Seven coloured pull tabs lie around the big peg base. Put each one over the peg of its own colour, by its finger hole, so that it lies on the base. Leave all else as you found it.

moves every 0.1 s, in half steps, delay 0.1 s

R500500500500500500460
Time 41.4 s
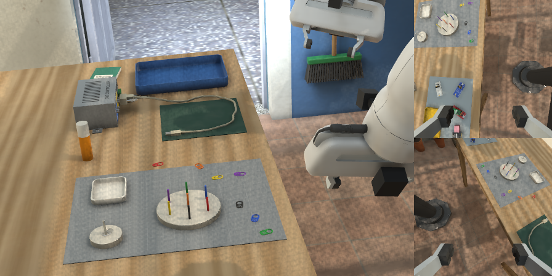C528 R558633596466575443407485535080e667535578 L549630457478587544598517514080e660536404

R499502498500496500460
R496506495500492500460
R491508490500484500460
R489506484501476498460
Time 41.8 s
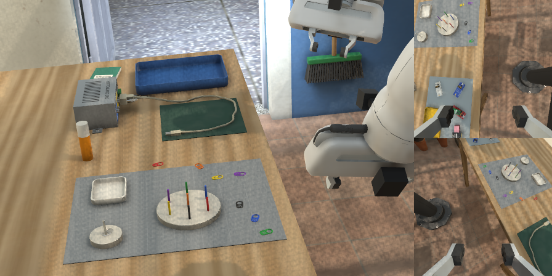C528 R558634596469575442406485530040e666535579 L549630457478587544598517514080e660536404

R487508483503470497468
R486508479504466499500
R484508480506464498500
R484506480506464498500
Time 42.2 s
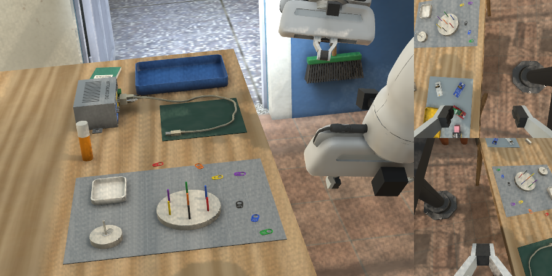C528 R555636591485577438401486506000e658536581 L549630457478587544598517514080e660536404

R486506479508466498500
R486508479508466500500
R485506477509466502500
R484508480511468501500
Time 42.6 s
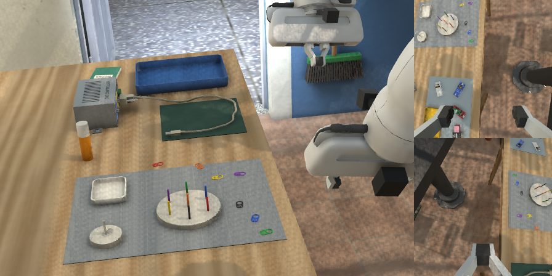C528 R551637587503581441403487478000e650537582 L549630457478587544598517514080e660536404

R486506479511466501500
R486506479511466503500
R484506482512468505500
R486506481512466505500
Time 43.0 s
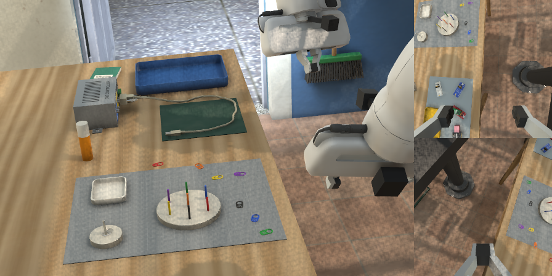C528 R548639582515586451413489452000e644538582 L549630457478587544598517514080e660536404

R486506481512466505500
R486506481510468507500
R484506480509468508500
R484508480508466506500
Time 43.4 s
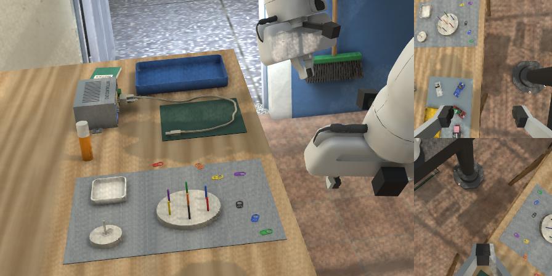C528 R545640579522590462427490433000e640539581 L549630457478587544598517514080e660536404

R484506482509466508500
R486506481509466508500
R484506480506466507500
R482506482504466507500
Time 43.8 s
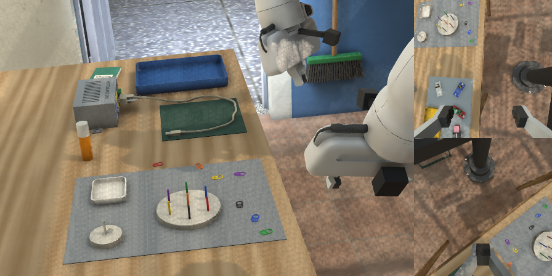C528 R541641574526594476452491413000e636540579 L549630457478587544598517514080e660536404

R484506482504466507500
R484506480504466505500
R484508480503464503500
R482506482503464503500
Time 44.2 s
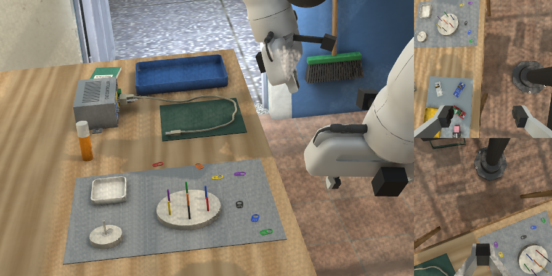C528 R537643570527595486478492403000e632542578 L549630457478587544598517514080e660536404

R482506480502466501500
R482506480502466499500
R482506482501466498500
R482506482501466498500
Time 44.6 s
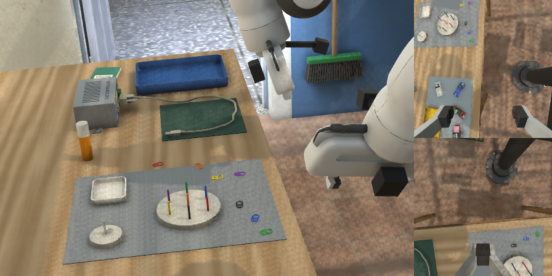C528 R533644565529596496506494400000e628544577 L549630457478587544598517514080e660536404

R482506480503464495500
R482506480503464495500
R482506480503466495500
R482506482504466493500
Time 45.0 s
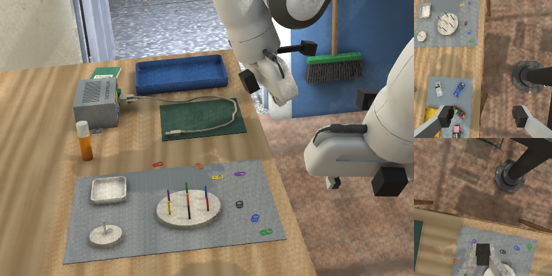C528 R529645561532594506533494406000e622547575 L549630457478587544598517514080e660536404

R482506480506466492500
R482506480508466491500
R482506480508466491500
R480508481508466491500
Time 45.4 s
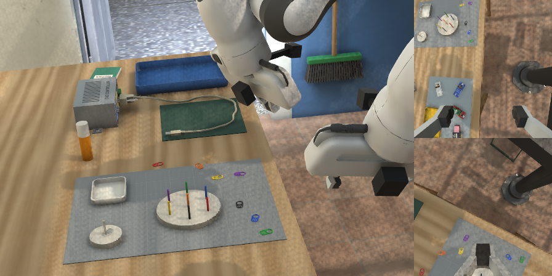C528 R525646557535592517554495416000e615552572 L549630457478587544598517514080e660536404

R480506483509468493500
R482506480509468493500
R482506480510466493500
R480508481511466495500
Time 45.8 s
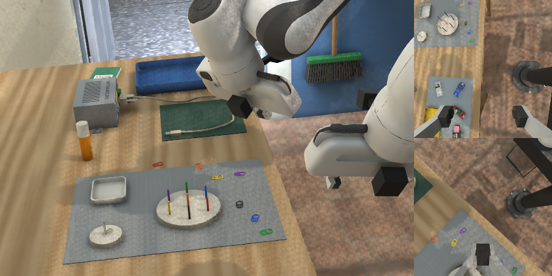C528 R521648553534589532574496433000e610556569 L549630457478587544598517514080e660536404

R482508480512466497500
R481508478512466497500
R481508478510466497500
R482508480510464497500
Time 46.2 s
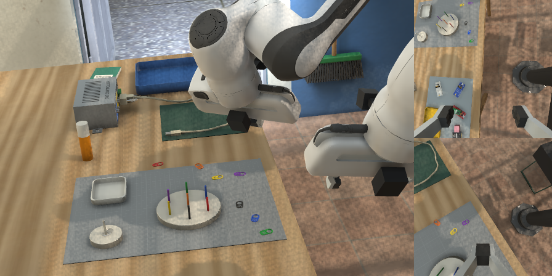C528 R516650548525584549591497458000e606561564 L549630457478587544598517514080e660536404

R482508480508464500500
R481510476509466502500
R482512480507466502500
R481512478504464501518
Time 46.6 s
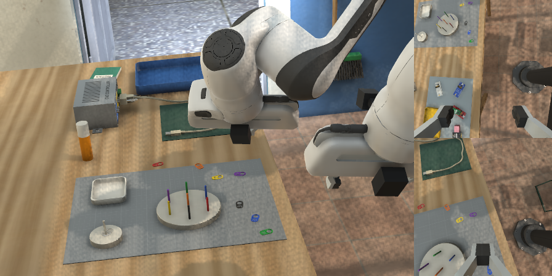C528 R512652543511580559599499484000e605562561 L549630457478587544598517514080e660536404

R482512480504466501500
R484514480502470501500
R488516487501476502500
R491516490499484502500
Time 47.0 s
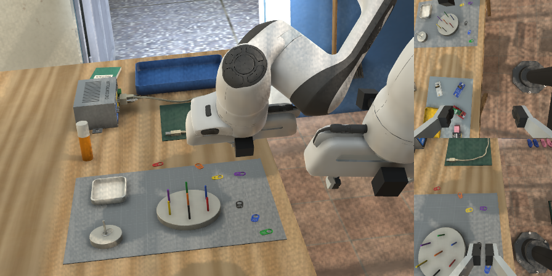C528 R508655539495578562600499509016e606563559 L549630457479587544598517514080e660536404

R495514495499490502500
R498512499
R500506500500500500500
R500504500
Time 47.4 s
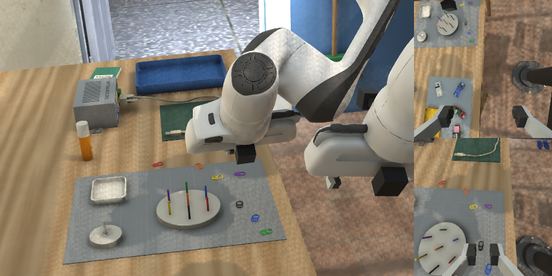C528 R507658538490578561599500516018e605563559 L549630457478587544598517514080e660536404

hold
hold
R500502500
R499512498496502499500
R499526496491506498500
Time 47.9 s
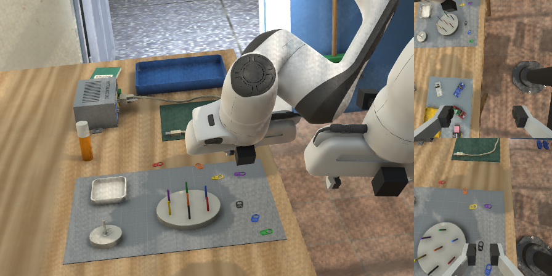C528 R507658538490578561599500515018e605563559 L549630457478587544598517514080e660536404

R498540494485510498500
R498550492481512499500
R497556490479514498500
R499562490479514498500
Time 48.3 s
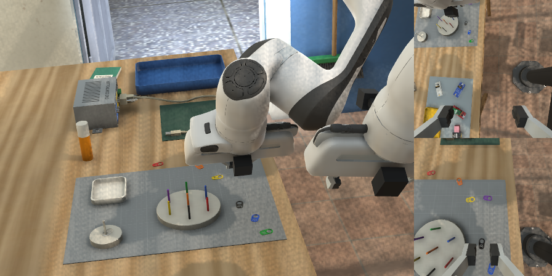C528 R506666537495584553600500508018e602566560 L549630457478587544598517514080e660536404

R498552494485510500500
R499536496492504500500
R499516498
hold
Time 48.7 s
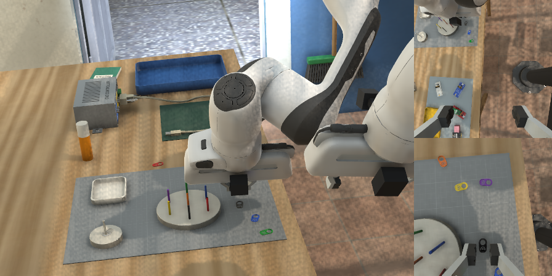C528 R506677535500590544600500501018e598571562 L549630457478587544598517514080e660536404

hold
hold
hold
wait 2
R502502499502494501500
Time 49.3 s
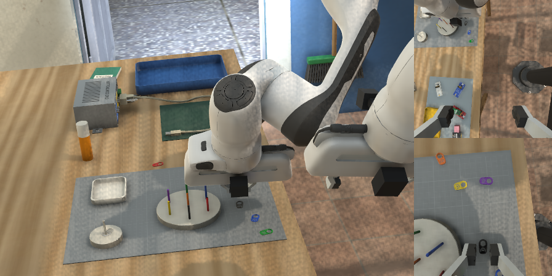C528 R506678535500590543600500501018e598571562 L549630457478587544598517514080e660536404

R502504499504490501500
R504506499506484500500
R506506500509478502500
R508506500511474501500
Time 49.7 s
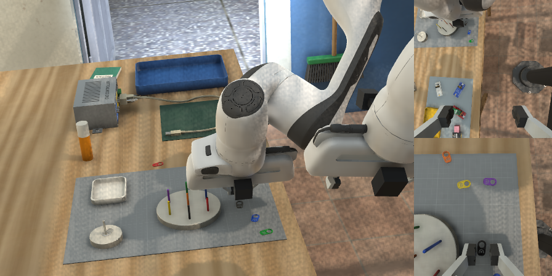C528 R507679535495588547599500511018e598571561 L549630457479587544598517514080e660536404

R508506498511472501500
R508510500511472503500
R506508500509476504500
R506508498505484503500
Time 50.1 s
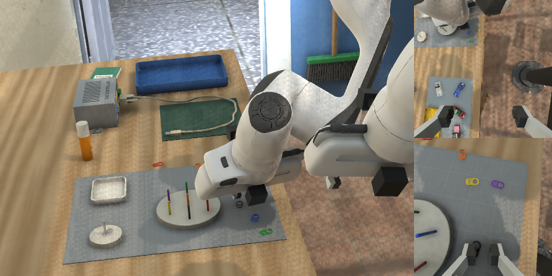C528 R509681535483584552595500532018e600569560 L549630457479587544598517514080e660536404

R504508501502490501500
R502508501502494501500
R498506501
R500506500
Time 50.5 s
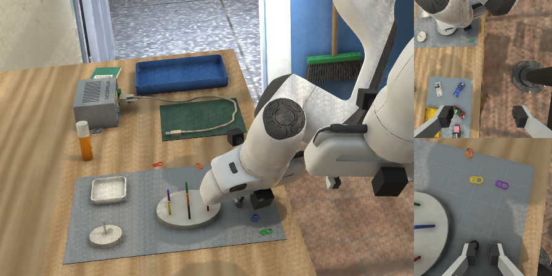C528 R509682535478582552592501539018e601568559 L549630457479587544598517514080e660536404

R501504502
R500502500
R500504500
R500504500
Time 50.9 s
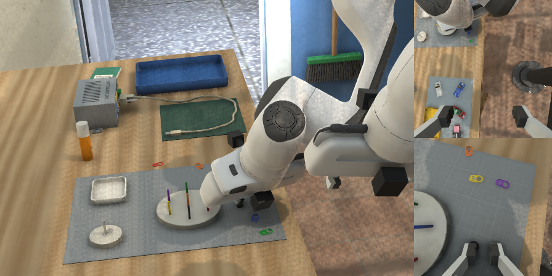C528 R509683535478582552592500539018e601569559 L549630457478587544598517514080e660536404

R500504500
R500506500
hold
R500508500
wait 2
R505508503
R509506504
R517506508
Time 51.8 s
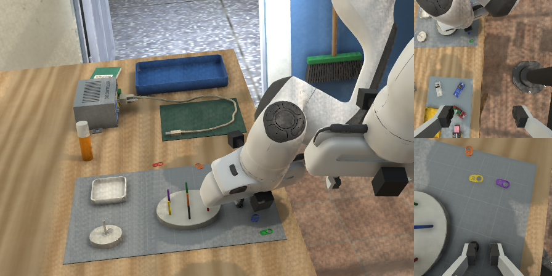C528 R509683535477582552592501539018e601569559 L549630457478587544598517514080e660536404

R524506510
R529506513
R531506514
R498500501500500500500
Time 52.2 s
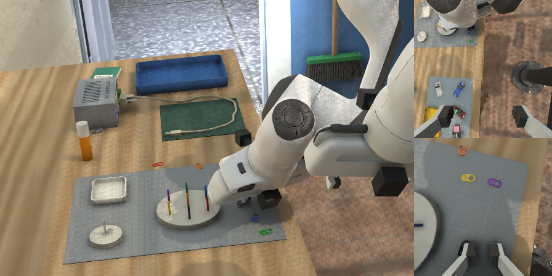C528 R512683536477582552592501539018e602566560 L549630457478587544598517514080e660536404

hold
hold
hold
hold
hold
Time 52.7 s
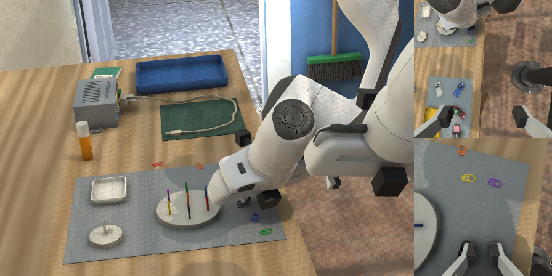C528 R512683536477582552592502539018e602566560 L549630457479587544598517514080e660536404

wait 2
R499492498500502500500
R501484496500506500500
R501482489500514500500
R501488483502522499500
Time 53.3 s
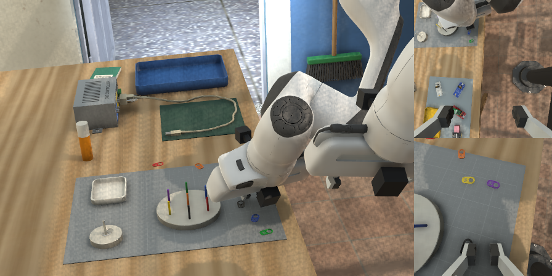C528 R512681536479582553593502536018e603566560 L549630457478587544598517514080e660536404

R500492479502528499500
R502494477502530499500
R502494477502532499500
R504498476504534499500
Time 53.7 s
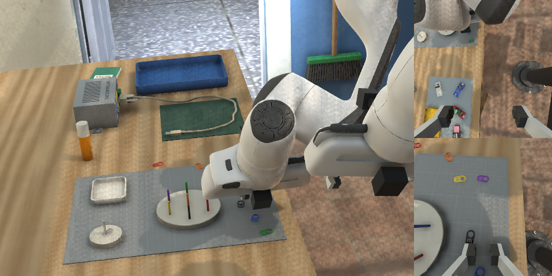C528 R513679532489582556598501517018e601569556 L549630457478587544598517514080e660536404

R503500474502532499500
R503502474500532500500
R502500479500530500500
R503504480501524498500
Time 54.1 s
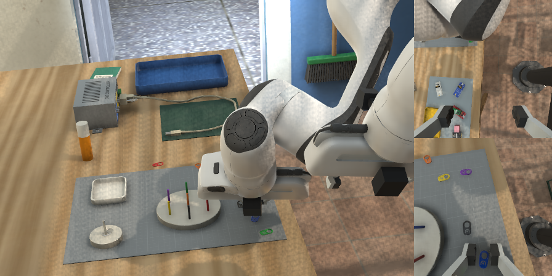C528 R513679525507582557599500488018e598576552 L549630457478587544598517514080e660536404

R501506487500518500500
R500506492500512500500
hold
hold
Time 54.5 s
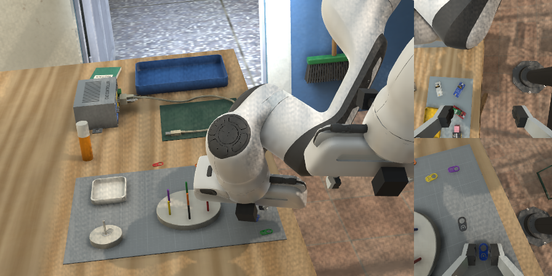C528 R514680523515582556597500475018e596581550 L549630457478587544598517514080e660536404

hold
hold
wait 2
R500512500
R500520500
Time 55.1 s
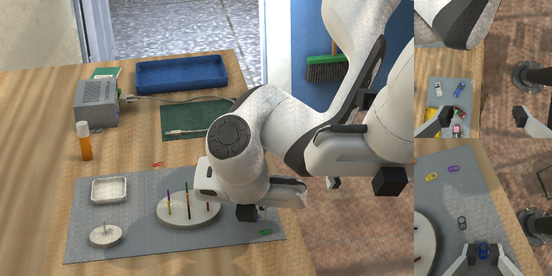C528 R514680523514581556597500476018e596581549 L549630457478587544598517514080e660536404

R500518500
R499508498
R499504498
R500504500
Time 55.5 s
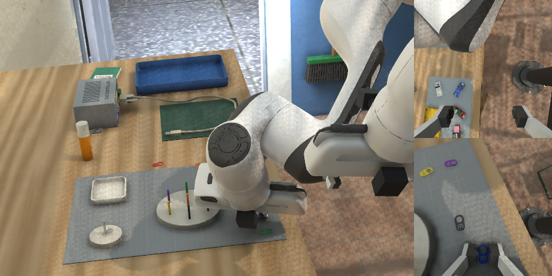C528 R514683522514581556597500476018e595583549 L549630457478587544598517514080e660536404

hold
R501504502500498500496
hold
R501504502500500500500
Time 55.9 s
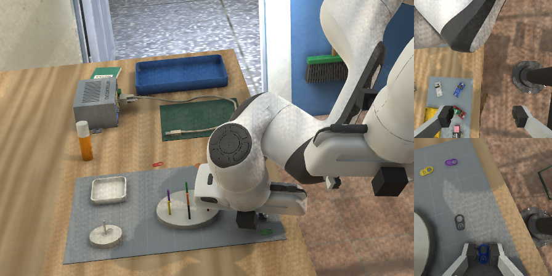C528 R514683522514581556597500476018e595583549 L549630457478587544598517514080e660536404

hold
hold
R501506502
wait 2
R501506502500500500494
hold
R501506502500500500494
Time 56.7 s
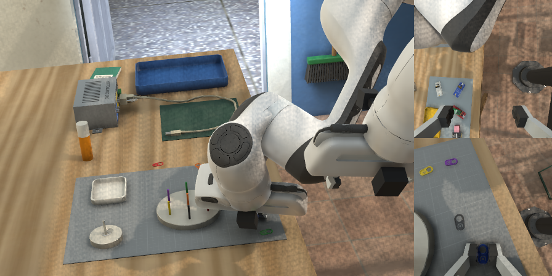C528 R514683522514582556597500476014e595583549 L549630457478587544598517514080e660536404

hold
hold
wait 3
R499490502
R499474502500496500500
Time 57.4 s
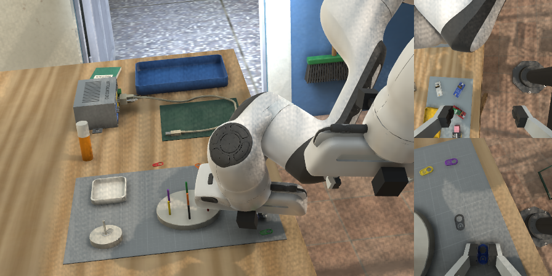C528 R514683522514582556597500476014e595583549 L549630457478587544598517514080e660536404

R493464504500488500500
R489466505502480499500
R484474509502472499500
R480476510502466501500
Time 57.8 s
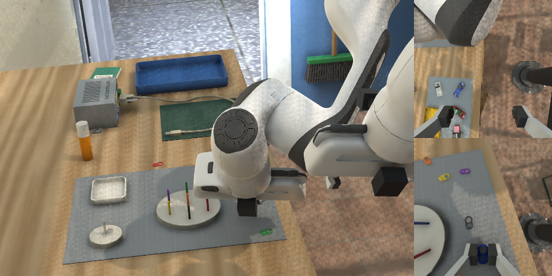C528 R512676524507581558599500488014e597578550 L549630457479587544598517514080e660536404

R478480510502464501500
R480484510502462501500
R479486512502462501500
R479488512502464501500
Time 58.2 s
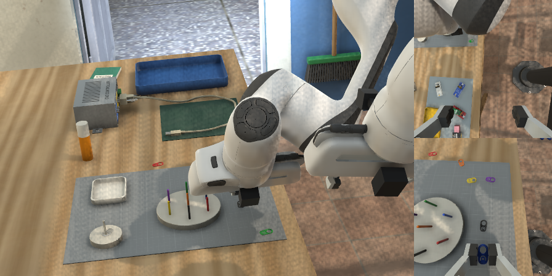C528 R507672526489580559598500518014e600573552 L549630457479587544598517514080e660536404

R481492512502464499500
R480494510500464500500
R480494510501464502500
R478494510501462502500
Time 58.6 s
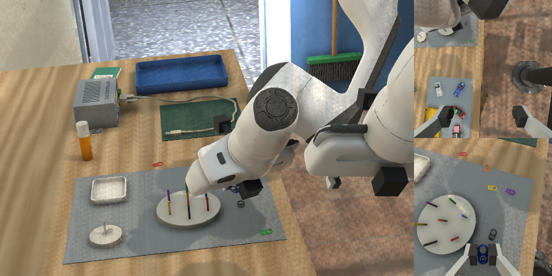C528 R503671528475579556591500542014e602568555 L549630457479587544598517514080e660536404

R480496510500462500500
R480496510498464499500
R480498510498464499500
R480498510498462499500
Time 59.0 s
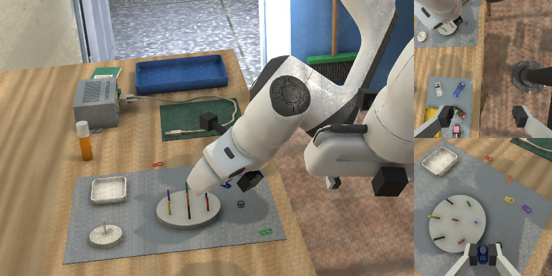C528 R498669531458579544572500569014e603565560 L549630457478587544598517514080e660536404

R480500510498464499500
R480502510498464499500
R480502510498462499500
R481502512498464499500
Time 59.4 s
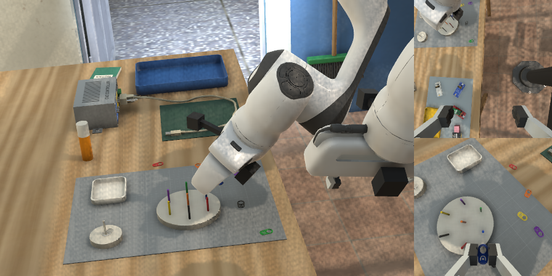C528 R493669533448580529549500587014e603564565 L549630457478587544598517514080e660536404

R480504510499466498500
R483508507499470498500
R487508506498478501500
R491506505498486501500
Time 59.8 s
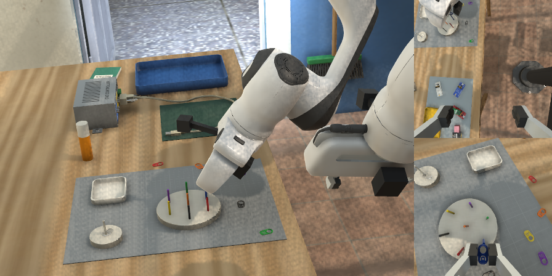C528 R490670535443581515525500597014e601566570 L549630457478587544598517514080e660536404

R497506503500494500500
R500504500500498500500
hold
hold
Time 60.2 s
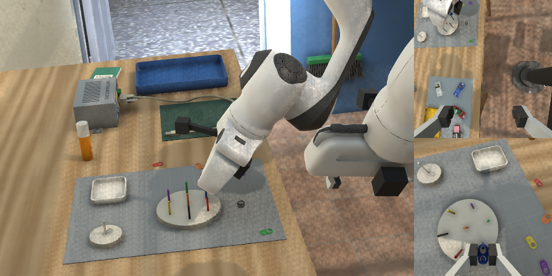C528 R489671535442581512520500598014e600567571 L549630457478587544598517514080e660536404

hold
R500504500
R500508500
R500514500
R500518500
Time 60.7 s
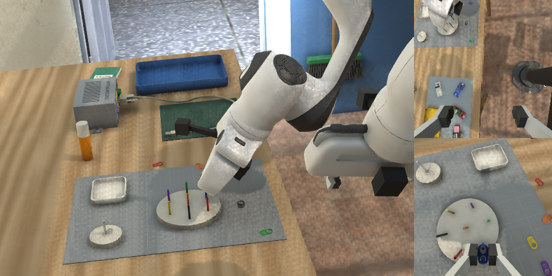C528 R489672535442581512520500598014e599567571 L549630457478587544598517514080e660536404

R500522500
R499524498
R499522498
R500520500
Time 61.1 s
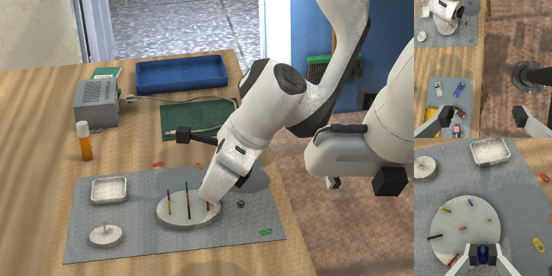C528 R489677535442581512520500598014e597570570 L549630457478587544598517514080e660536404

R501514502
R500508500500500500510
R500502500500500500504
hold
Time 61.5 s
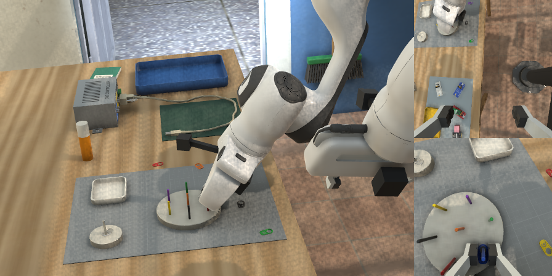C528 R489680535442581512520500598014e596572569 L549630457478587544598517514080e660536404

hold
hold
hold
hold
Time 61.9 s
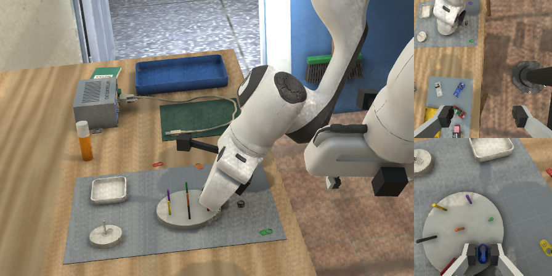C528 R489680535442581512520500598018e596572569 L549630457478587544598517514080e660536404

hold
R500484500
R500468500
R503458503
R510466512500498500482
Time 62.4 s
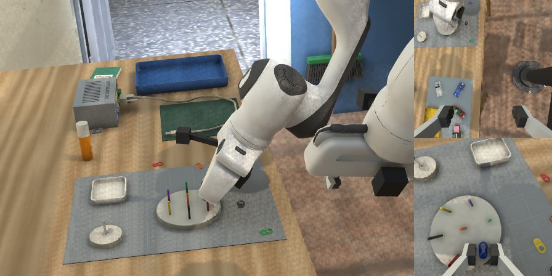C528 R489675535442581512520500598018e598570570 L549630457479587544598517514080e660536404

R520476534501492502500
R534490553501488504500
R546502572501484504500e520474532
R553512583500482500500e517480537
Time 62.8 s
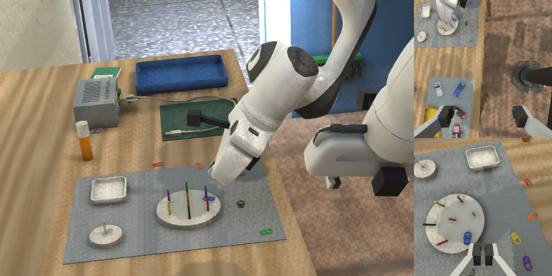C528 R494671542440579509515500599005e602563573 L549630457479587544598517514080e660536404

R551526585498484494500
R545536568499486490518
R530540546500490492500
R515536523501494496500
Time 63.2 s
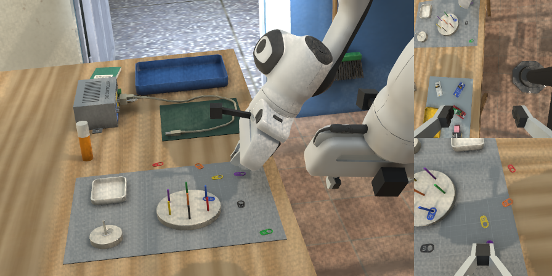C528 R505676560441581501502500600000e605561581 L549630457478587544598517514080e660536404

R506522507
hold
hold
hold
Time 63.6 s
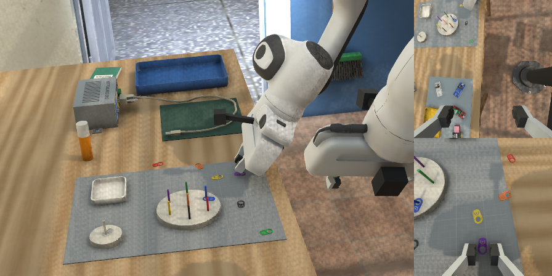C528 R506680562442581500500500600018e603563584 L549630458479587544598517514080e660536404

hold
hold
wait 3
R500510500
R500518500
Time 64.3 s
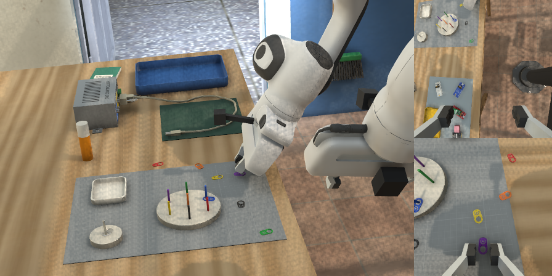C528 R506680561442582500500500600018e603563583 L549630457479587544598517514080e660536404

R500518500
R499508498
R500504500
R501504502
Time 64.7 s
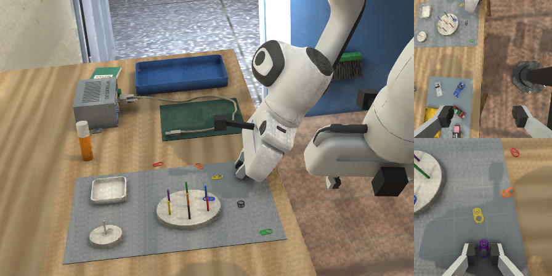C528 R506683561442582500500500600018e601565584 L549630457478587544598517514080e660536404

hold
hold
R500502500499500498496
hold
hold
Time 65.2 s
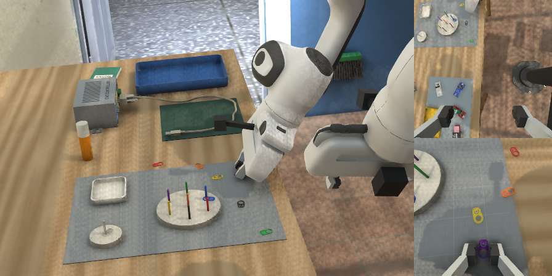C528 R506683561443582500500500600018e601565584 L549630457478587544598517514080e660536404

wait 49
R500504500
hold
R500506500
hold
hold
R500506500500500500494
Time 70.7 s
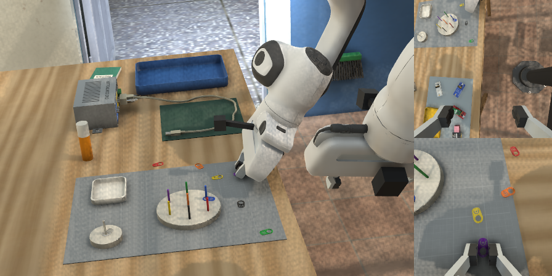C528 R507683561443582500500500600014e601565584 L549630457478587544598517514080e660536404

hold
R500506500500500500494
hold
hold
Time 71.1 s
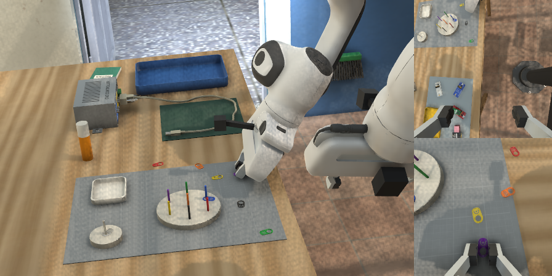C528 R506683561442582500500500600014e601565585 L549630457478587544598517514080e660536404

hold
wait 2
R500492500
R497478497
R484458488500502500500
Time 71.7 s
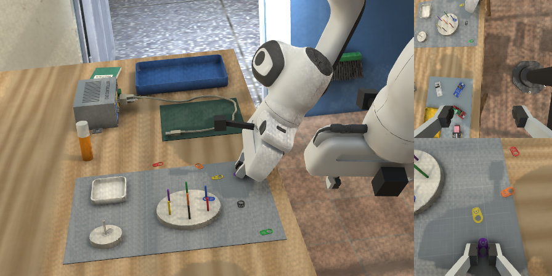C528 R507683561442582500500500600013e601565584 L549630457478587544598517514080e660536404

R472448475500502500500
R452450462502504506500
R436460452501504510500
R427470442500504508500
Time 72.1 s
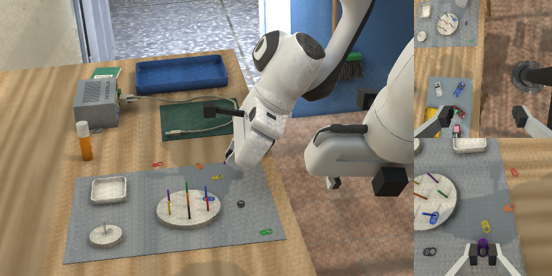C528 R500673556442581501501500600013e604562577 L549630457478587544598517514080e660536404

R424478439499504504500e474530497
R422488439499506496500e468542511
R424496445499506488500e463552515
R435502448498504484500
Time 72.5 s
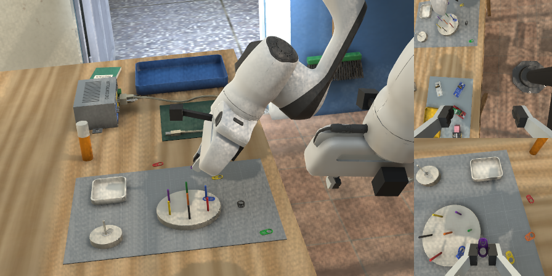C528 R483668544442581503505500600013e598568577 L549630457478587544598517514080e660536404

R446506455499502488500
R460512470500502494500
R478516481499502498500
R491510492
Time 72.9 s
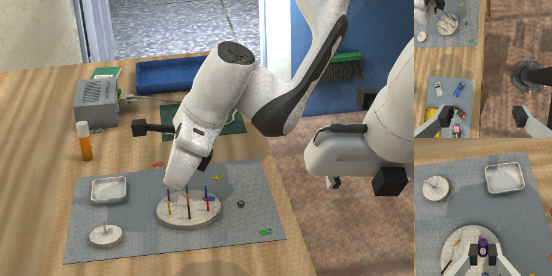C528 R471670534451587504507500600013e591580577 L549630457478587544598517514080e660536404

R496504499
R498500501500500500500
hold
R500500500
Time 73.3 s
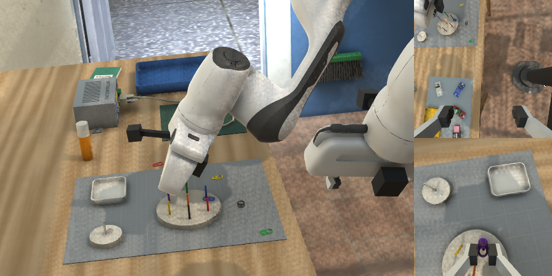C528 R470671533450587504507500600013e590582576 L549630457478587544598517514080e660536404

hold
R500502500
R501504502
R502508501
R502514501
R500518500
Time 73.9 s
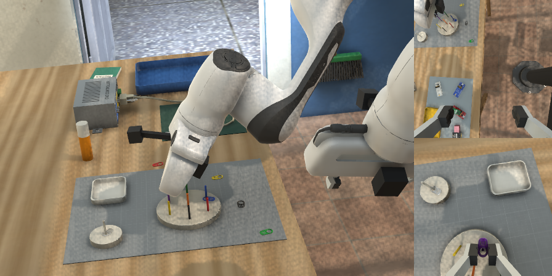C528 R470672533451587504507500600013e590582576 L549630457478587544598517514080e660536404

R500522500
R500522500
R500520500
R500518500
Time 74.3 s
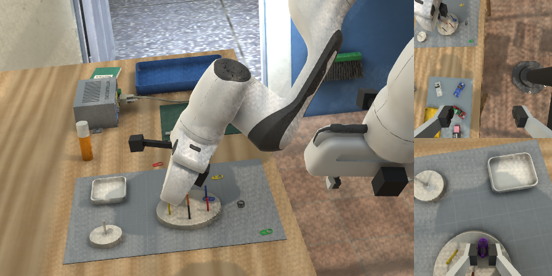C528 R470677533451587504507500600013e589585576 L549630457478587544598517514080e660536404

R499514498
R499508498500500500510
R500502500500500500505
hold
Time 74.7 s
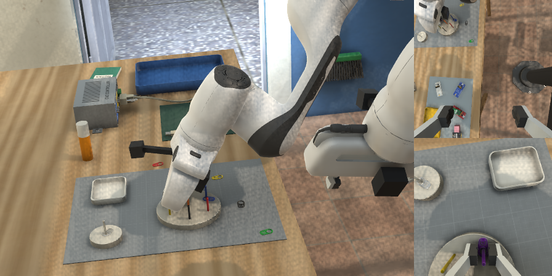C528 R470680533451587504507500600013e588587575 L549630457478587544598517514080e660536404

hold
hold
hold
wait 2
R500486500
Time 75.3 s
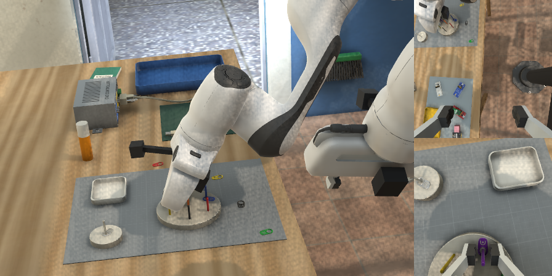C528 R470680533451587504507500600018e588587575 L549630457478587544598517514080e660536404

R500472500
R501462502
R500464506500498500500
R495466524501494504500
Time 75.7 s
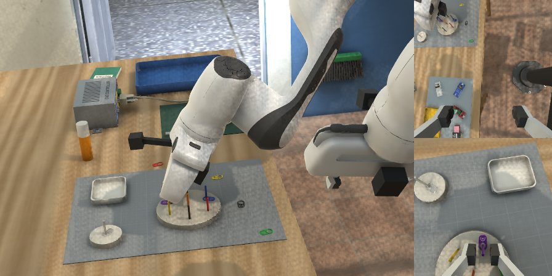C528 R470675533450587504507500600018e589583576 L549630457479587544598517514080e660536404

R492474544500488508500
R488486566500484515500
R485492579497480520500
R484500588497476518500
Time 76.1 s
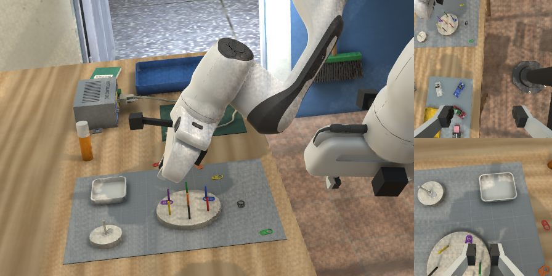C528 R469669543444583500499499600018e591580582 L549630457479587544598517514080e660536404

R483508594499474511500
R483520592500474500500
R482524590500476494500
R483532580498480494500
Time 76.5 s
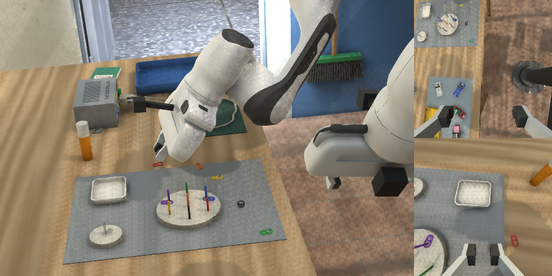C528 R465670562440579488479499598018e592585598 L549630457478587544598517514080e660536404

R488538562499484498500
R493538535
R496530516498498501500
R499516502
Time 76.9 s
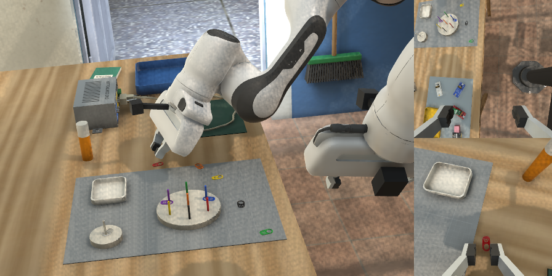C528 R463677576444581481468500595018e592597610 L549630457478587544598517514080e660536404

L500500500
hold
hold
hold
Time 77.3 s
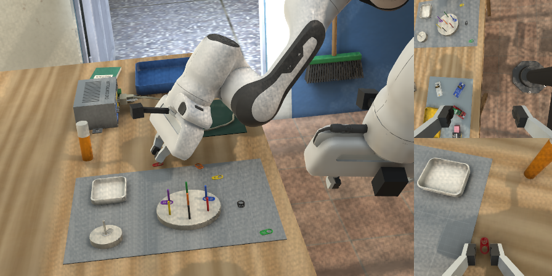C528 R462680576444580480467500594018e592598611 L549630457478587544598517514080e660536404

R501500502
hold
hold
hold
R501512502500496500500
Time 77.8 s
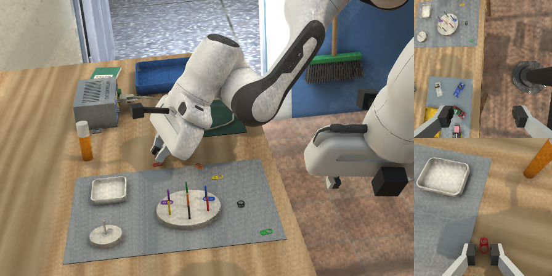C528 R462680577444580480467500594018e592598611 L549630457478587544598517514080e660536404

R499522504502494499500
R500520506
R500508500500498500500
hold
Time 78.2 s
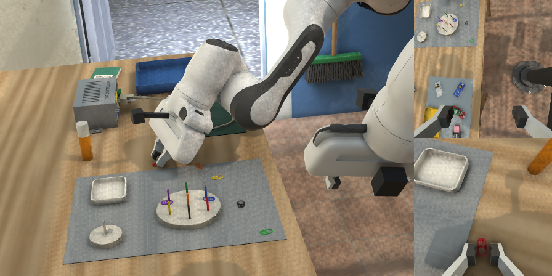C528 R462683578445581479465500594018e592601611 L549630458478587544598517514080e660536404

R500506500
hold
hold
R500502500500500500496
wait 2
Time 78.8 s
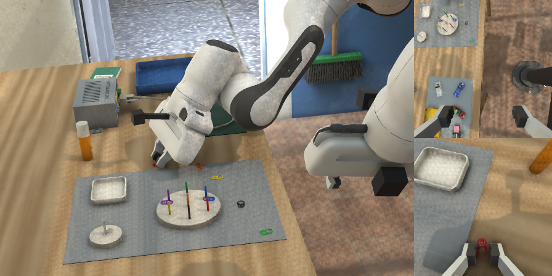C528 R462684578445581479464500593018e591602612 L549630457478587544598517514080e660536404

R500504500
hold
R500506500
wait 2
R500506500500500500494
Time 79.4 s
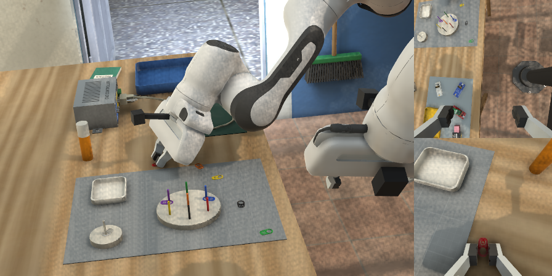C528 R462684578445581479464500593014e591602612 L549630457478587544598517514080e660536404

hold
R500506500500500500494
hold
hold
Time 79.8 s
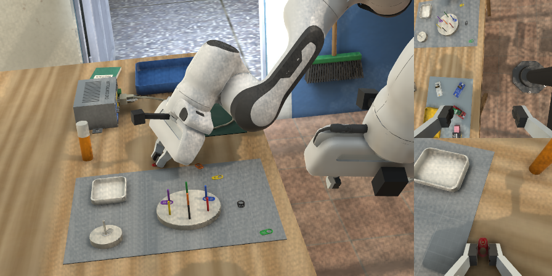C528 R462684578444580479464500593014e591602612 L549630457478587544598517514080e660536404

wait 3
R500492500
R501476496
R509454481500502500500
R520444461500504500500
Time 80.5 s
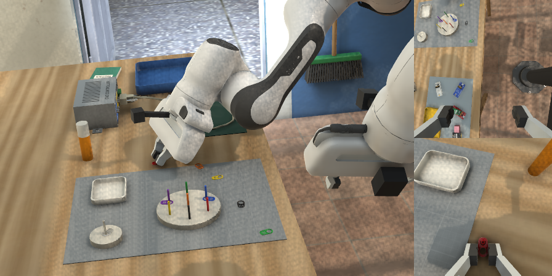C528 R462682577445580479464500593013e592600612 L549630457479587544598517514080e660536404

R531446441499506504500
R539460424498506507500
R543472417500506506500
R544480413499508504500
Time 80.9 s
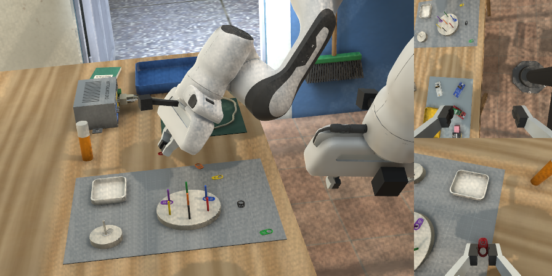C528 R469670565441578480469500595013e594586605 L549630457479587544598517514080e660536404

R543484411500508500500
R545490410501508498500
R546498412503508495500
R545502410504506491500
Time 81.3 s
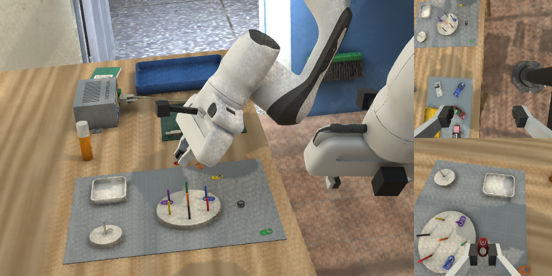C528 R479667545438577484475500597013e595573586 L549630458479587544598517514080e660536404

R541508419504506491500
R537512431502506493500
R524516452501504498500
R513518473500502500500
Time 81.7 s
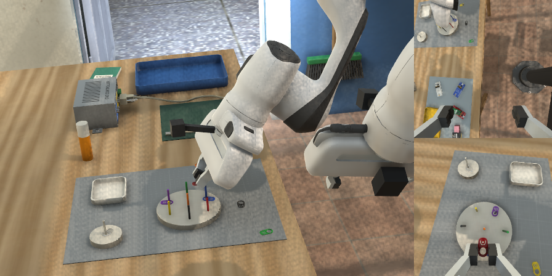C528 R487668529442580488479500598013e598569575 L549630457479587544598517514080e660536404

R505514490
R503506495
hold
hold
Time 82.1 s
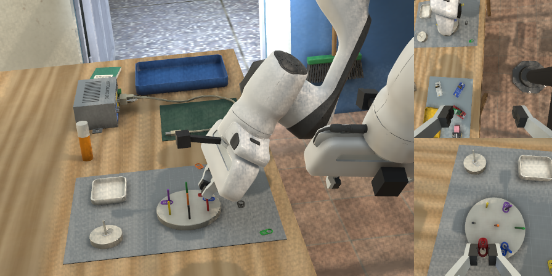C528 R490671524442581489481500598013e598570571 L549630457478587544598517514080e660536404

hold
L500500500
hold
R499504502
R499508502
R498514501
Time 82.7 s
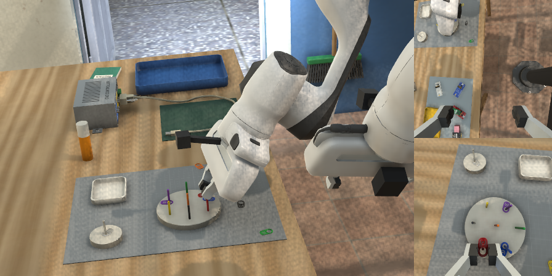C528 R489672524442581489481500598013e597570571 L549630457478587544598517514080e660536404

R499518498
R499522498
R500524500
R501524502
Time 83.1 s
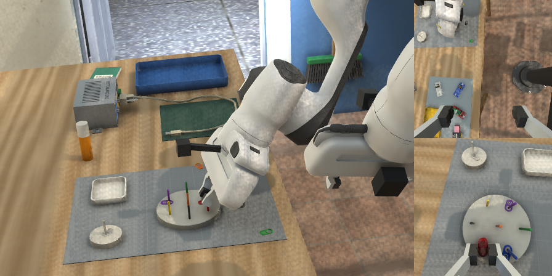C528 R489676524442581489481500598013e596572570 L549630457478587544598517514080e660536404

R500520500
R499512498
R502508499500500500510
R500504500500500500505
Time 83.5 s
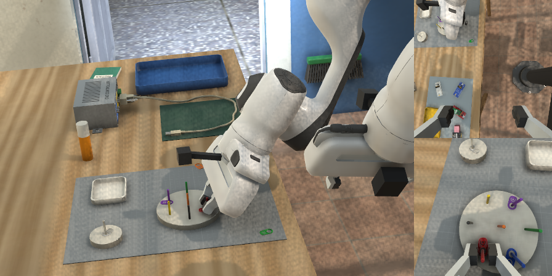C528 R489680524442581489481500598013e594575568 L549630457478587544598517514080e660536404

hold
hold
hold
hold
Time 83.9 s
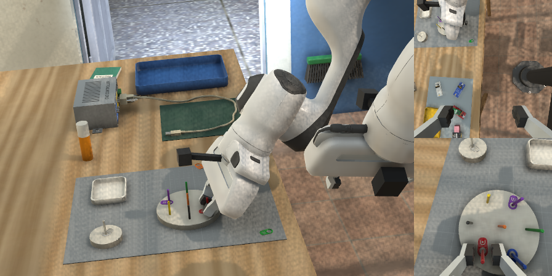C528 R489680524442581489481500598018e594575568 L549630457478587544598517514080e660536404

hold
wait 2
R500484500
R502468499
R511454495
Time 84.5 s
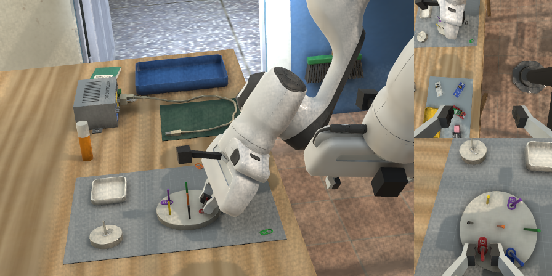C528 R489678524442581489481500598018e595574569 L549630457479587544598517514080e660536404

R523454487500498500482
R548458472499492502500
R569474459499490504500
R582496452501488502500
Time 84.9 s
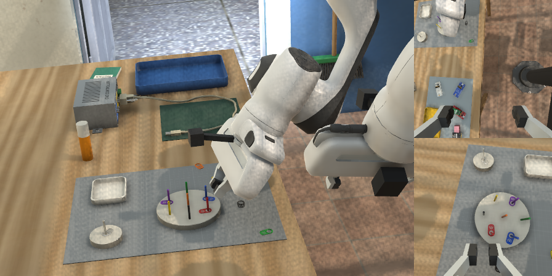C528 R497668519441580486477500597004e601566569 L549630457479587544598517514080e660536404

R584518451501488496500
R572542461502490493500
R554554470502492493518
R530550483
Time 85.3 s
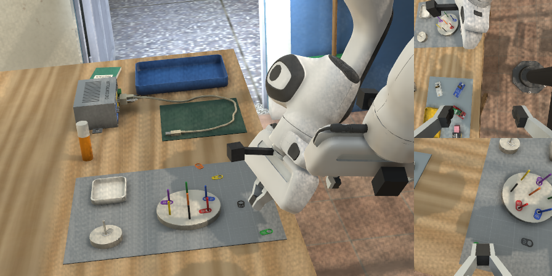C528 R512671510443580482470500595000e606562562 L549630457479587544598517514080e660536404

R513538494501498498500
R506522498
hold
hold
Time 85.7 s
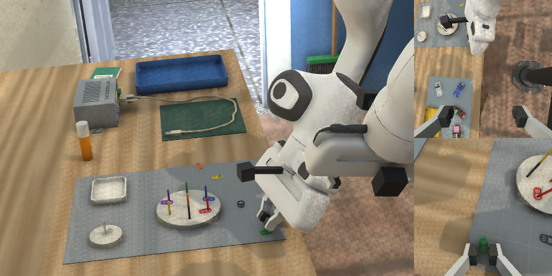C528 R517680508445581481468500595014e603565561 L549630457478587544598517514080e660536404

hold
R500500500
hold
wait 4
R500510500
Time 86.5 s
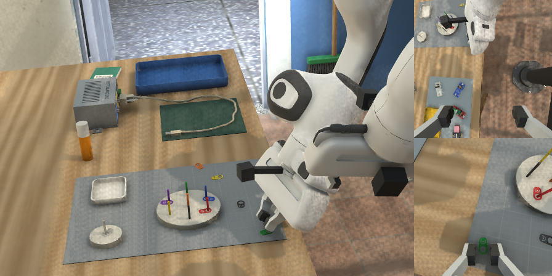C528 R517680508445582481468500595018e603565561 L549630457478587544598517514080e660536404

R500520500500502500500
R500518500
R502508499
R502506501
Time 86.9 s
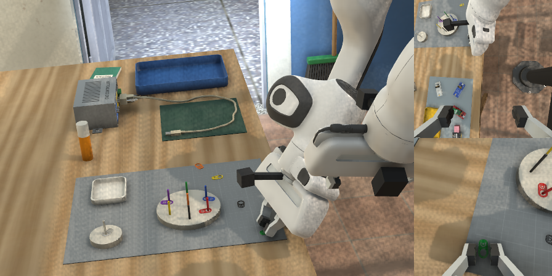C528 R517683508445581482469500595018e602567561 L549630457478587544598517514080e660536404

R501506502
hold
hold
R500502500500500500496
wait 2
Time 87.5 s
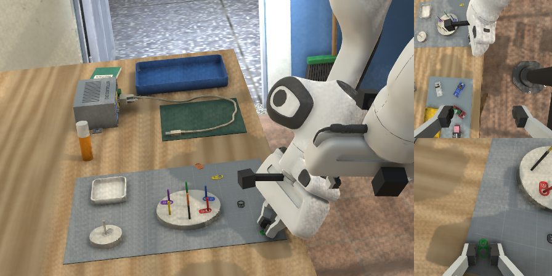C528 R517683508445581482469500595018e601567561 L549630457478587544598517514080e660536404

hold
R499504498
hold
R500506500
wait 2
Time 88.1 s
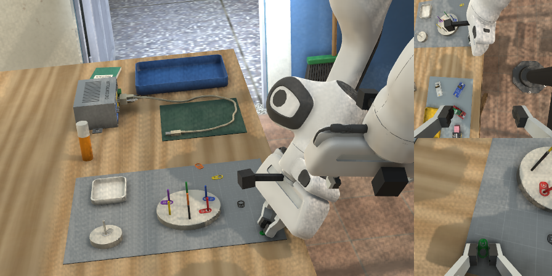C528 R517683508445581482469500595014e601567561 L549630457478587544598517514080e660536404

R500506500500500500494
hold
R500506500499500498494
hold
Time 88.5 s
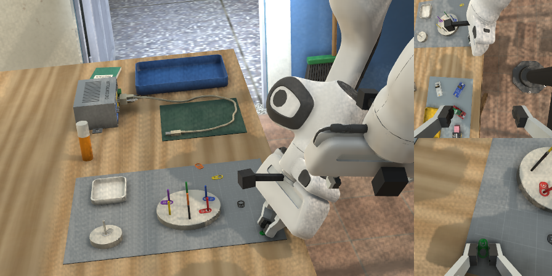C528 R517683508445581482469500595014e601567561 L549630457478587544598517514080e660536404

hold
hold
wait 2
R500492500
R497476503
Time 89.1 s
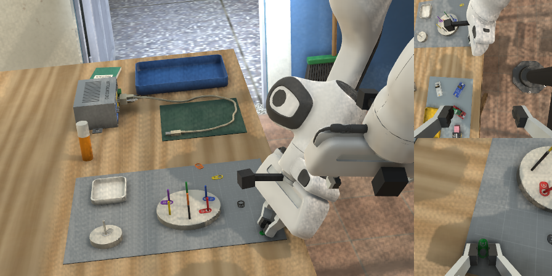C528 R517683508445582482469500595014e601567561 L549630457478587544598517514080e660536404

R481454514501506502500
R466446526501510502500
R448450542498516507500
R434460554497520511500
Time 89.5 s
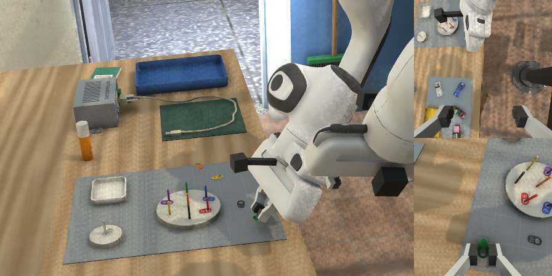C528 R513675511444581484473500596014e605563561 L549630457479587544598517514080e660536404

R423470559499522511500
R424482561500522506500
R422492562500522500500e476520532
R422494562500522494500
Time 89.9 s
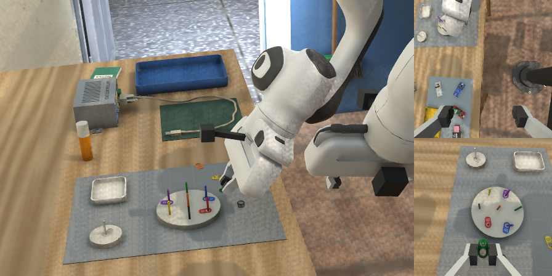C528 R497668524437578493489500599014e603564564 L549630457478587544598517514080e660536404

R431502557500520492500
R441508548498518494500
R459514532499512498500
R477516521500508500500 L500500500
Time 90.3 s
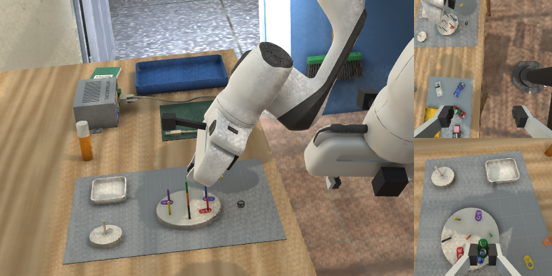C528 R482669537442581502504500600014e597570573 L549630457478587544598517514080e660536404

R490512507
hold
hold
R501500498
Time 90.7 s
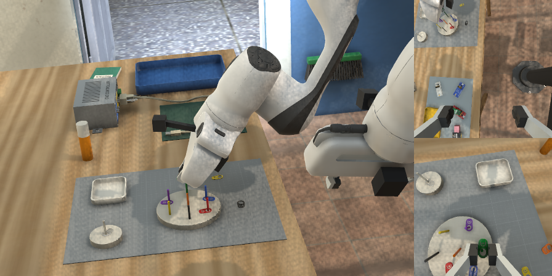C528 R478671540442581504508500600014e595573573 L549630457478587544598517514080e660536404

hold
hold
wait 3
R500504500
R500510500
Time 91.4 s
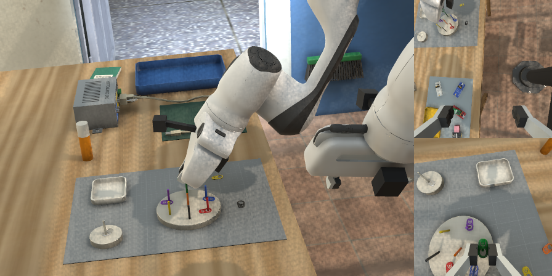C528 R479671539442581504508500600014e595573573 L549630457478587544598517514080e660536404

R500514500
R500516500
R500522500
R500528500
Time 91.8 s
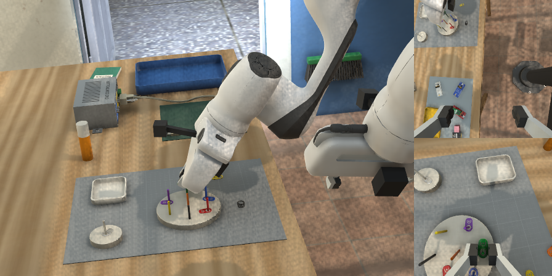C528 R479674539442581504508500600014e594574573 L549630457478587544598517514080e660536404

R500526500
R500518500
R502512499
R500508500502500499510
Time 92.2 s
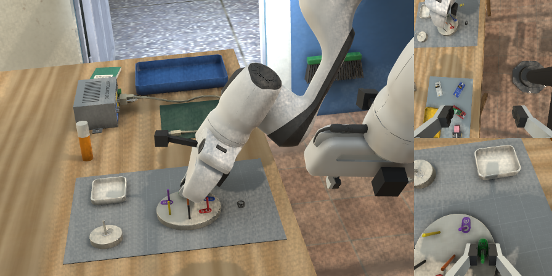C528 R479679539442581504508500600014e593577571 L549630457478587544598517514080e660536404

R500502500502500499504
hold
hold
hold
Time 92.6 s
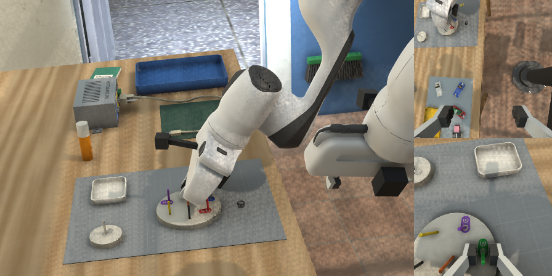C528 R479680539442582505508500600018e592578571 L549630457478587544598517514080e660536404

hold
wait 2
R500486500
R501470502
R505454509498496501500
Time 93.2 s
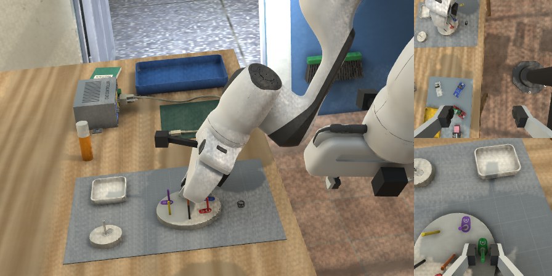C528 R479678539442582505508499600018e593577571 L549630457479587544598517514080e660536404

R515452516498490501482
R527460536501482504500
R538476547500474506500 L500500500
R547500562499468502500
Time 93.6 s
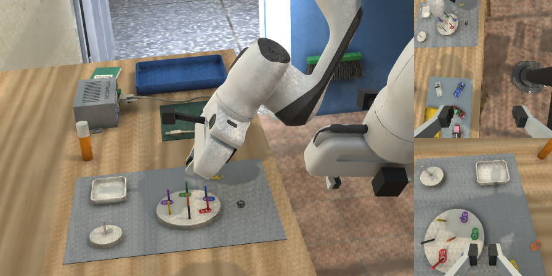C528 R483668545440580499497499600003e598569576 L549630457479587544598517514080e660536404

R549520561499468496500
R542538551500472494500
R531550537501478496518
R519548522499488498500
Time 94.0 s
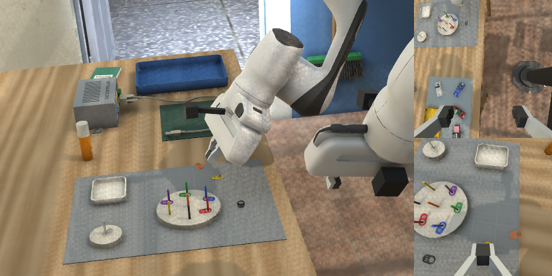C528 R493673557443581485474499597000e600567587 L549630457478587544598517514080e660536404

R507536510
R502518501
hold
hold
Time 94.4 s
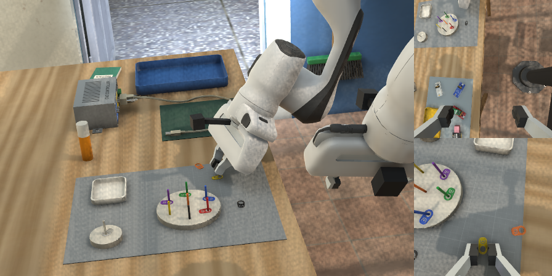C528 R495680559444581483471500596018e597571586 L549630458479587544598517514080e660536404

R500502500
hold
R500500500
hold
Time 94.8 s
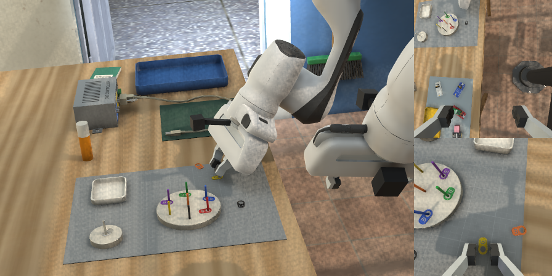C528 R495680559444581483471500596018e597571586 L549630457478587544598517514080e660536404

hold
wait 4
R500510500500498500500
R502520501
R501518502499498498500
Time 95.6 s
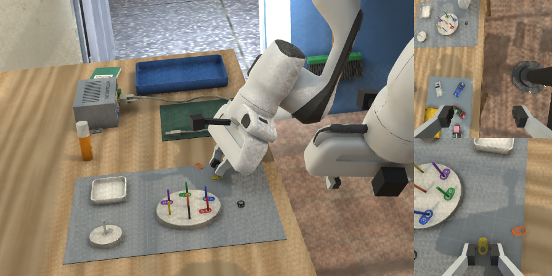C528 R495680559444581483471500596018e597572586 L549630457478587544598517514080e660536404

R498508499
R499504504
R501504496
R500504500
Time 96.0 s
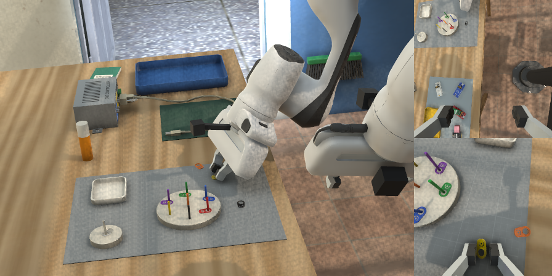C528 R495683559445581482470500595018e596573587 L549630457478587544598517514080e660536404

R499502502500500500496
R499502498500500500500
hold
hold
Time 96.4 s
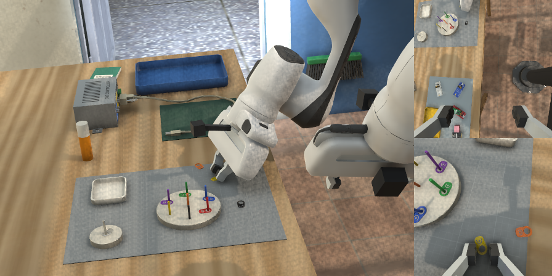C528 R495683559445581482470500595018e595573586 L549630457478587544598517514080e660536404

hold
hold
hold
hold
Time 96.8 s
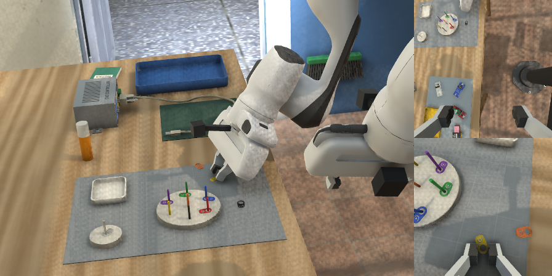C528 R495683559445581482470500595014e595573585 L549630457478587544598517514080e660536404

R500504500
hold
R500506500
hold
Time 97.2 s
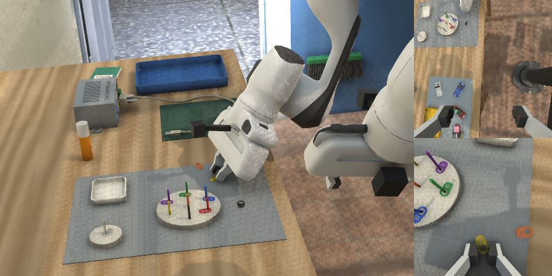C528 R495683559445581482470500595014e595573585 L549630457478587544598517514080e660536404

hold
R500502500
R500500500
hold
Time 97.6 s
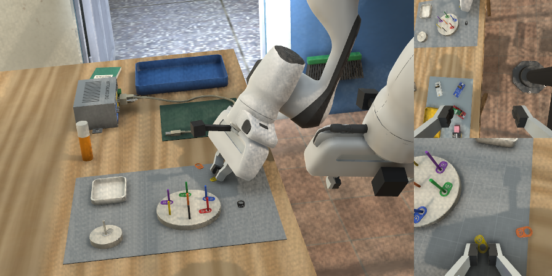C528 R495683559445581482470500595014e595573585 L549630457478587544598517514080e660536404

R500498500500500500504
hold
hold
hold
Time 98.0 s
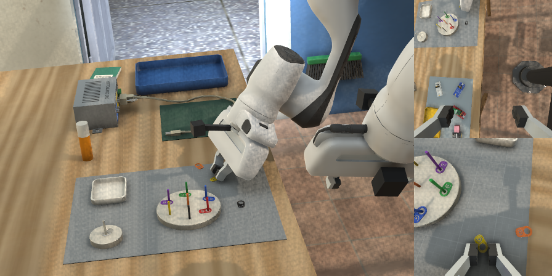C528 R495683559445581482470500595014e595573586 L549630457478587544598517514080e660536404

hold
R500494500
R500490500
R499488502
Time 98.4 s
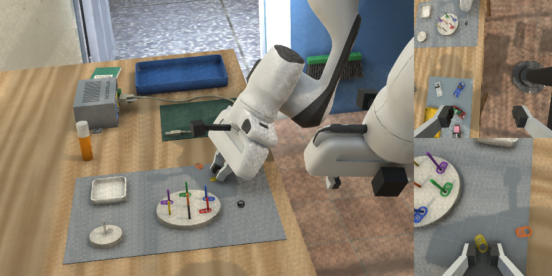C528 R495683559445581482470500595018e596573586 L549630457479587544598517514080e660536404

R500490500
hold
R500496500
R500498500
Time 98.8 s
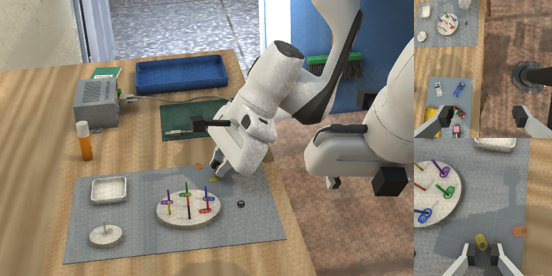C528 R495681559445581483470500595018e597572589 L549630457478587544598517514080e660536404

hold
hold
hold
hold
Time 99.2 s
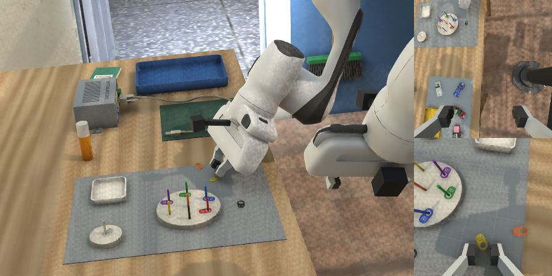C528 R495680559445581482470500595018e597572590 L549630457479587544598517514080e660536404

hold
hold
R500502500500494500500
R499502498500488500500
R500504500500480500500
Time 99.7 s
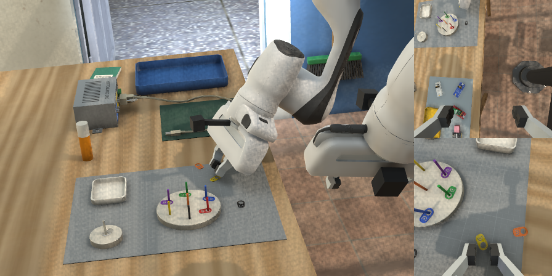C528 R495680559445581482469500595018e597572592 L549630457479587544598517514080e660536404

R499500496500472500500
R496496499498468501500
R496494499498466501500
R498496499498468501500
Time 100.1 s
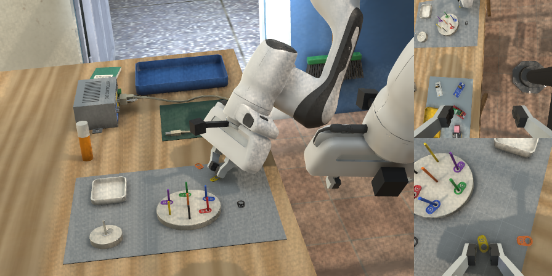C528 R494681558450582471450500586018e600579610 L549630457478587544598517514080e660536404

R498496499498470501500
R498498499498478501500
R498498501498488501500
R499498498498494501500
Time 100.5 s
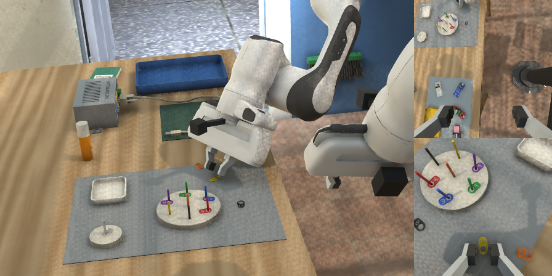C528 R494680558458582461432500573018e603590624 L549630458478587544598517514080e660536404

hold
hold
hold
hold
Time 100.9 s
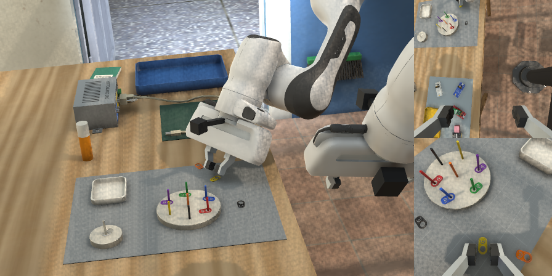C528 R494680557459581459430500571018e604592626 L549630457478587544598517514080e660536404

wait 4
R502510499
R502520499
R500518500
R498508501
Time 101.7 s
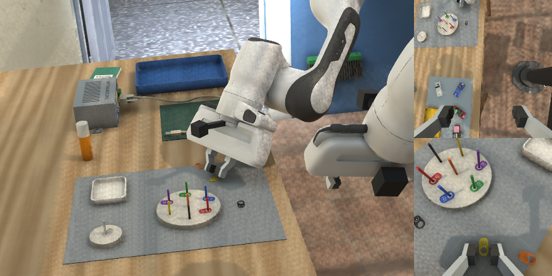C528 R494682557459581459430500571018e603593625 L549630457478587544598517514080e660536404

R500504500
R502504499
hold
R500502500
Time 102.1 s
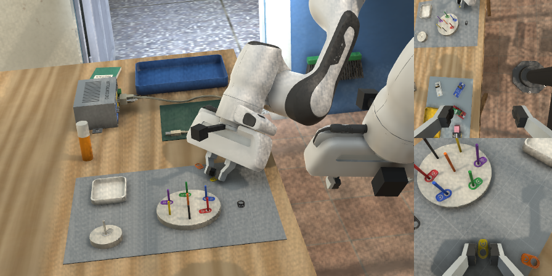C528 R494683557459581459430500571018e602593625 L549630457478587544598517514080e660536404

R500502500500500500496
hold
hold
R500504500
hold
hold
R500506500
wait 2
R500504500
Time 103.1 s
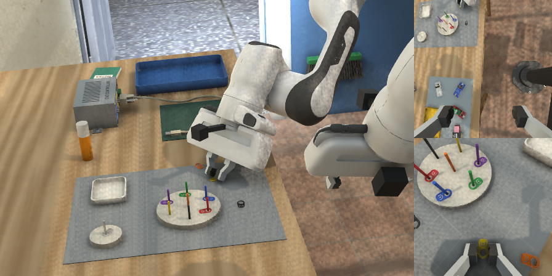C528 R494683557458581459430500571015e602593625 L549630457478587544598517514080e660536404

R500500500
hold
R500500500500500500504
hold
R500498500
R500494500
R500490500
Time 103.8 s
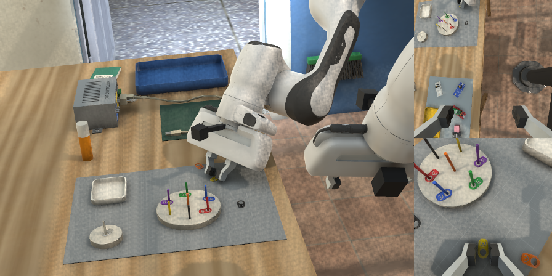C528 R494683557459581459430500571018e603593625 L549630457478587544598517514080e660536404

R500488500
R500488500
hold
R498496501
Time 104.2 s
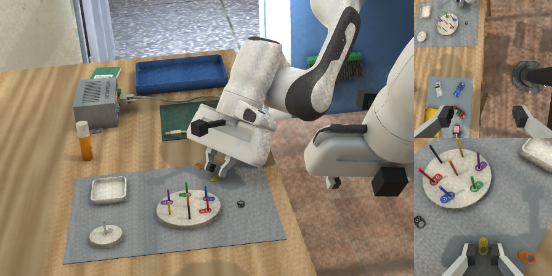C528 R494681557458581459430500571018e603592626 L549630457478587544598517514080e660536404

hold
R500500500
hold
hold
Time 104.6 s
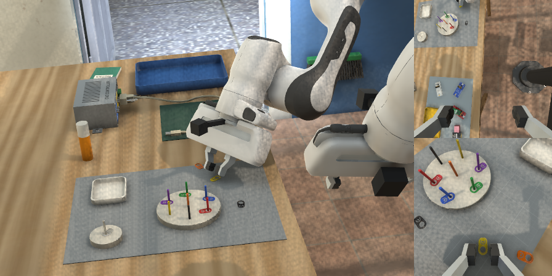C528 R494680557459581459430500571018e603592626 L549630457478587544598517514080e660536404

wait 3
R500508500
R500514500500498500500
R500514500
R500508500
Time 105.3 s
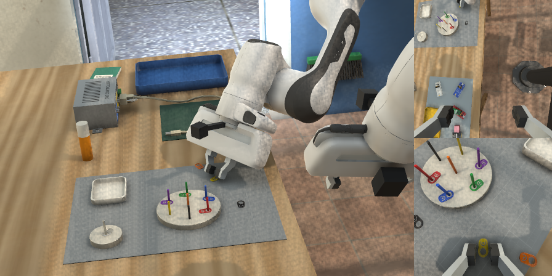C528 R494682557459581459429500571018e603593626 L549630457478587544598517514080e660536404

R502504499
R500504500
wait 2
R500502500500500500496
hold
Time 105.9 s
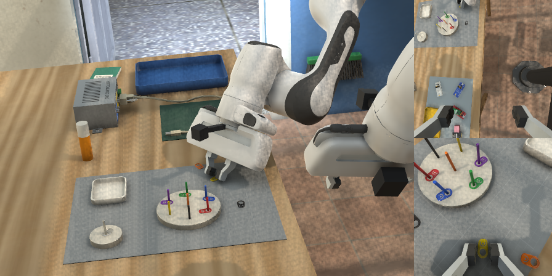C528 R494683558459581459429500571018e603594626 L549630457478587544598517514080e660536404

hold
hold
R500504500
hold
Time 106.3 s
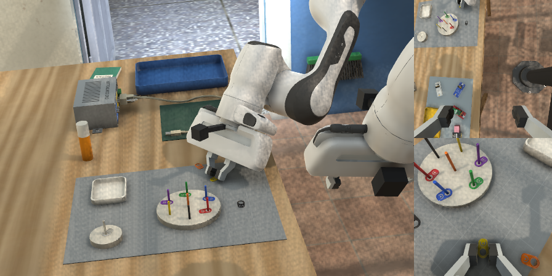C528 R494683558459581459429500571014e603594626 L549630457478587544598517514080e660536404

hold
R500506500
hold
hold
R500506500500500500494
hold
R500506500500500500494
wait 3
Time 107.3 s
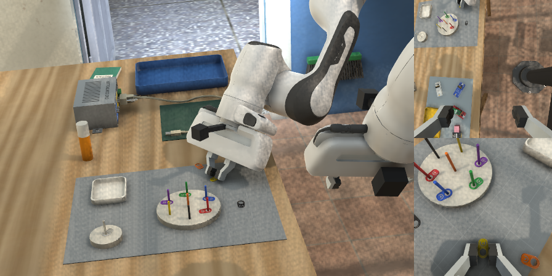C528 R494683558459581458429500571014e603594626 L549630457478587544598517514080e660536404

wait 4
R499490498
R498474494502502499500
R488454481500510500500
R477444463499518502500
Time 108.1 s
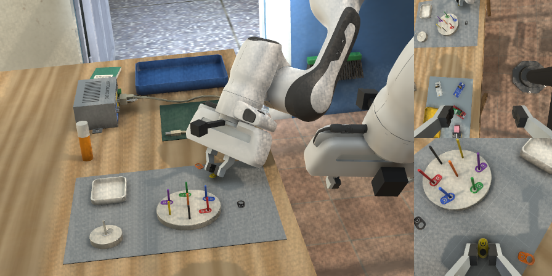C528 R493679557458581460431500572014e603592625 L549630457478587544598517514080e660536404

R466452447497524505500
R459464437496530507500
R455476430497532505500
R452482428502532501500
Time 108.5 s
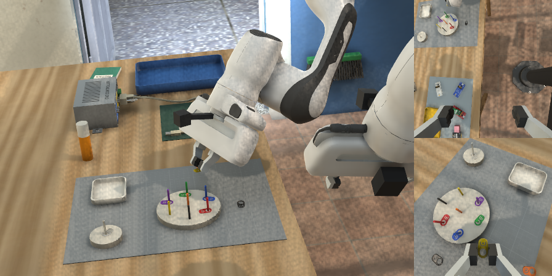C528 R485670544448579467447501585014e598582611 L549630458479587544598517514080e660536404

R454490432505532495500
R459496437507530490500
R465502443507528488500
R469508449505526488500 L500500500
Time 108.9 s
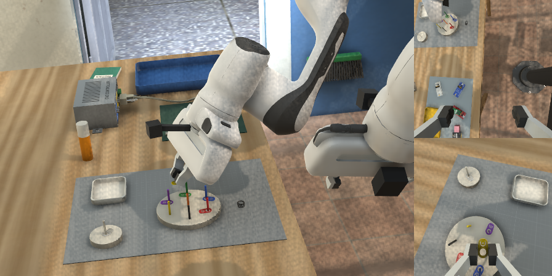C528 R476668530446583482469500595014e592580590 L549630457478587544598517514080e660536404

R477514463504518491500
R486516479503512497500
R493512491502506499500
R497508497
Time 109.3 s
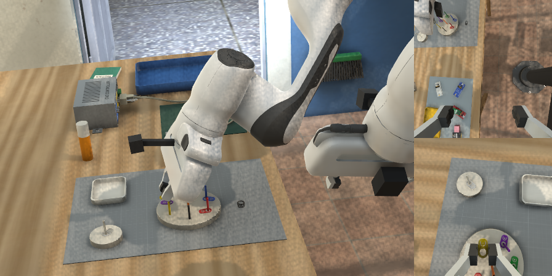C528 R471671522449586490481500598014e589585580 L549630457478587544598517514080e660536404

hold
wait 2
L500500500
hold
R502504499
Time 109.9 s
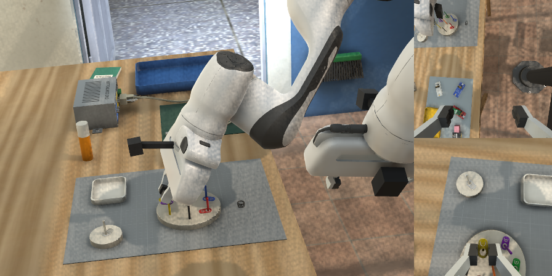C528 R471671522449586491481500598014e588586580 L549630457478587544598517514080e660536404

R502508499
R500514500
R500518500
R500520500
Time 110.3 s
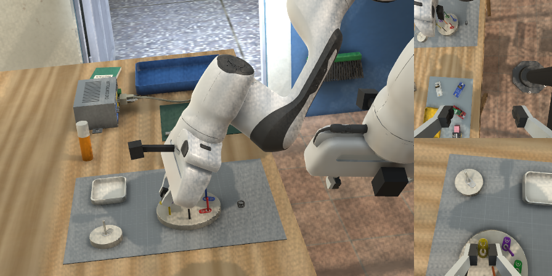C528 R471674522450586491481500598014e588587580 L549630457478587544598517514080e660536404

R500522500
R501522502
R501520502
R498512501
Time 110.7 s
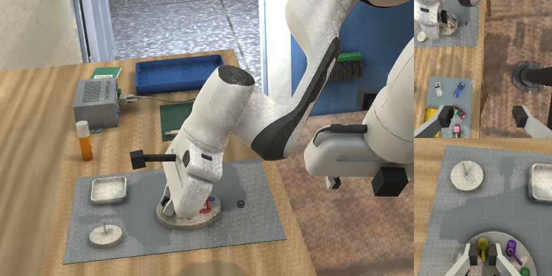C528 R471679522450586491481500598014e587590579 L549630457478587544598517514080e660536404

R499506498500500500510
R500502500500500500504
hold
R500502500
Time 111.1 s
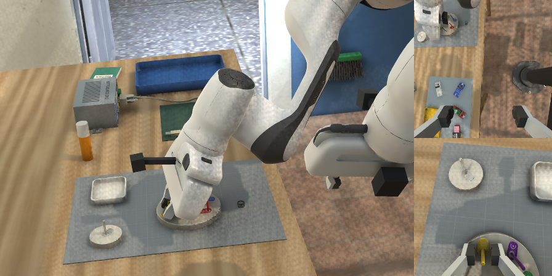C528 R471680522449586491481500598024e587591579 L549630457478587544598517514080e660536404

hold
hold
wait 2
R500482500
R501462502
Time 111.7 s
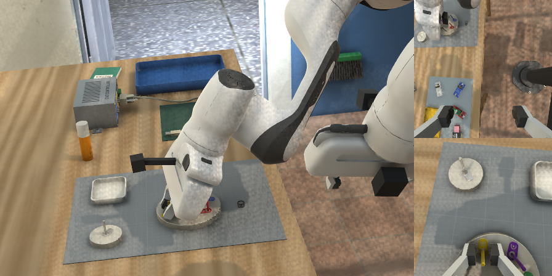C528 R471680522449586491481500598018e586591579 L549630457478587544598517514080e660536404

R503438510498506501500
R504428522499516502482
R506432536501524504500
R510448543500530506500
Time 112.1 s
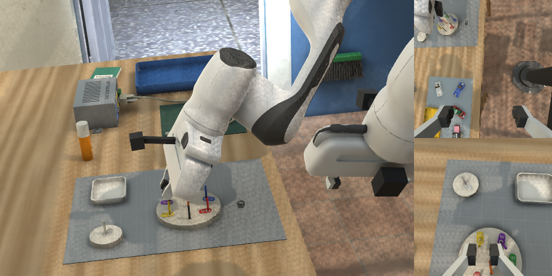C528 R471670524448585492485500599018e590582580 L549630457479587544598517514080e660536404

R512462551500536508500
R512470551501536510500
R512478549503534510500
R512488551505536509500e519474493
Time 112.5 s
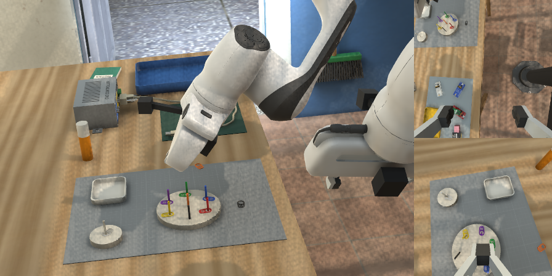C528 R474658535442581507513501599000e596571578 L549630457479587544598517514080e660536404

R512492551504536507500e517478493
R513494552504536505500
R515498552503536503500
R514504550500536500500
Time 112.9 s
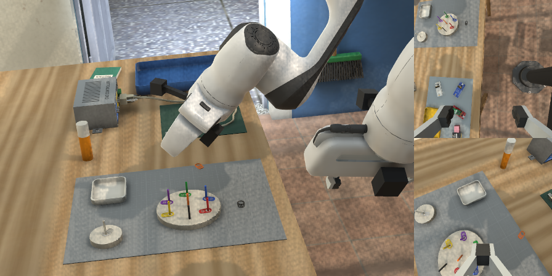C528 R477656547442577525541500591000e600566576 L549630457479587544598517514080e660536404

R513510552499538498500
R513514552499538496518
R514520550496536495500
R514528550496536493500
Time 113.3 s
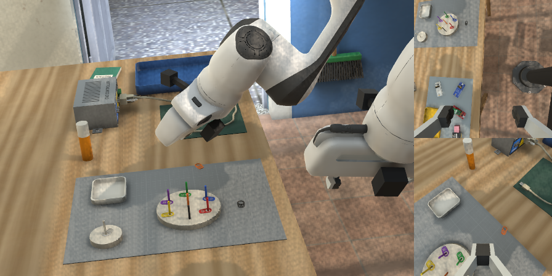C528 R480658559452578540565501576000e601564575 L549630457478587544598517514080e660536404

R513538552496536495500
R512548549497536497500
R512564542499530498500
R511572530500522500500
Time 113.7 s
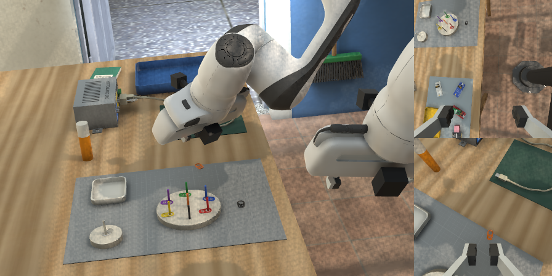C528 R483666570468581549584501554018e598568576 L549630457478587544598517514080e660536404

R507560517500514500500
R502540508
R500518500
R500506500
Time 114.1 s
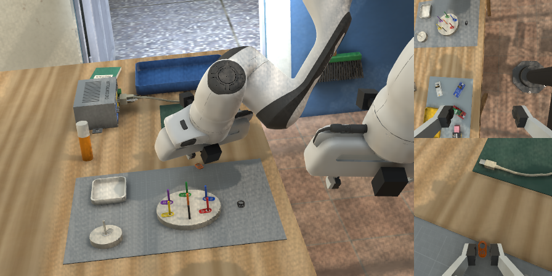C528 R485679574474581552590500544018e594575576 L549630457478587544598517514080e660536404

hold
hold
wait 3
R498510501502500499500
R498520501
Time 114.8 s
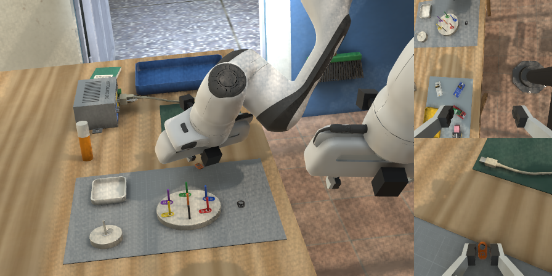C528 R485680574474581552590500544018e594575576 L549630457478587544598517514080e660536404

R500518500500498500500
R500508500
R500504500
R500506500
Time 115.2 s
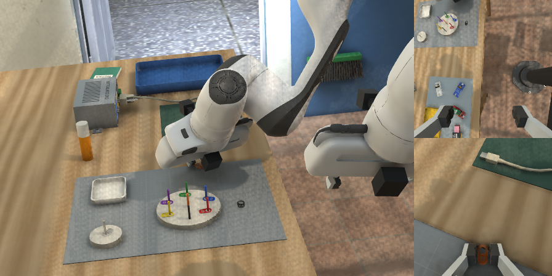C528 R485683575474581552589500545018e593577576 L549630457478587544598517514080e660536404

hold
R500502500500500500496
hold
hold
hold
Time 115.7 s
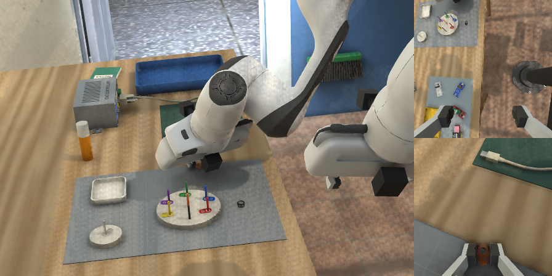C528 R485683575474581552589500545018e593577576 L549630457478587544598517514080e660536404

hold
hold
R500504500
hold
R500506500
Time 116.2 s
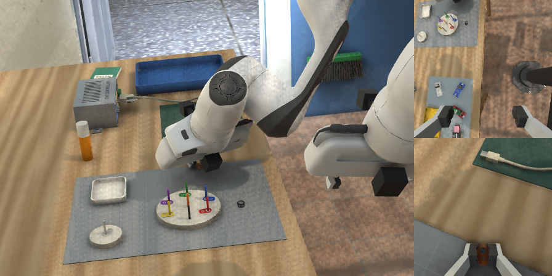C528 R485683575474581552589500545014e593577576 L549630457478587544598517514080e660536404

hold
hold
R500506500500500500497
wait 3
R502506499500500500494
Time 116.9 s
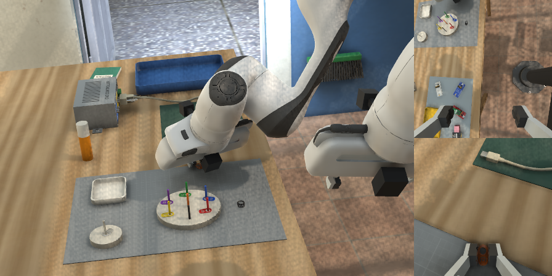C528 R484683575474581553589500545014e593577575 L549630457478587544598517514080e660536404

hold
R500506500500500500494
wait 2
R502490499
R500470494
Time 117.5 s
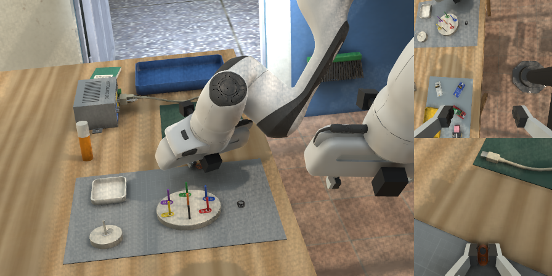C528 R485683574474581553589500545013e593577575 L549630457478587544598517514080e660536404

R496448472502494499500
R495442445504486501500
R493450419507480504500
R493462402508478506500
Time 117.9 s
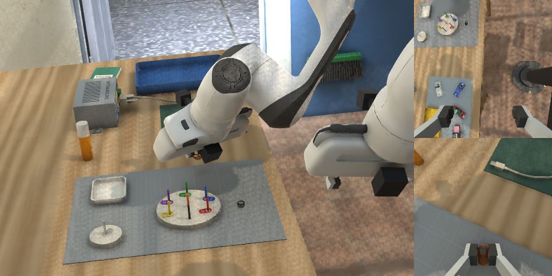C528 R484673566469579552586500551013e595573573 L549630457479587544598517514080e660536404

R492478392503476503500
R490486393498474499500
R490498399492474494500e490518488
R491508411491478490500
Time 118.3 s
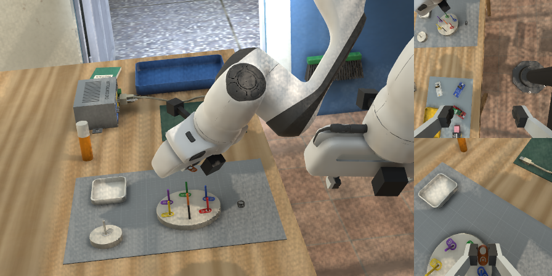C528 R482668542459579546574500567013e596572566 L549630457479587544598517514080e660536404

R495514439494484493500
R497516461496490499500
R498512484
R499508496
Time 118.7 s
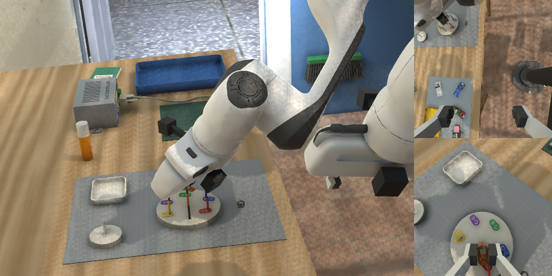C528 R481671530458582538567500575013e594577564 L549630457478587544598517514080e660536404

R500502500
hold
hold
R500502500
R498506501
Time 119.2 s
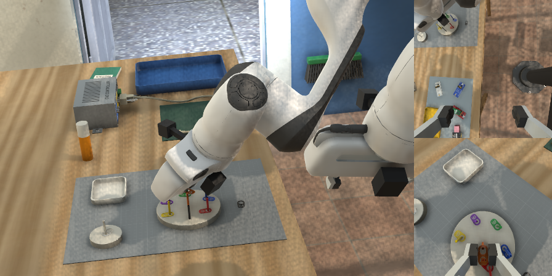C528 R481671530458582538567500574013e594577564 L549630457478587544598517514080e660536404

R498514501
R500518500
R502522499
R502526499
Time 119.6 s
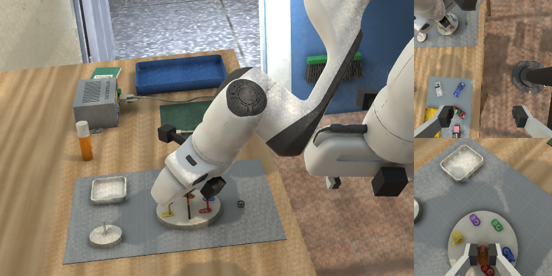C528 R480674530458582538567500574013e593579564 L549630457478587544598517514080e660536404

R500524500
R499520498
R500512500
R500508500499500498510
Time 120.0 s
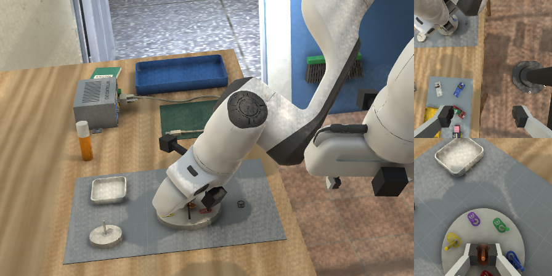C528 R480680529458582538567500574013e592582563 L549630457478587544598517514080e660536404

R500502500500500500505
R500500500500500500500
hold
hold
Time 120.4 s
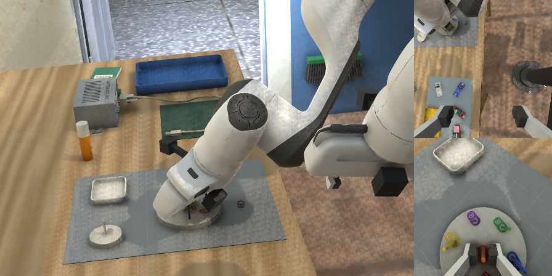C528 R480680529458582538567500575020e591582563 L549630457478587544598517514080e660536404

hold
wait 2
R500486500
R500470500
R500466500500506500500
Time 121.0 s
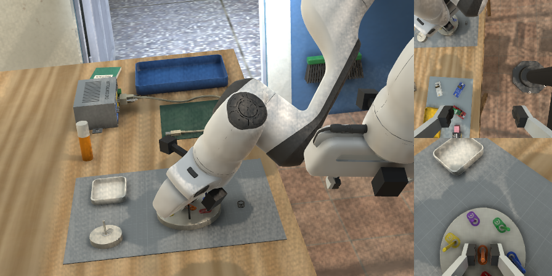C528 R480679530458582538567500575018e592582563 L549630457479587544598517514080e660536404

R504476501500512500500
R506484500500520500500
R507484502499528498500
R509490502497532497500
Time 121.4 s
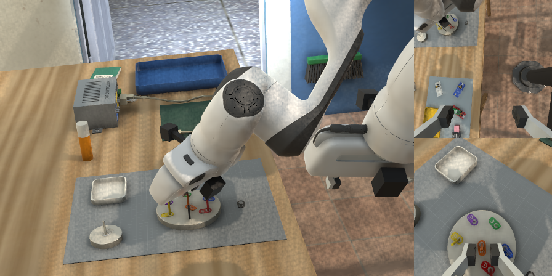C528 R481673530461582542573500568018e593579562 L549630457479587544598517514080e660536404

R509492504498536499500
R509492502498536499500
R511494501495536497500
R511496503495536497500
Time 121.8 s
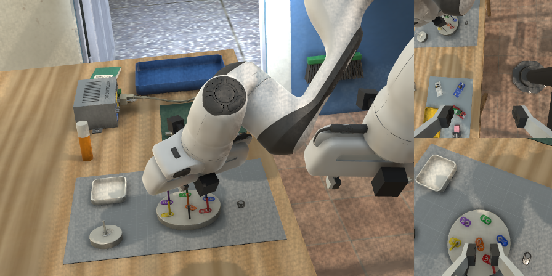C528 R483671530475584548589500546018e593581559 L549630457478587544598517514080e660536404

R509494502493534498500
R511496501493534496500
R510496505493534498500
R509498502491534498500
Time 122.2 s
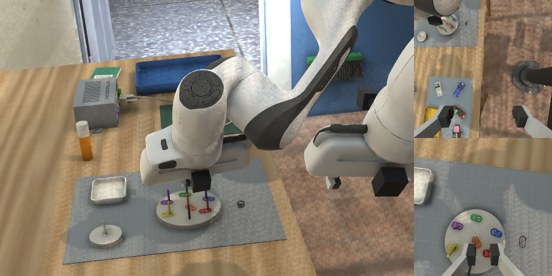C528 R486670531491587548598500519018e591585558 L549630457478587544598517514080e660536404

R509498502489534499500
R509498504490534501500
R509498502490534501500
R510498499490534501500
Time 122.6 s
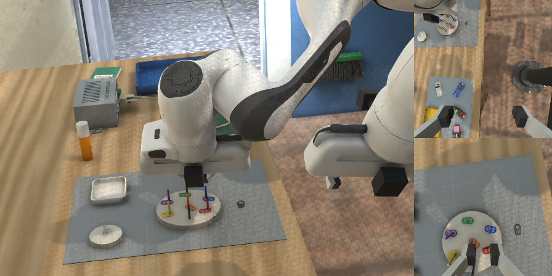C528 R487669532502590543600500496018e590587558 L549630457478587544598517514080e660536404

R509500504490534501500
R509498504490534503500
R509498502490534503500
R510500499490534503500
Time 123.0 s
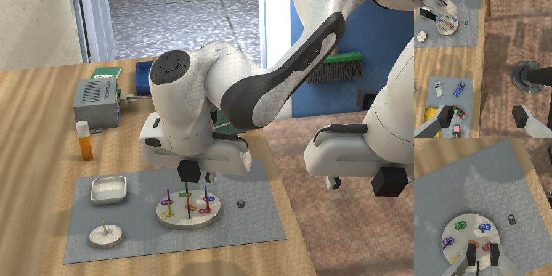C528 R490669532512594533594500465018e590587560 L549630457478587544598517514080e660536404

R511500501491534505500
R511500501493534504500
R508498500493534504500
R508500500493534504500e502488520
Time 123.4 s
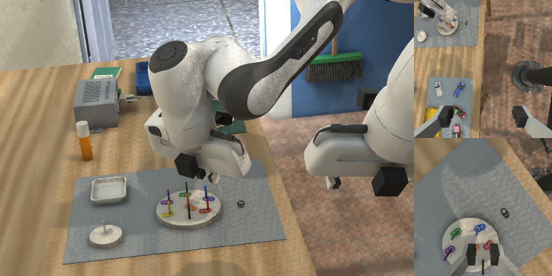C528 R492669532516596523581500441018e590584563 L549630457478587544598517514080e660536404

R509498502495536504500
R511500501497536503500
R510502497497534503500
R509500502497534503500
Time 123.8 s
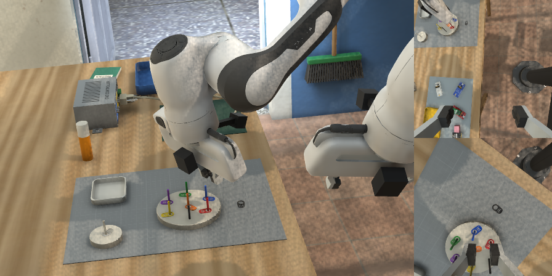C528 R494669532519597514561500421018e591581566 L549630457479587544598517514080e660536404

R509500502499536502500
R510500497499536502500
R510500497500534500500
R508502500499534498500
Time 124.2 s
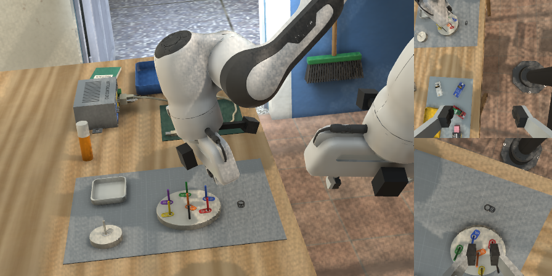C528 R496669532519598508536500407018e593578568 L549630457479587544598517514080e660536404

R508502498499534496500
R508500500501536496500
R508500500501536496500
R508500498500534494500
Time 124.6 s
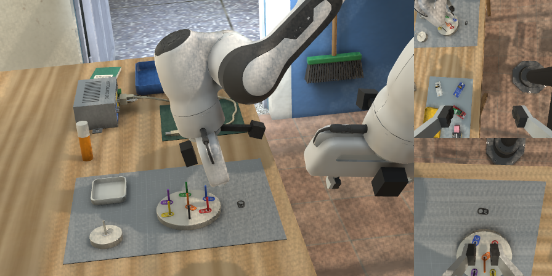C528 R498669532523597502509500400018e593577568 L549630457479587544598517514080e660536404

R506500498500534494500
R506502498498534492500
R508502500497534490500
R506502500497534490500
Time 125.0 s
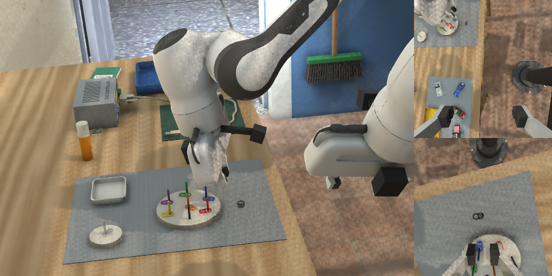C528 R500669531527596494481500402018e593577569 L549630457478587544598517514080e660536404

R506502498497534490500
R506502500495534491500
R506504500495534491500
R504502501493534491500
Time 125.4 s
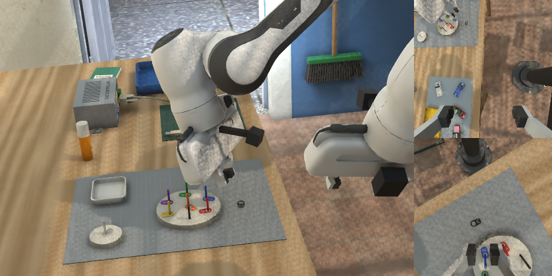C528 R501670531531594484455500411018e593578570 L549630457478587544598517514080e660536404

R506502498493534491500
R506502500493534491500
R506504500491534492500
R504504501491534492500
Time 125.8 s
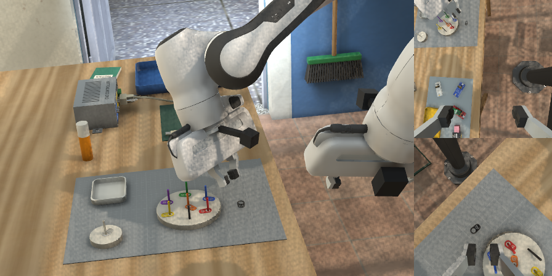C528 R502670531531591471432500426018e593576573 L549630457478587544598517514080e660536404

R504504501492534494500
R506504500493534496500
R507506502493534496500
R504506501491534496500
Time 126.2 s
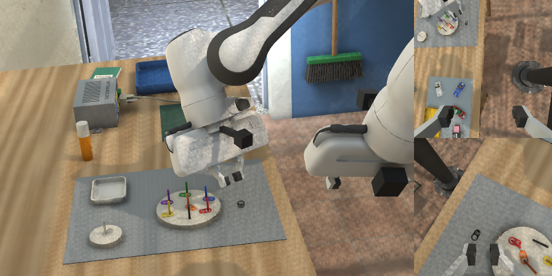C528 R504671531526587458415500447018e595573576 L549630457479587544598517514080e660536404

R504506501491534496500
R507508502493534498500
R506510500496534499500
R506512500496536499500
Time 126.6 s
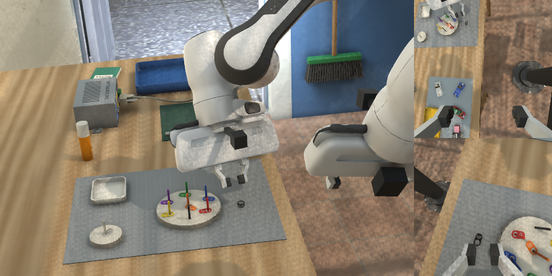C528 R505673531517584448405500469018e598569578 L549630457479587544598517514080e660536404

R505512503496534499500
R504508501498518499500
R500502500500504500500
hold
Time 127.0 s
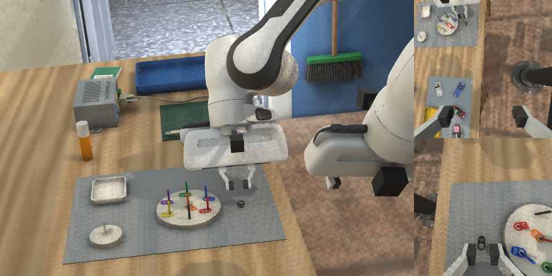C528 R506675531503582442400500495018e600566578 L549630457479587544598517514080e660536404

hold
R502508499498512501500
R504516499498524501500
R504522501500522500500
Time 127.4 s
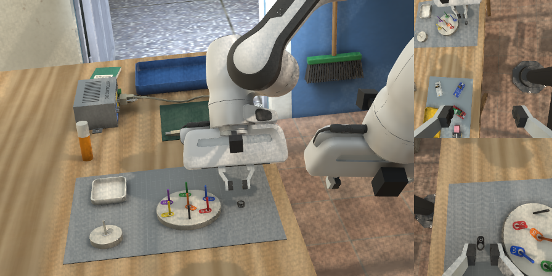C528 R506676531501582442400500499018e600566578 L549630457479587544598517514080e660536404

R502520499500512500500
R502514499500506500500
hold
R500498500
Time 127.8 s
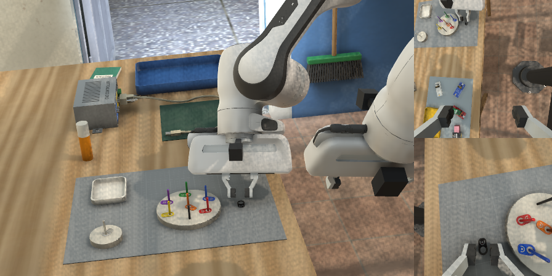C528 R507680531494581442401500510018e600566578 L549630457479587544598517514080e660536404

hold
hold
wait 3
R501510502
R501520502
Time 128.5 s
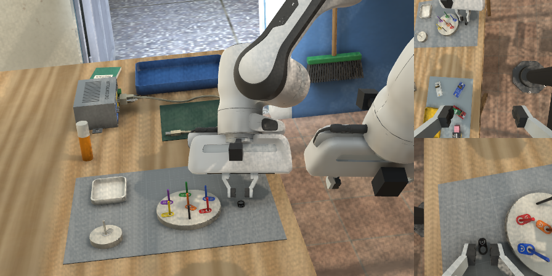C528 R507680532494581442401500511018e600566578 L549630457478587544598517514080e660536404

R501518502
R500508500
R499504498
hold
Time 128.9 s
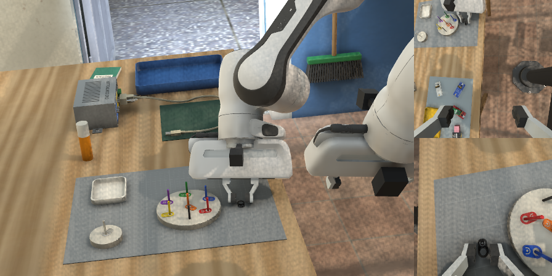C528 R507683532494581442401500511018e599568578 L549630457478587544598517514080e660536404

R500502500
R500502500500500500496
hold
hold
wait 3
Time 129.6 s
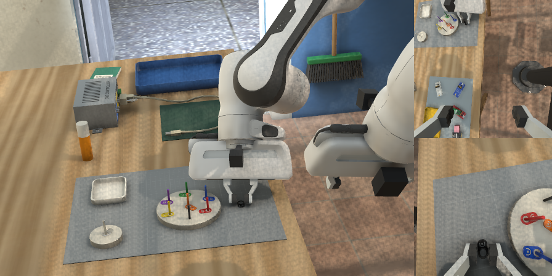C528 R507683532494581442401500511015e598568578 L549630457478587544598517514080e660536404

hold
hold
R500504500
hold
R500506500
hold
hold
R500502500
R500500500
hold
R500498500500500500504
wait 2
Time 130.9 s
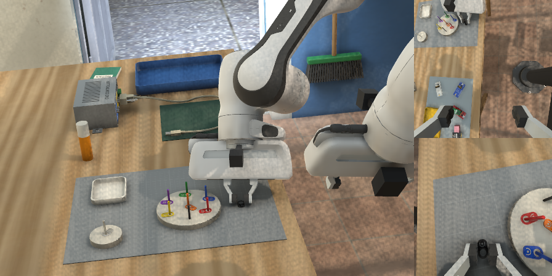C528 R507683532494581442401500511014e598568578 L549630457478587544598517514080e660536404

R500496500
R500490500
R500488500498498501500
R500490500496496499482
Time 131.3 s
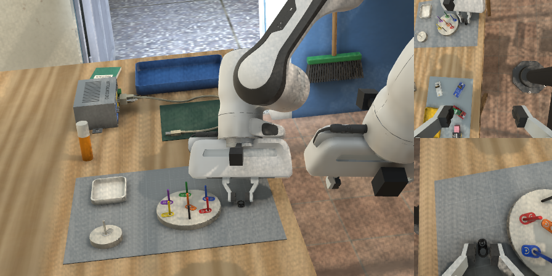C528 R507682532494581442401500511018e599567578 L549630457478587544598517514080e660536404

R501492502494494500500
R501494502494494500500
hold
R499502498498500501505
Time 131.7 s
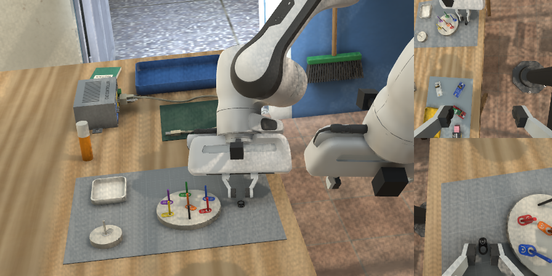C528 R507680532496579439400500507013e599567580 L549630457478587544598517514080e660536404

R499500498500500500500
hold
R500500500
hold
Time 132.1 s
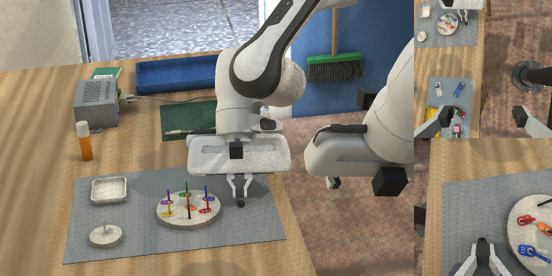C528 R507680532496579439400500507000e599567580 L549630457479587544598517514080e660536404

hold
hold
hold
R500500500500500500482
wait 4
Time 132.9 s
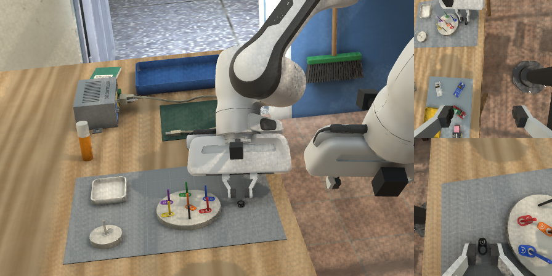C528 R507680532496579439400500507018e599568580 L549630457478587544598517514080e660536404

hold
R500500500500500500518
hold
hold
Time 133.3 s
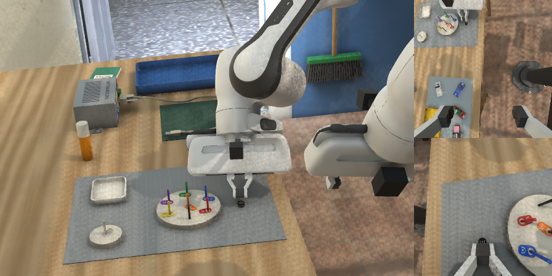C528 R507680532496579439400500507000e599568580 L549630457478587544598517514080e660536404

hold
hold
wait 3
R500508500
R500516500500502500500
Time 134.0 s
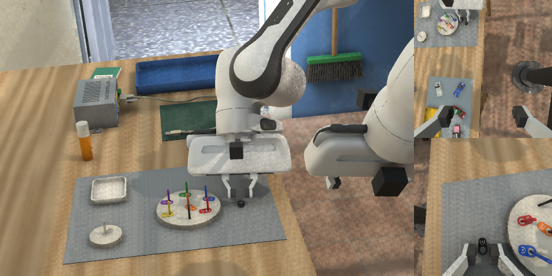C528 R507680532496579439400500507018e599568580 L549630457478587544598517514080e660536404

R500516500
R500508500e496506509
R500504500
hold
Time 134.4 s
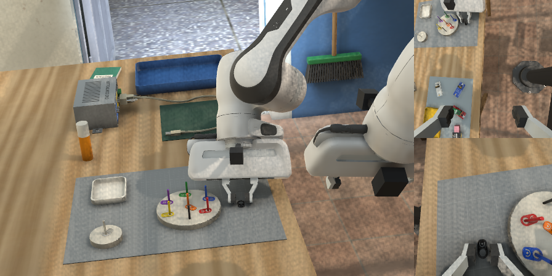C528 R507683532496579439400500507018e598569581 L549630457478587544598517514080e660536404

hold
R500502500500500500496
hold
hold
hold
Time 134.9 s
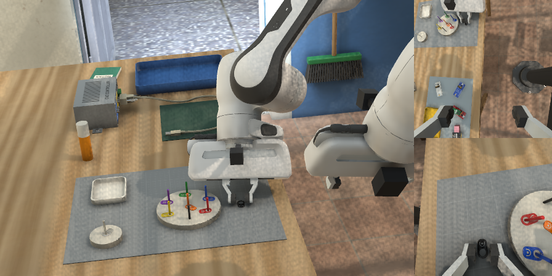C528 R507683532496579439400500507018e598569581 L549630457478587544598517514080e660536404

R502504499
hold
R500506500
hold
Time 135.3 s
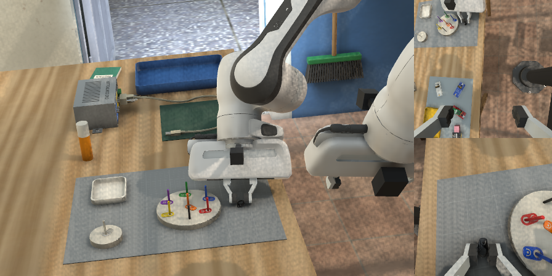C528 R507683532495579439400500507014e598569581 L549630457478587544598517514080e660536404

hold
R502502499
R502500499
hold
R500498500500500500504
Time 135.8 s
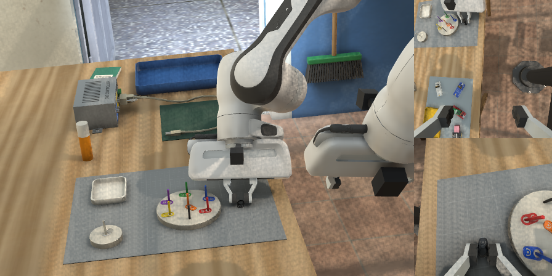C528 R507683532496579439400500507014e598569581 L549630457478587544598517514080e660536404

hold
hold
R499494498
R499490498
R500488500
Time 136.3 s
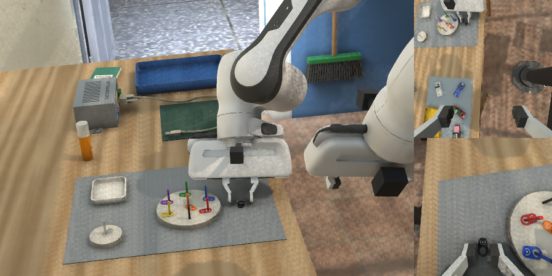C528 R507682532496579439400500508018e598569581 L549630457478587544598517514080e660536404

R500490500
R498492501
hold
hold
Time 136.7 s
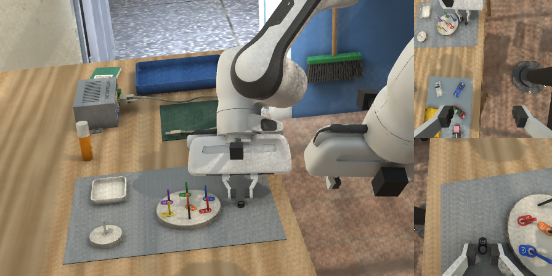C528 R507680532496579439400500507018e599568581 L549630457478587544598517514080e660536404

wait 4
R502506499
R502514499502500499500
R501514498
R499508498
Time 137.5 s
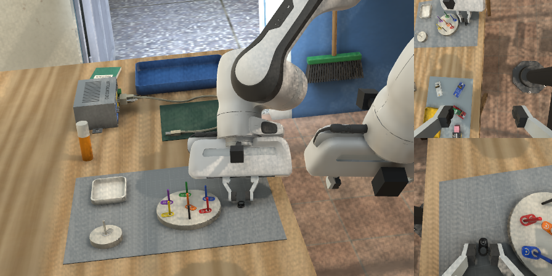C528 R507682532496579439400501507018e598568581 L549630457478587544598517514080e660536404

R501504502
R501504502
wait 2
R500502500500502500496
hold
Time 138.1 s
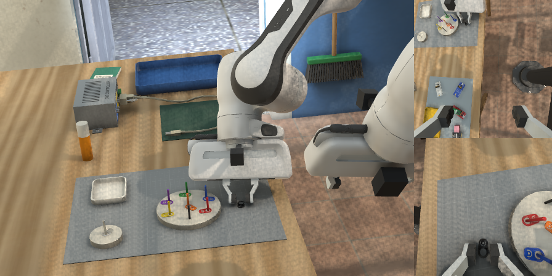C528 R507683532496579439400500507018e598569581 L549630457478587544598517514080e660536404

hold
hold
hold
hold
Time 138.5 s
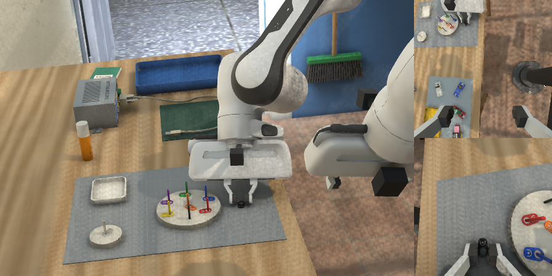C528 R507683532495579439400500508014e598569581 L549630457478587544598517514080e660536404

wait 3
R502504499
hold
hold
R500504500500500500494
hold
R500504500500500500494
hold
hold
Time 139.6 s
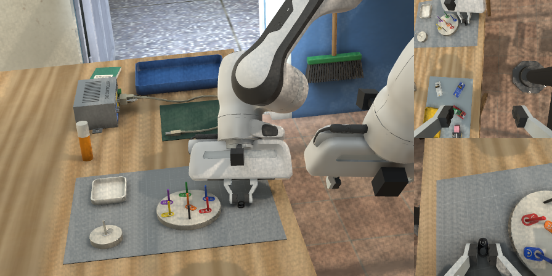C528 R507683532495579439400500508014e598569581 L549630457478587544598517514080e660536404

hold
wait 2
R499490498
R497472497
R480450487502506499500
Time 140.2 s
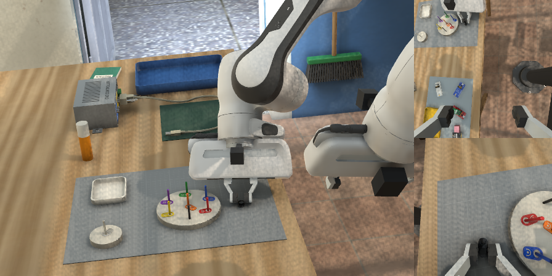C528 R507683532495579439400500508013e598569581 L549630457479587544598517514080e660536404

R460440476502512499500
R439450461502516499500
R424466453504522501500
R424484451512522499500
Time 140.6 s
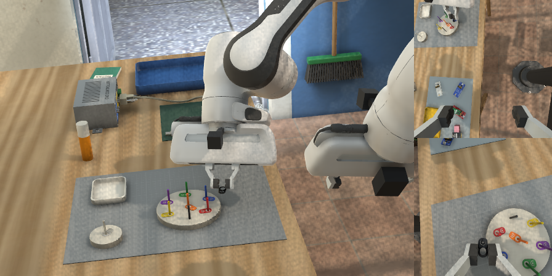C528 R496670525490581442402501519013e599567576 L549630457478587544598517514080e660536404

R433496457518520499500
R449508469515514500500
R469514480508510500500
R486512494
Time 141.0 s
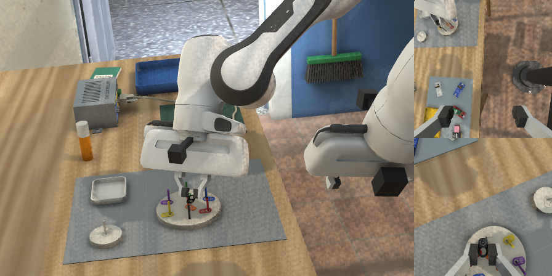C528 R483670517485586452405501531013e595575566 L549630457478587544598517514080e660536404

L500500500
R500502500
R500502500
hold
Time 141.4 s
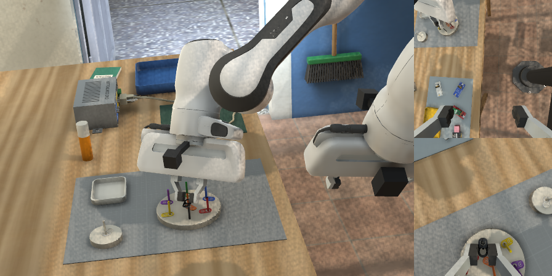C528 R482671516484587453406500533013e594577564 L549630457478587544598517514080e660536404

L500500500
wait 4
R500504500
R498508499
R498514499
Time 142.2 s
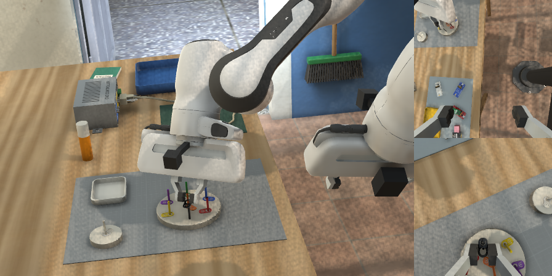C528 R482671516484587453406500533013e594577564 L549630457478587544598517514080e660536404

R500516500
R502520499
R502522499
R500522500
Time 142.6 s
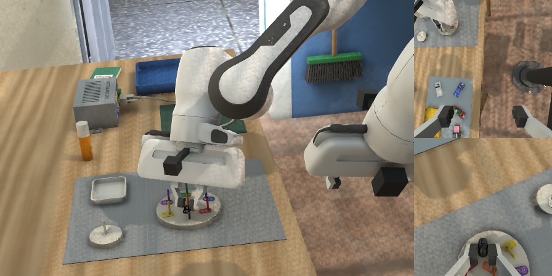C528 R482674516484587453405500533013e592580564 L549630457478587544598517514080e660536404

R498518501
R501514502
R501508502500500500510
R500502500500500500505
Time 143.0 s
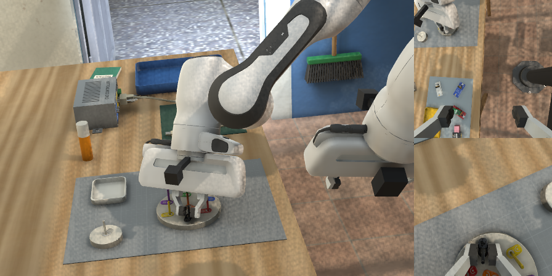C528 R482679516484587453405500533013e591582564 L549630457478587544598517514080e660536404

hold
R500500500
hold
hold
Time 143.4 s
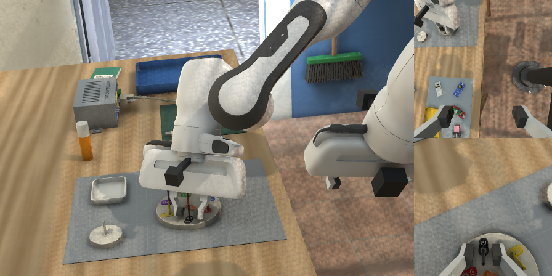C528 R482680516484587453405500533023e591582564 L549630457478587544598517514080e660536404

hold
hold
R500484500
R500466500
R502440501
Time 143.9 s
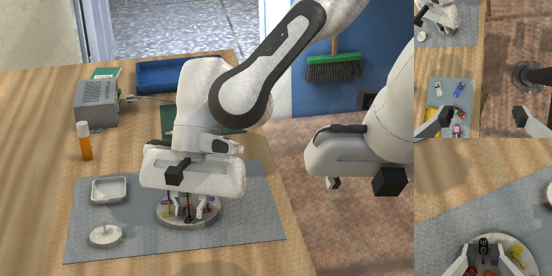C528 R482679516484587453405500533018e592581564 L549630457479587544598517514080e660536404

R511424503498500501500
R523408508494500502500
R539408512490500503500
R556420521485500504500
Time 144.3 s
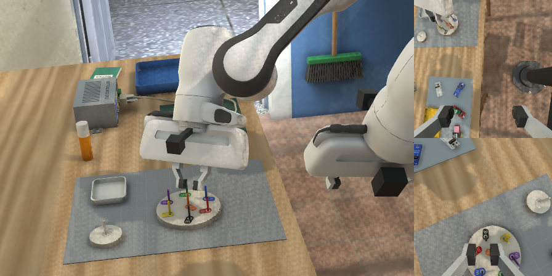C528 R485662517483585451406500533018e598571566 L549630457479587544598517514080e660536404

R571436523483498505500
R579458527488498503500
R576478524494500500500
R557498517496500499500
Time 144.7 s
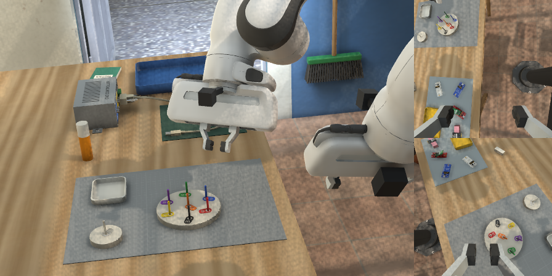C528 R499647522479579442406499533018e612554572 L549630457479587544598517514080e660536404

R535510513
R516510506499498498500
hold
hold
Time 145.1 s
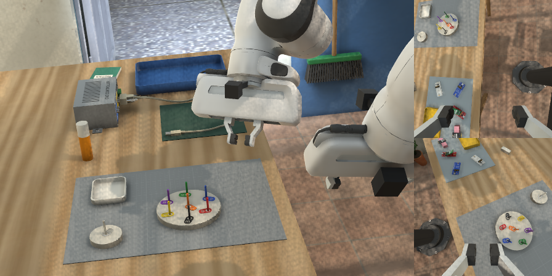C528 R508648525479578441406499533018e618550574 L549630457479587544598517514080e660536404

hold
hold
hold
hold
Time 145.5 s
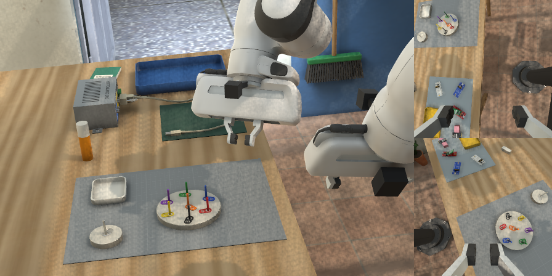C528 R508648525479578441405500533018e617550574 L549630457479587544598517514080e660536404

hold
hold
hold
hold
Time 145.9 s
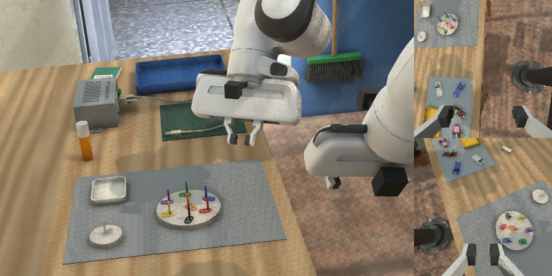C528 R508648525479578441405500533018e617550574 L549630457479587544598517514080e660536404

done
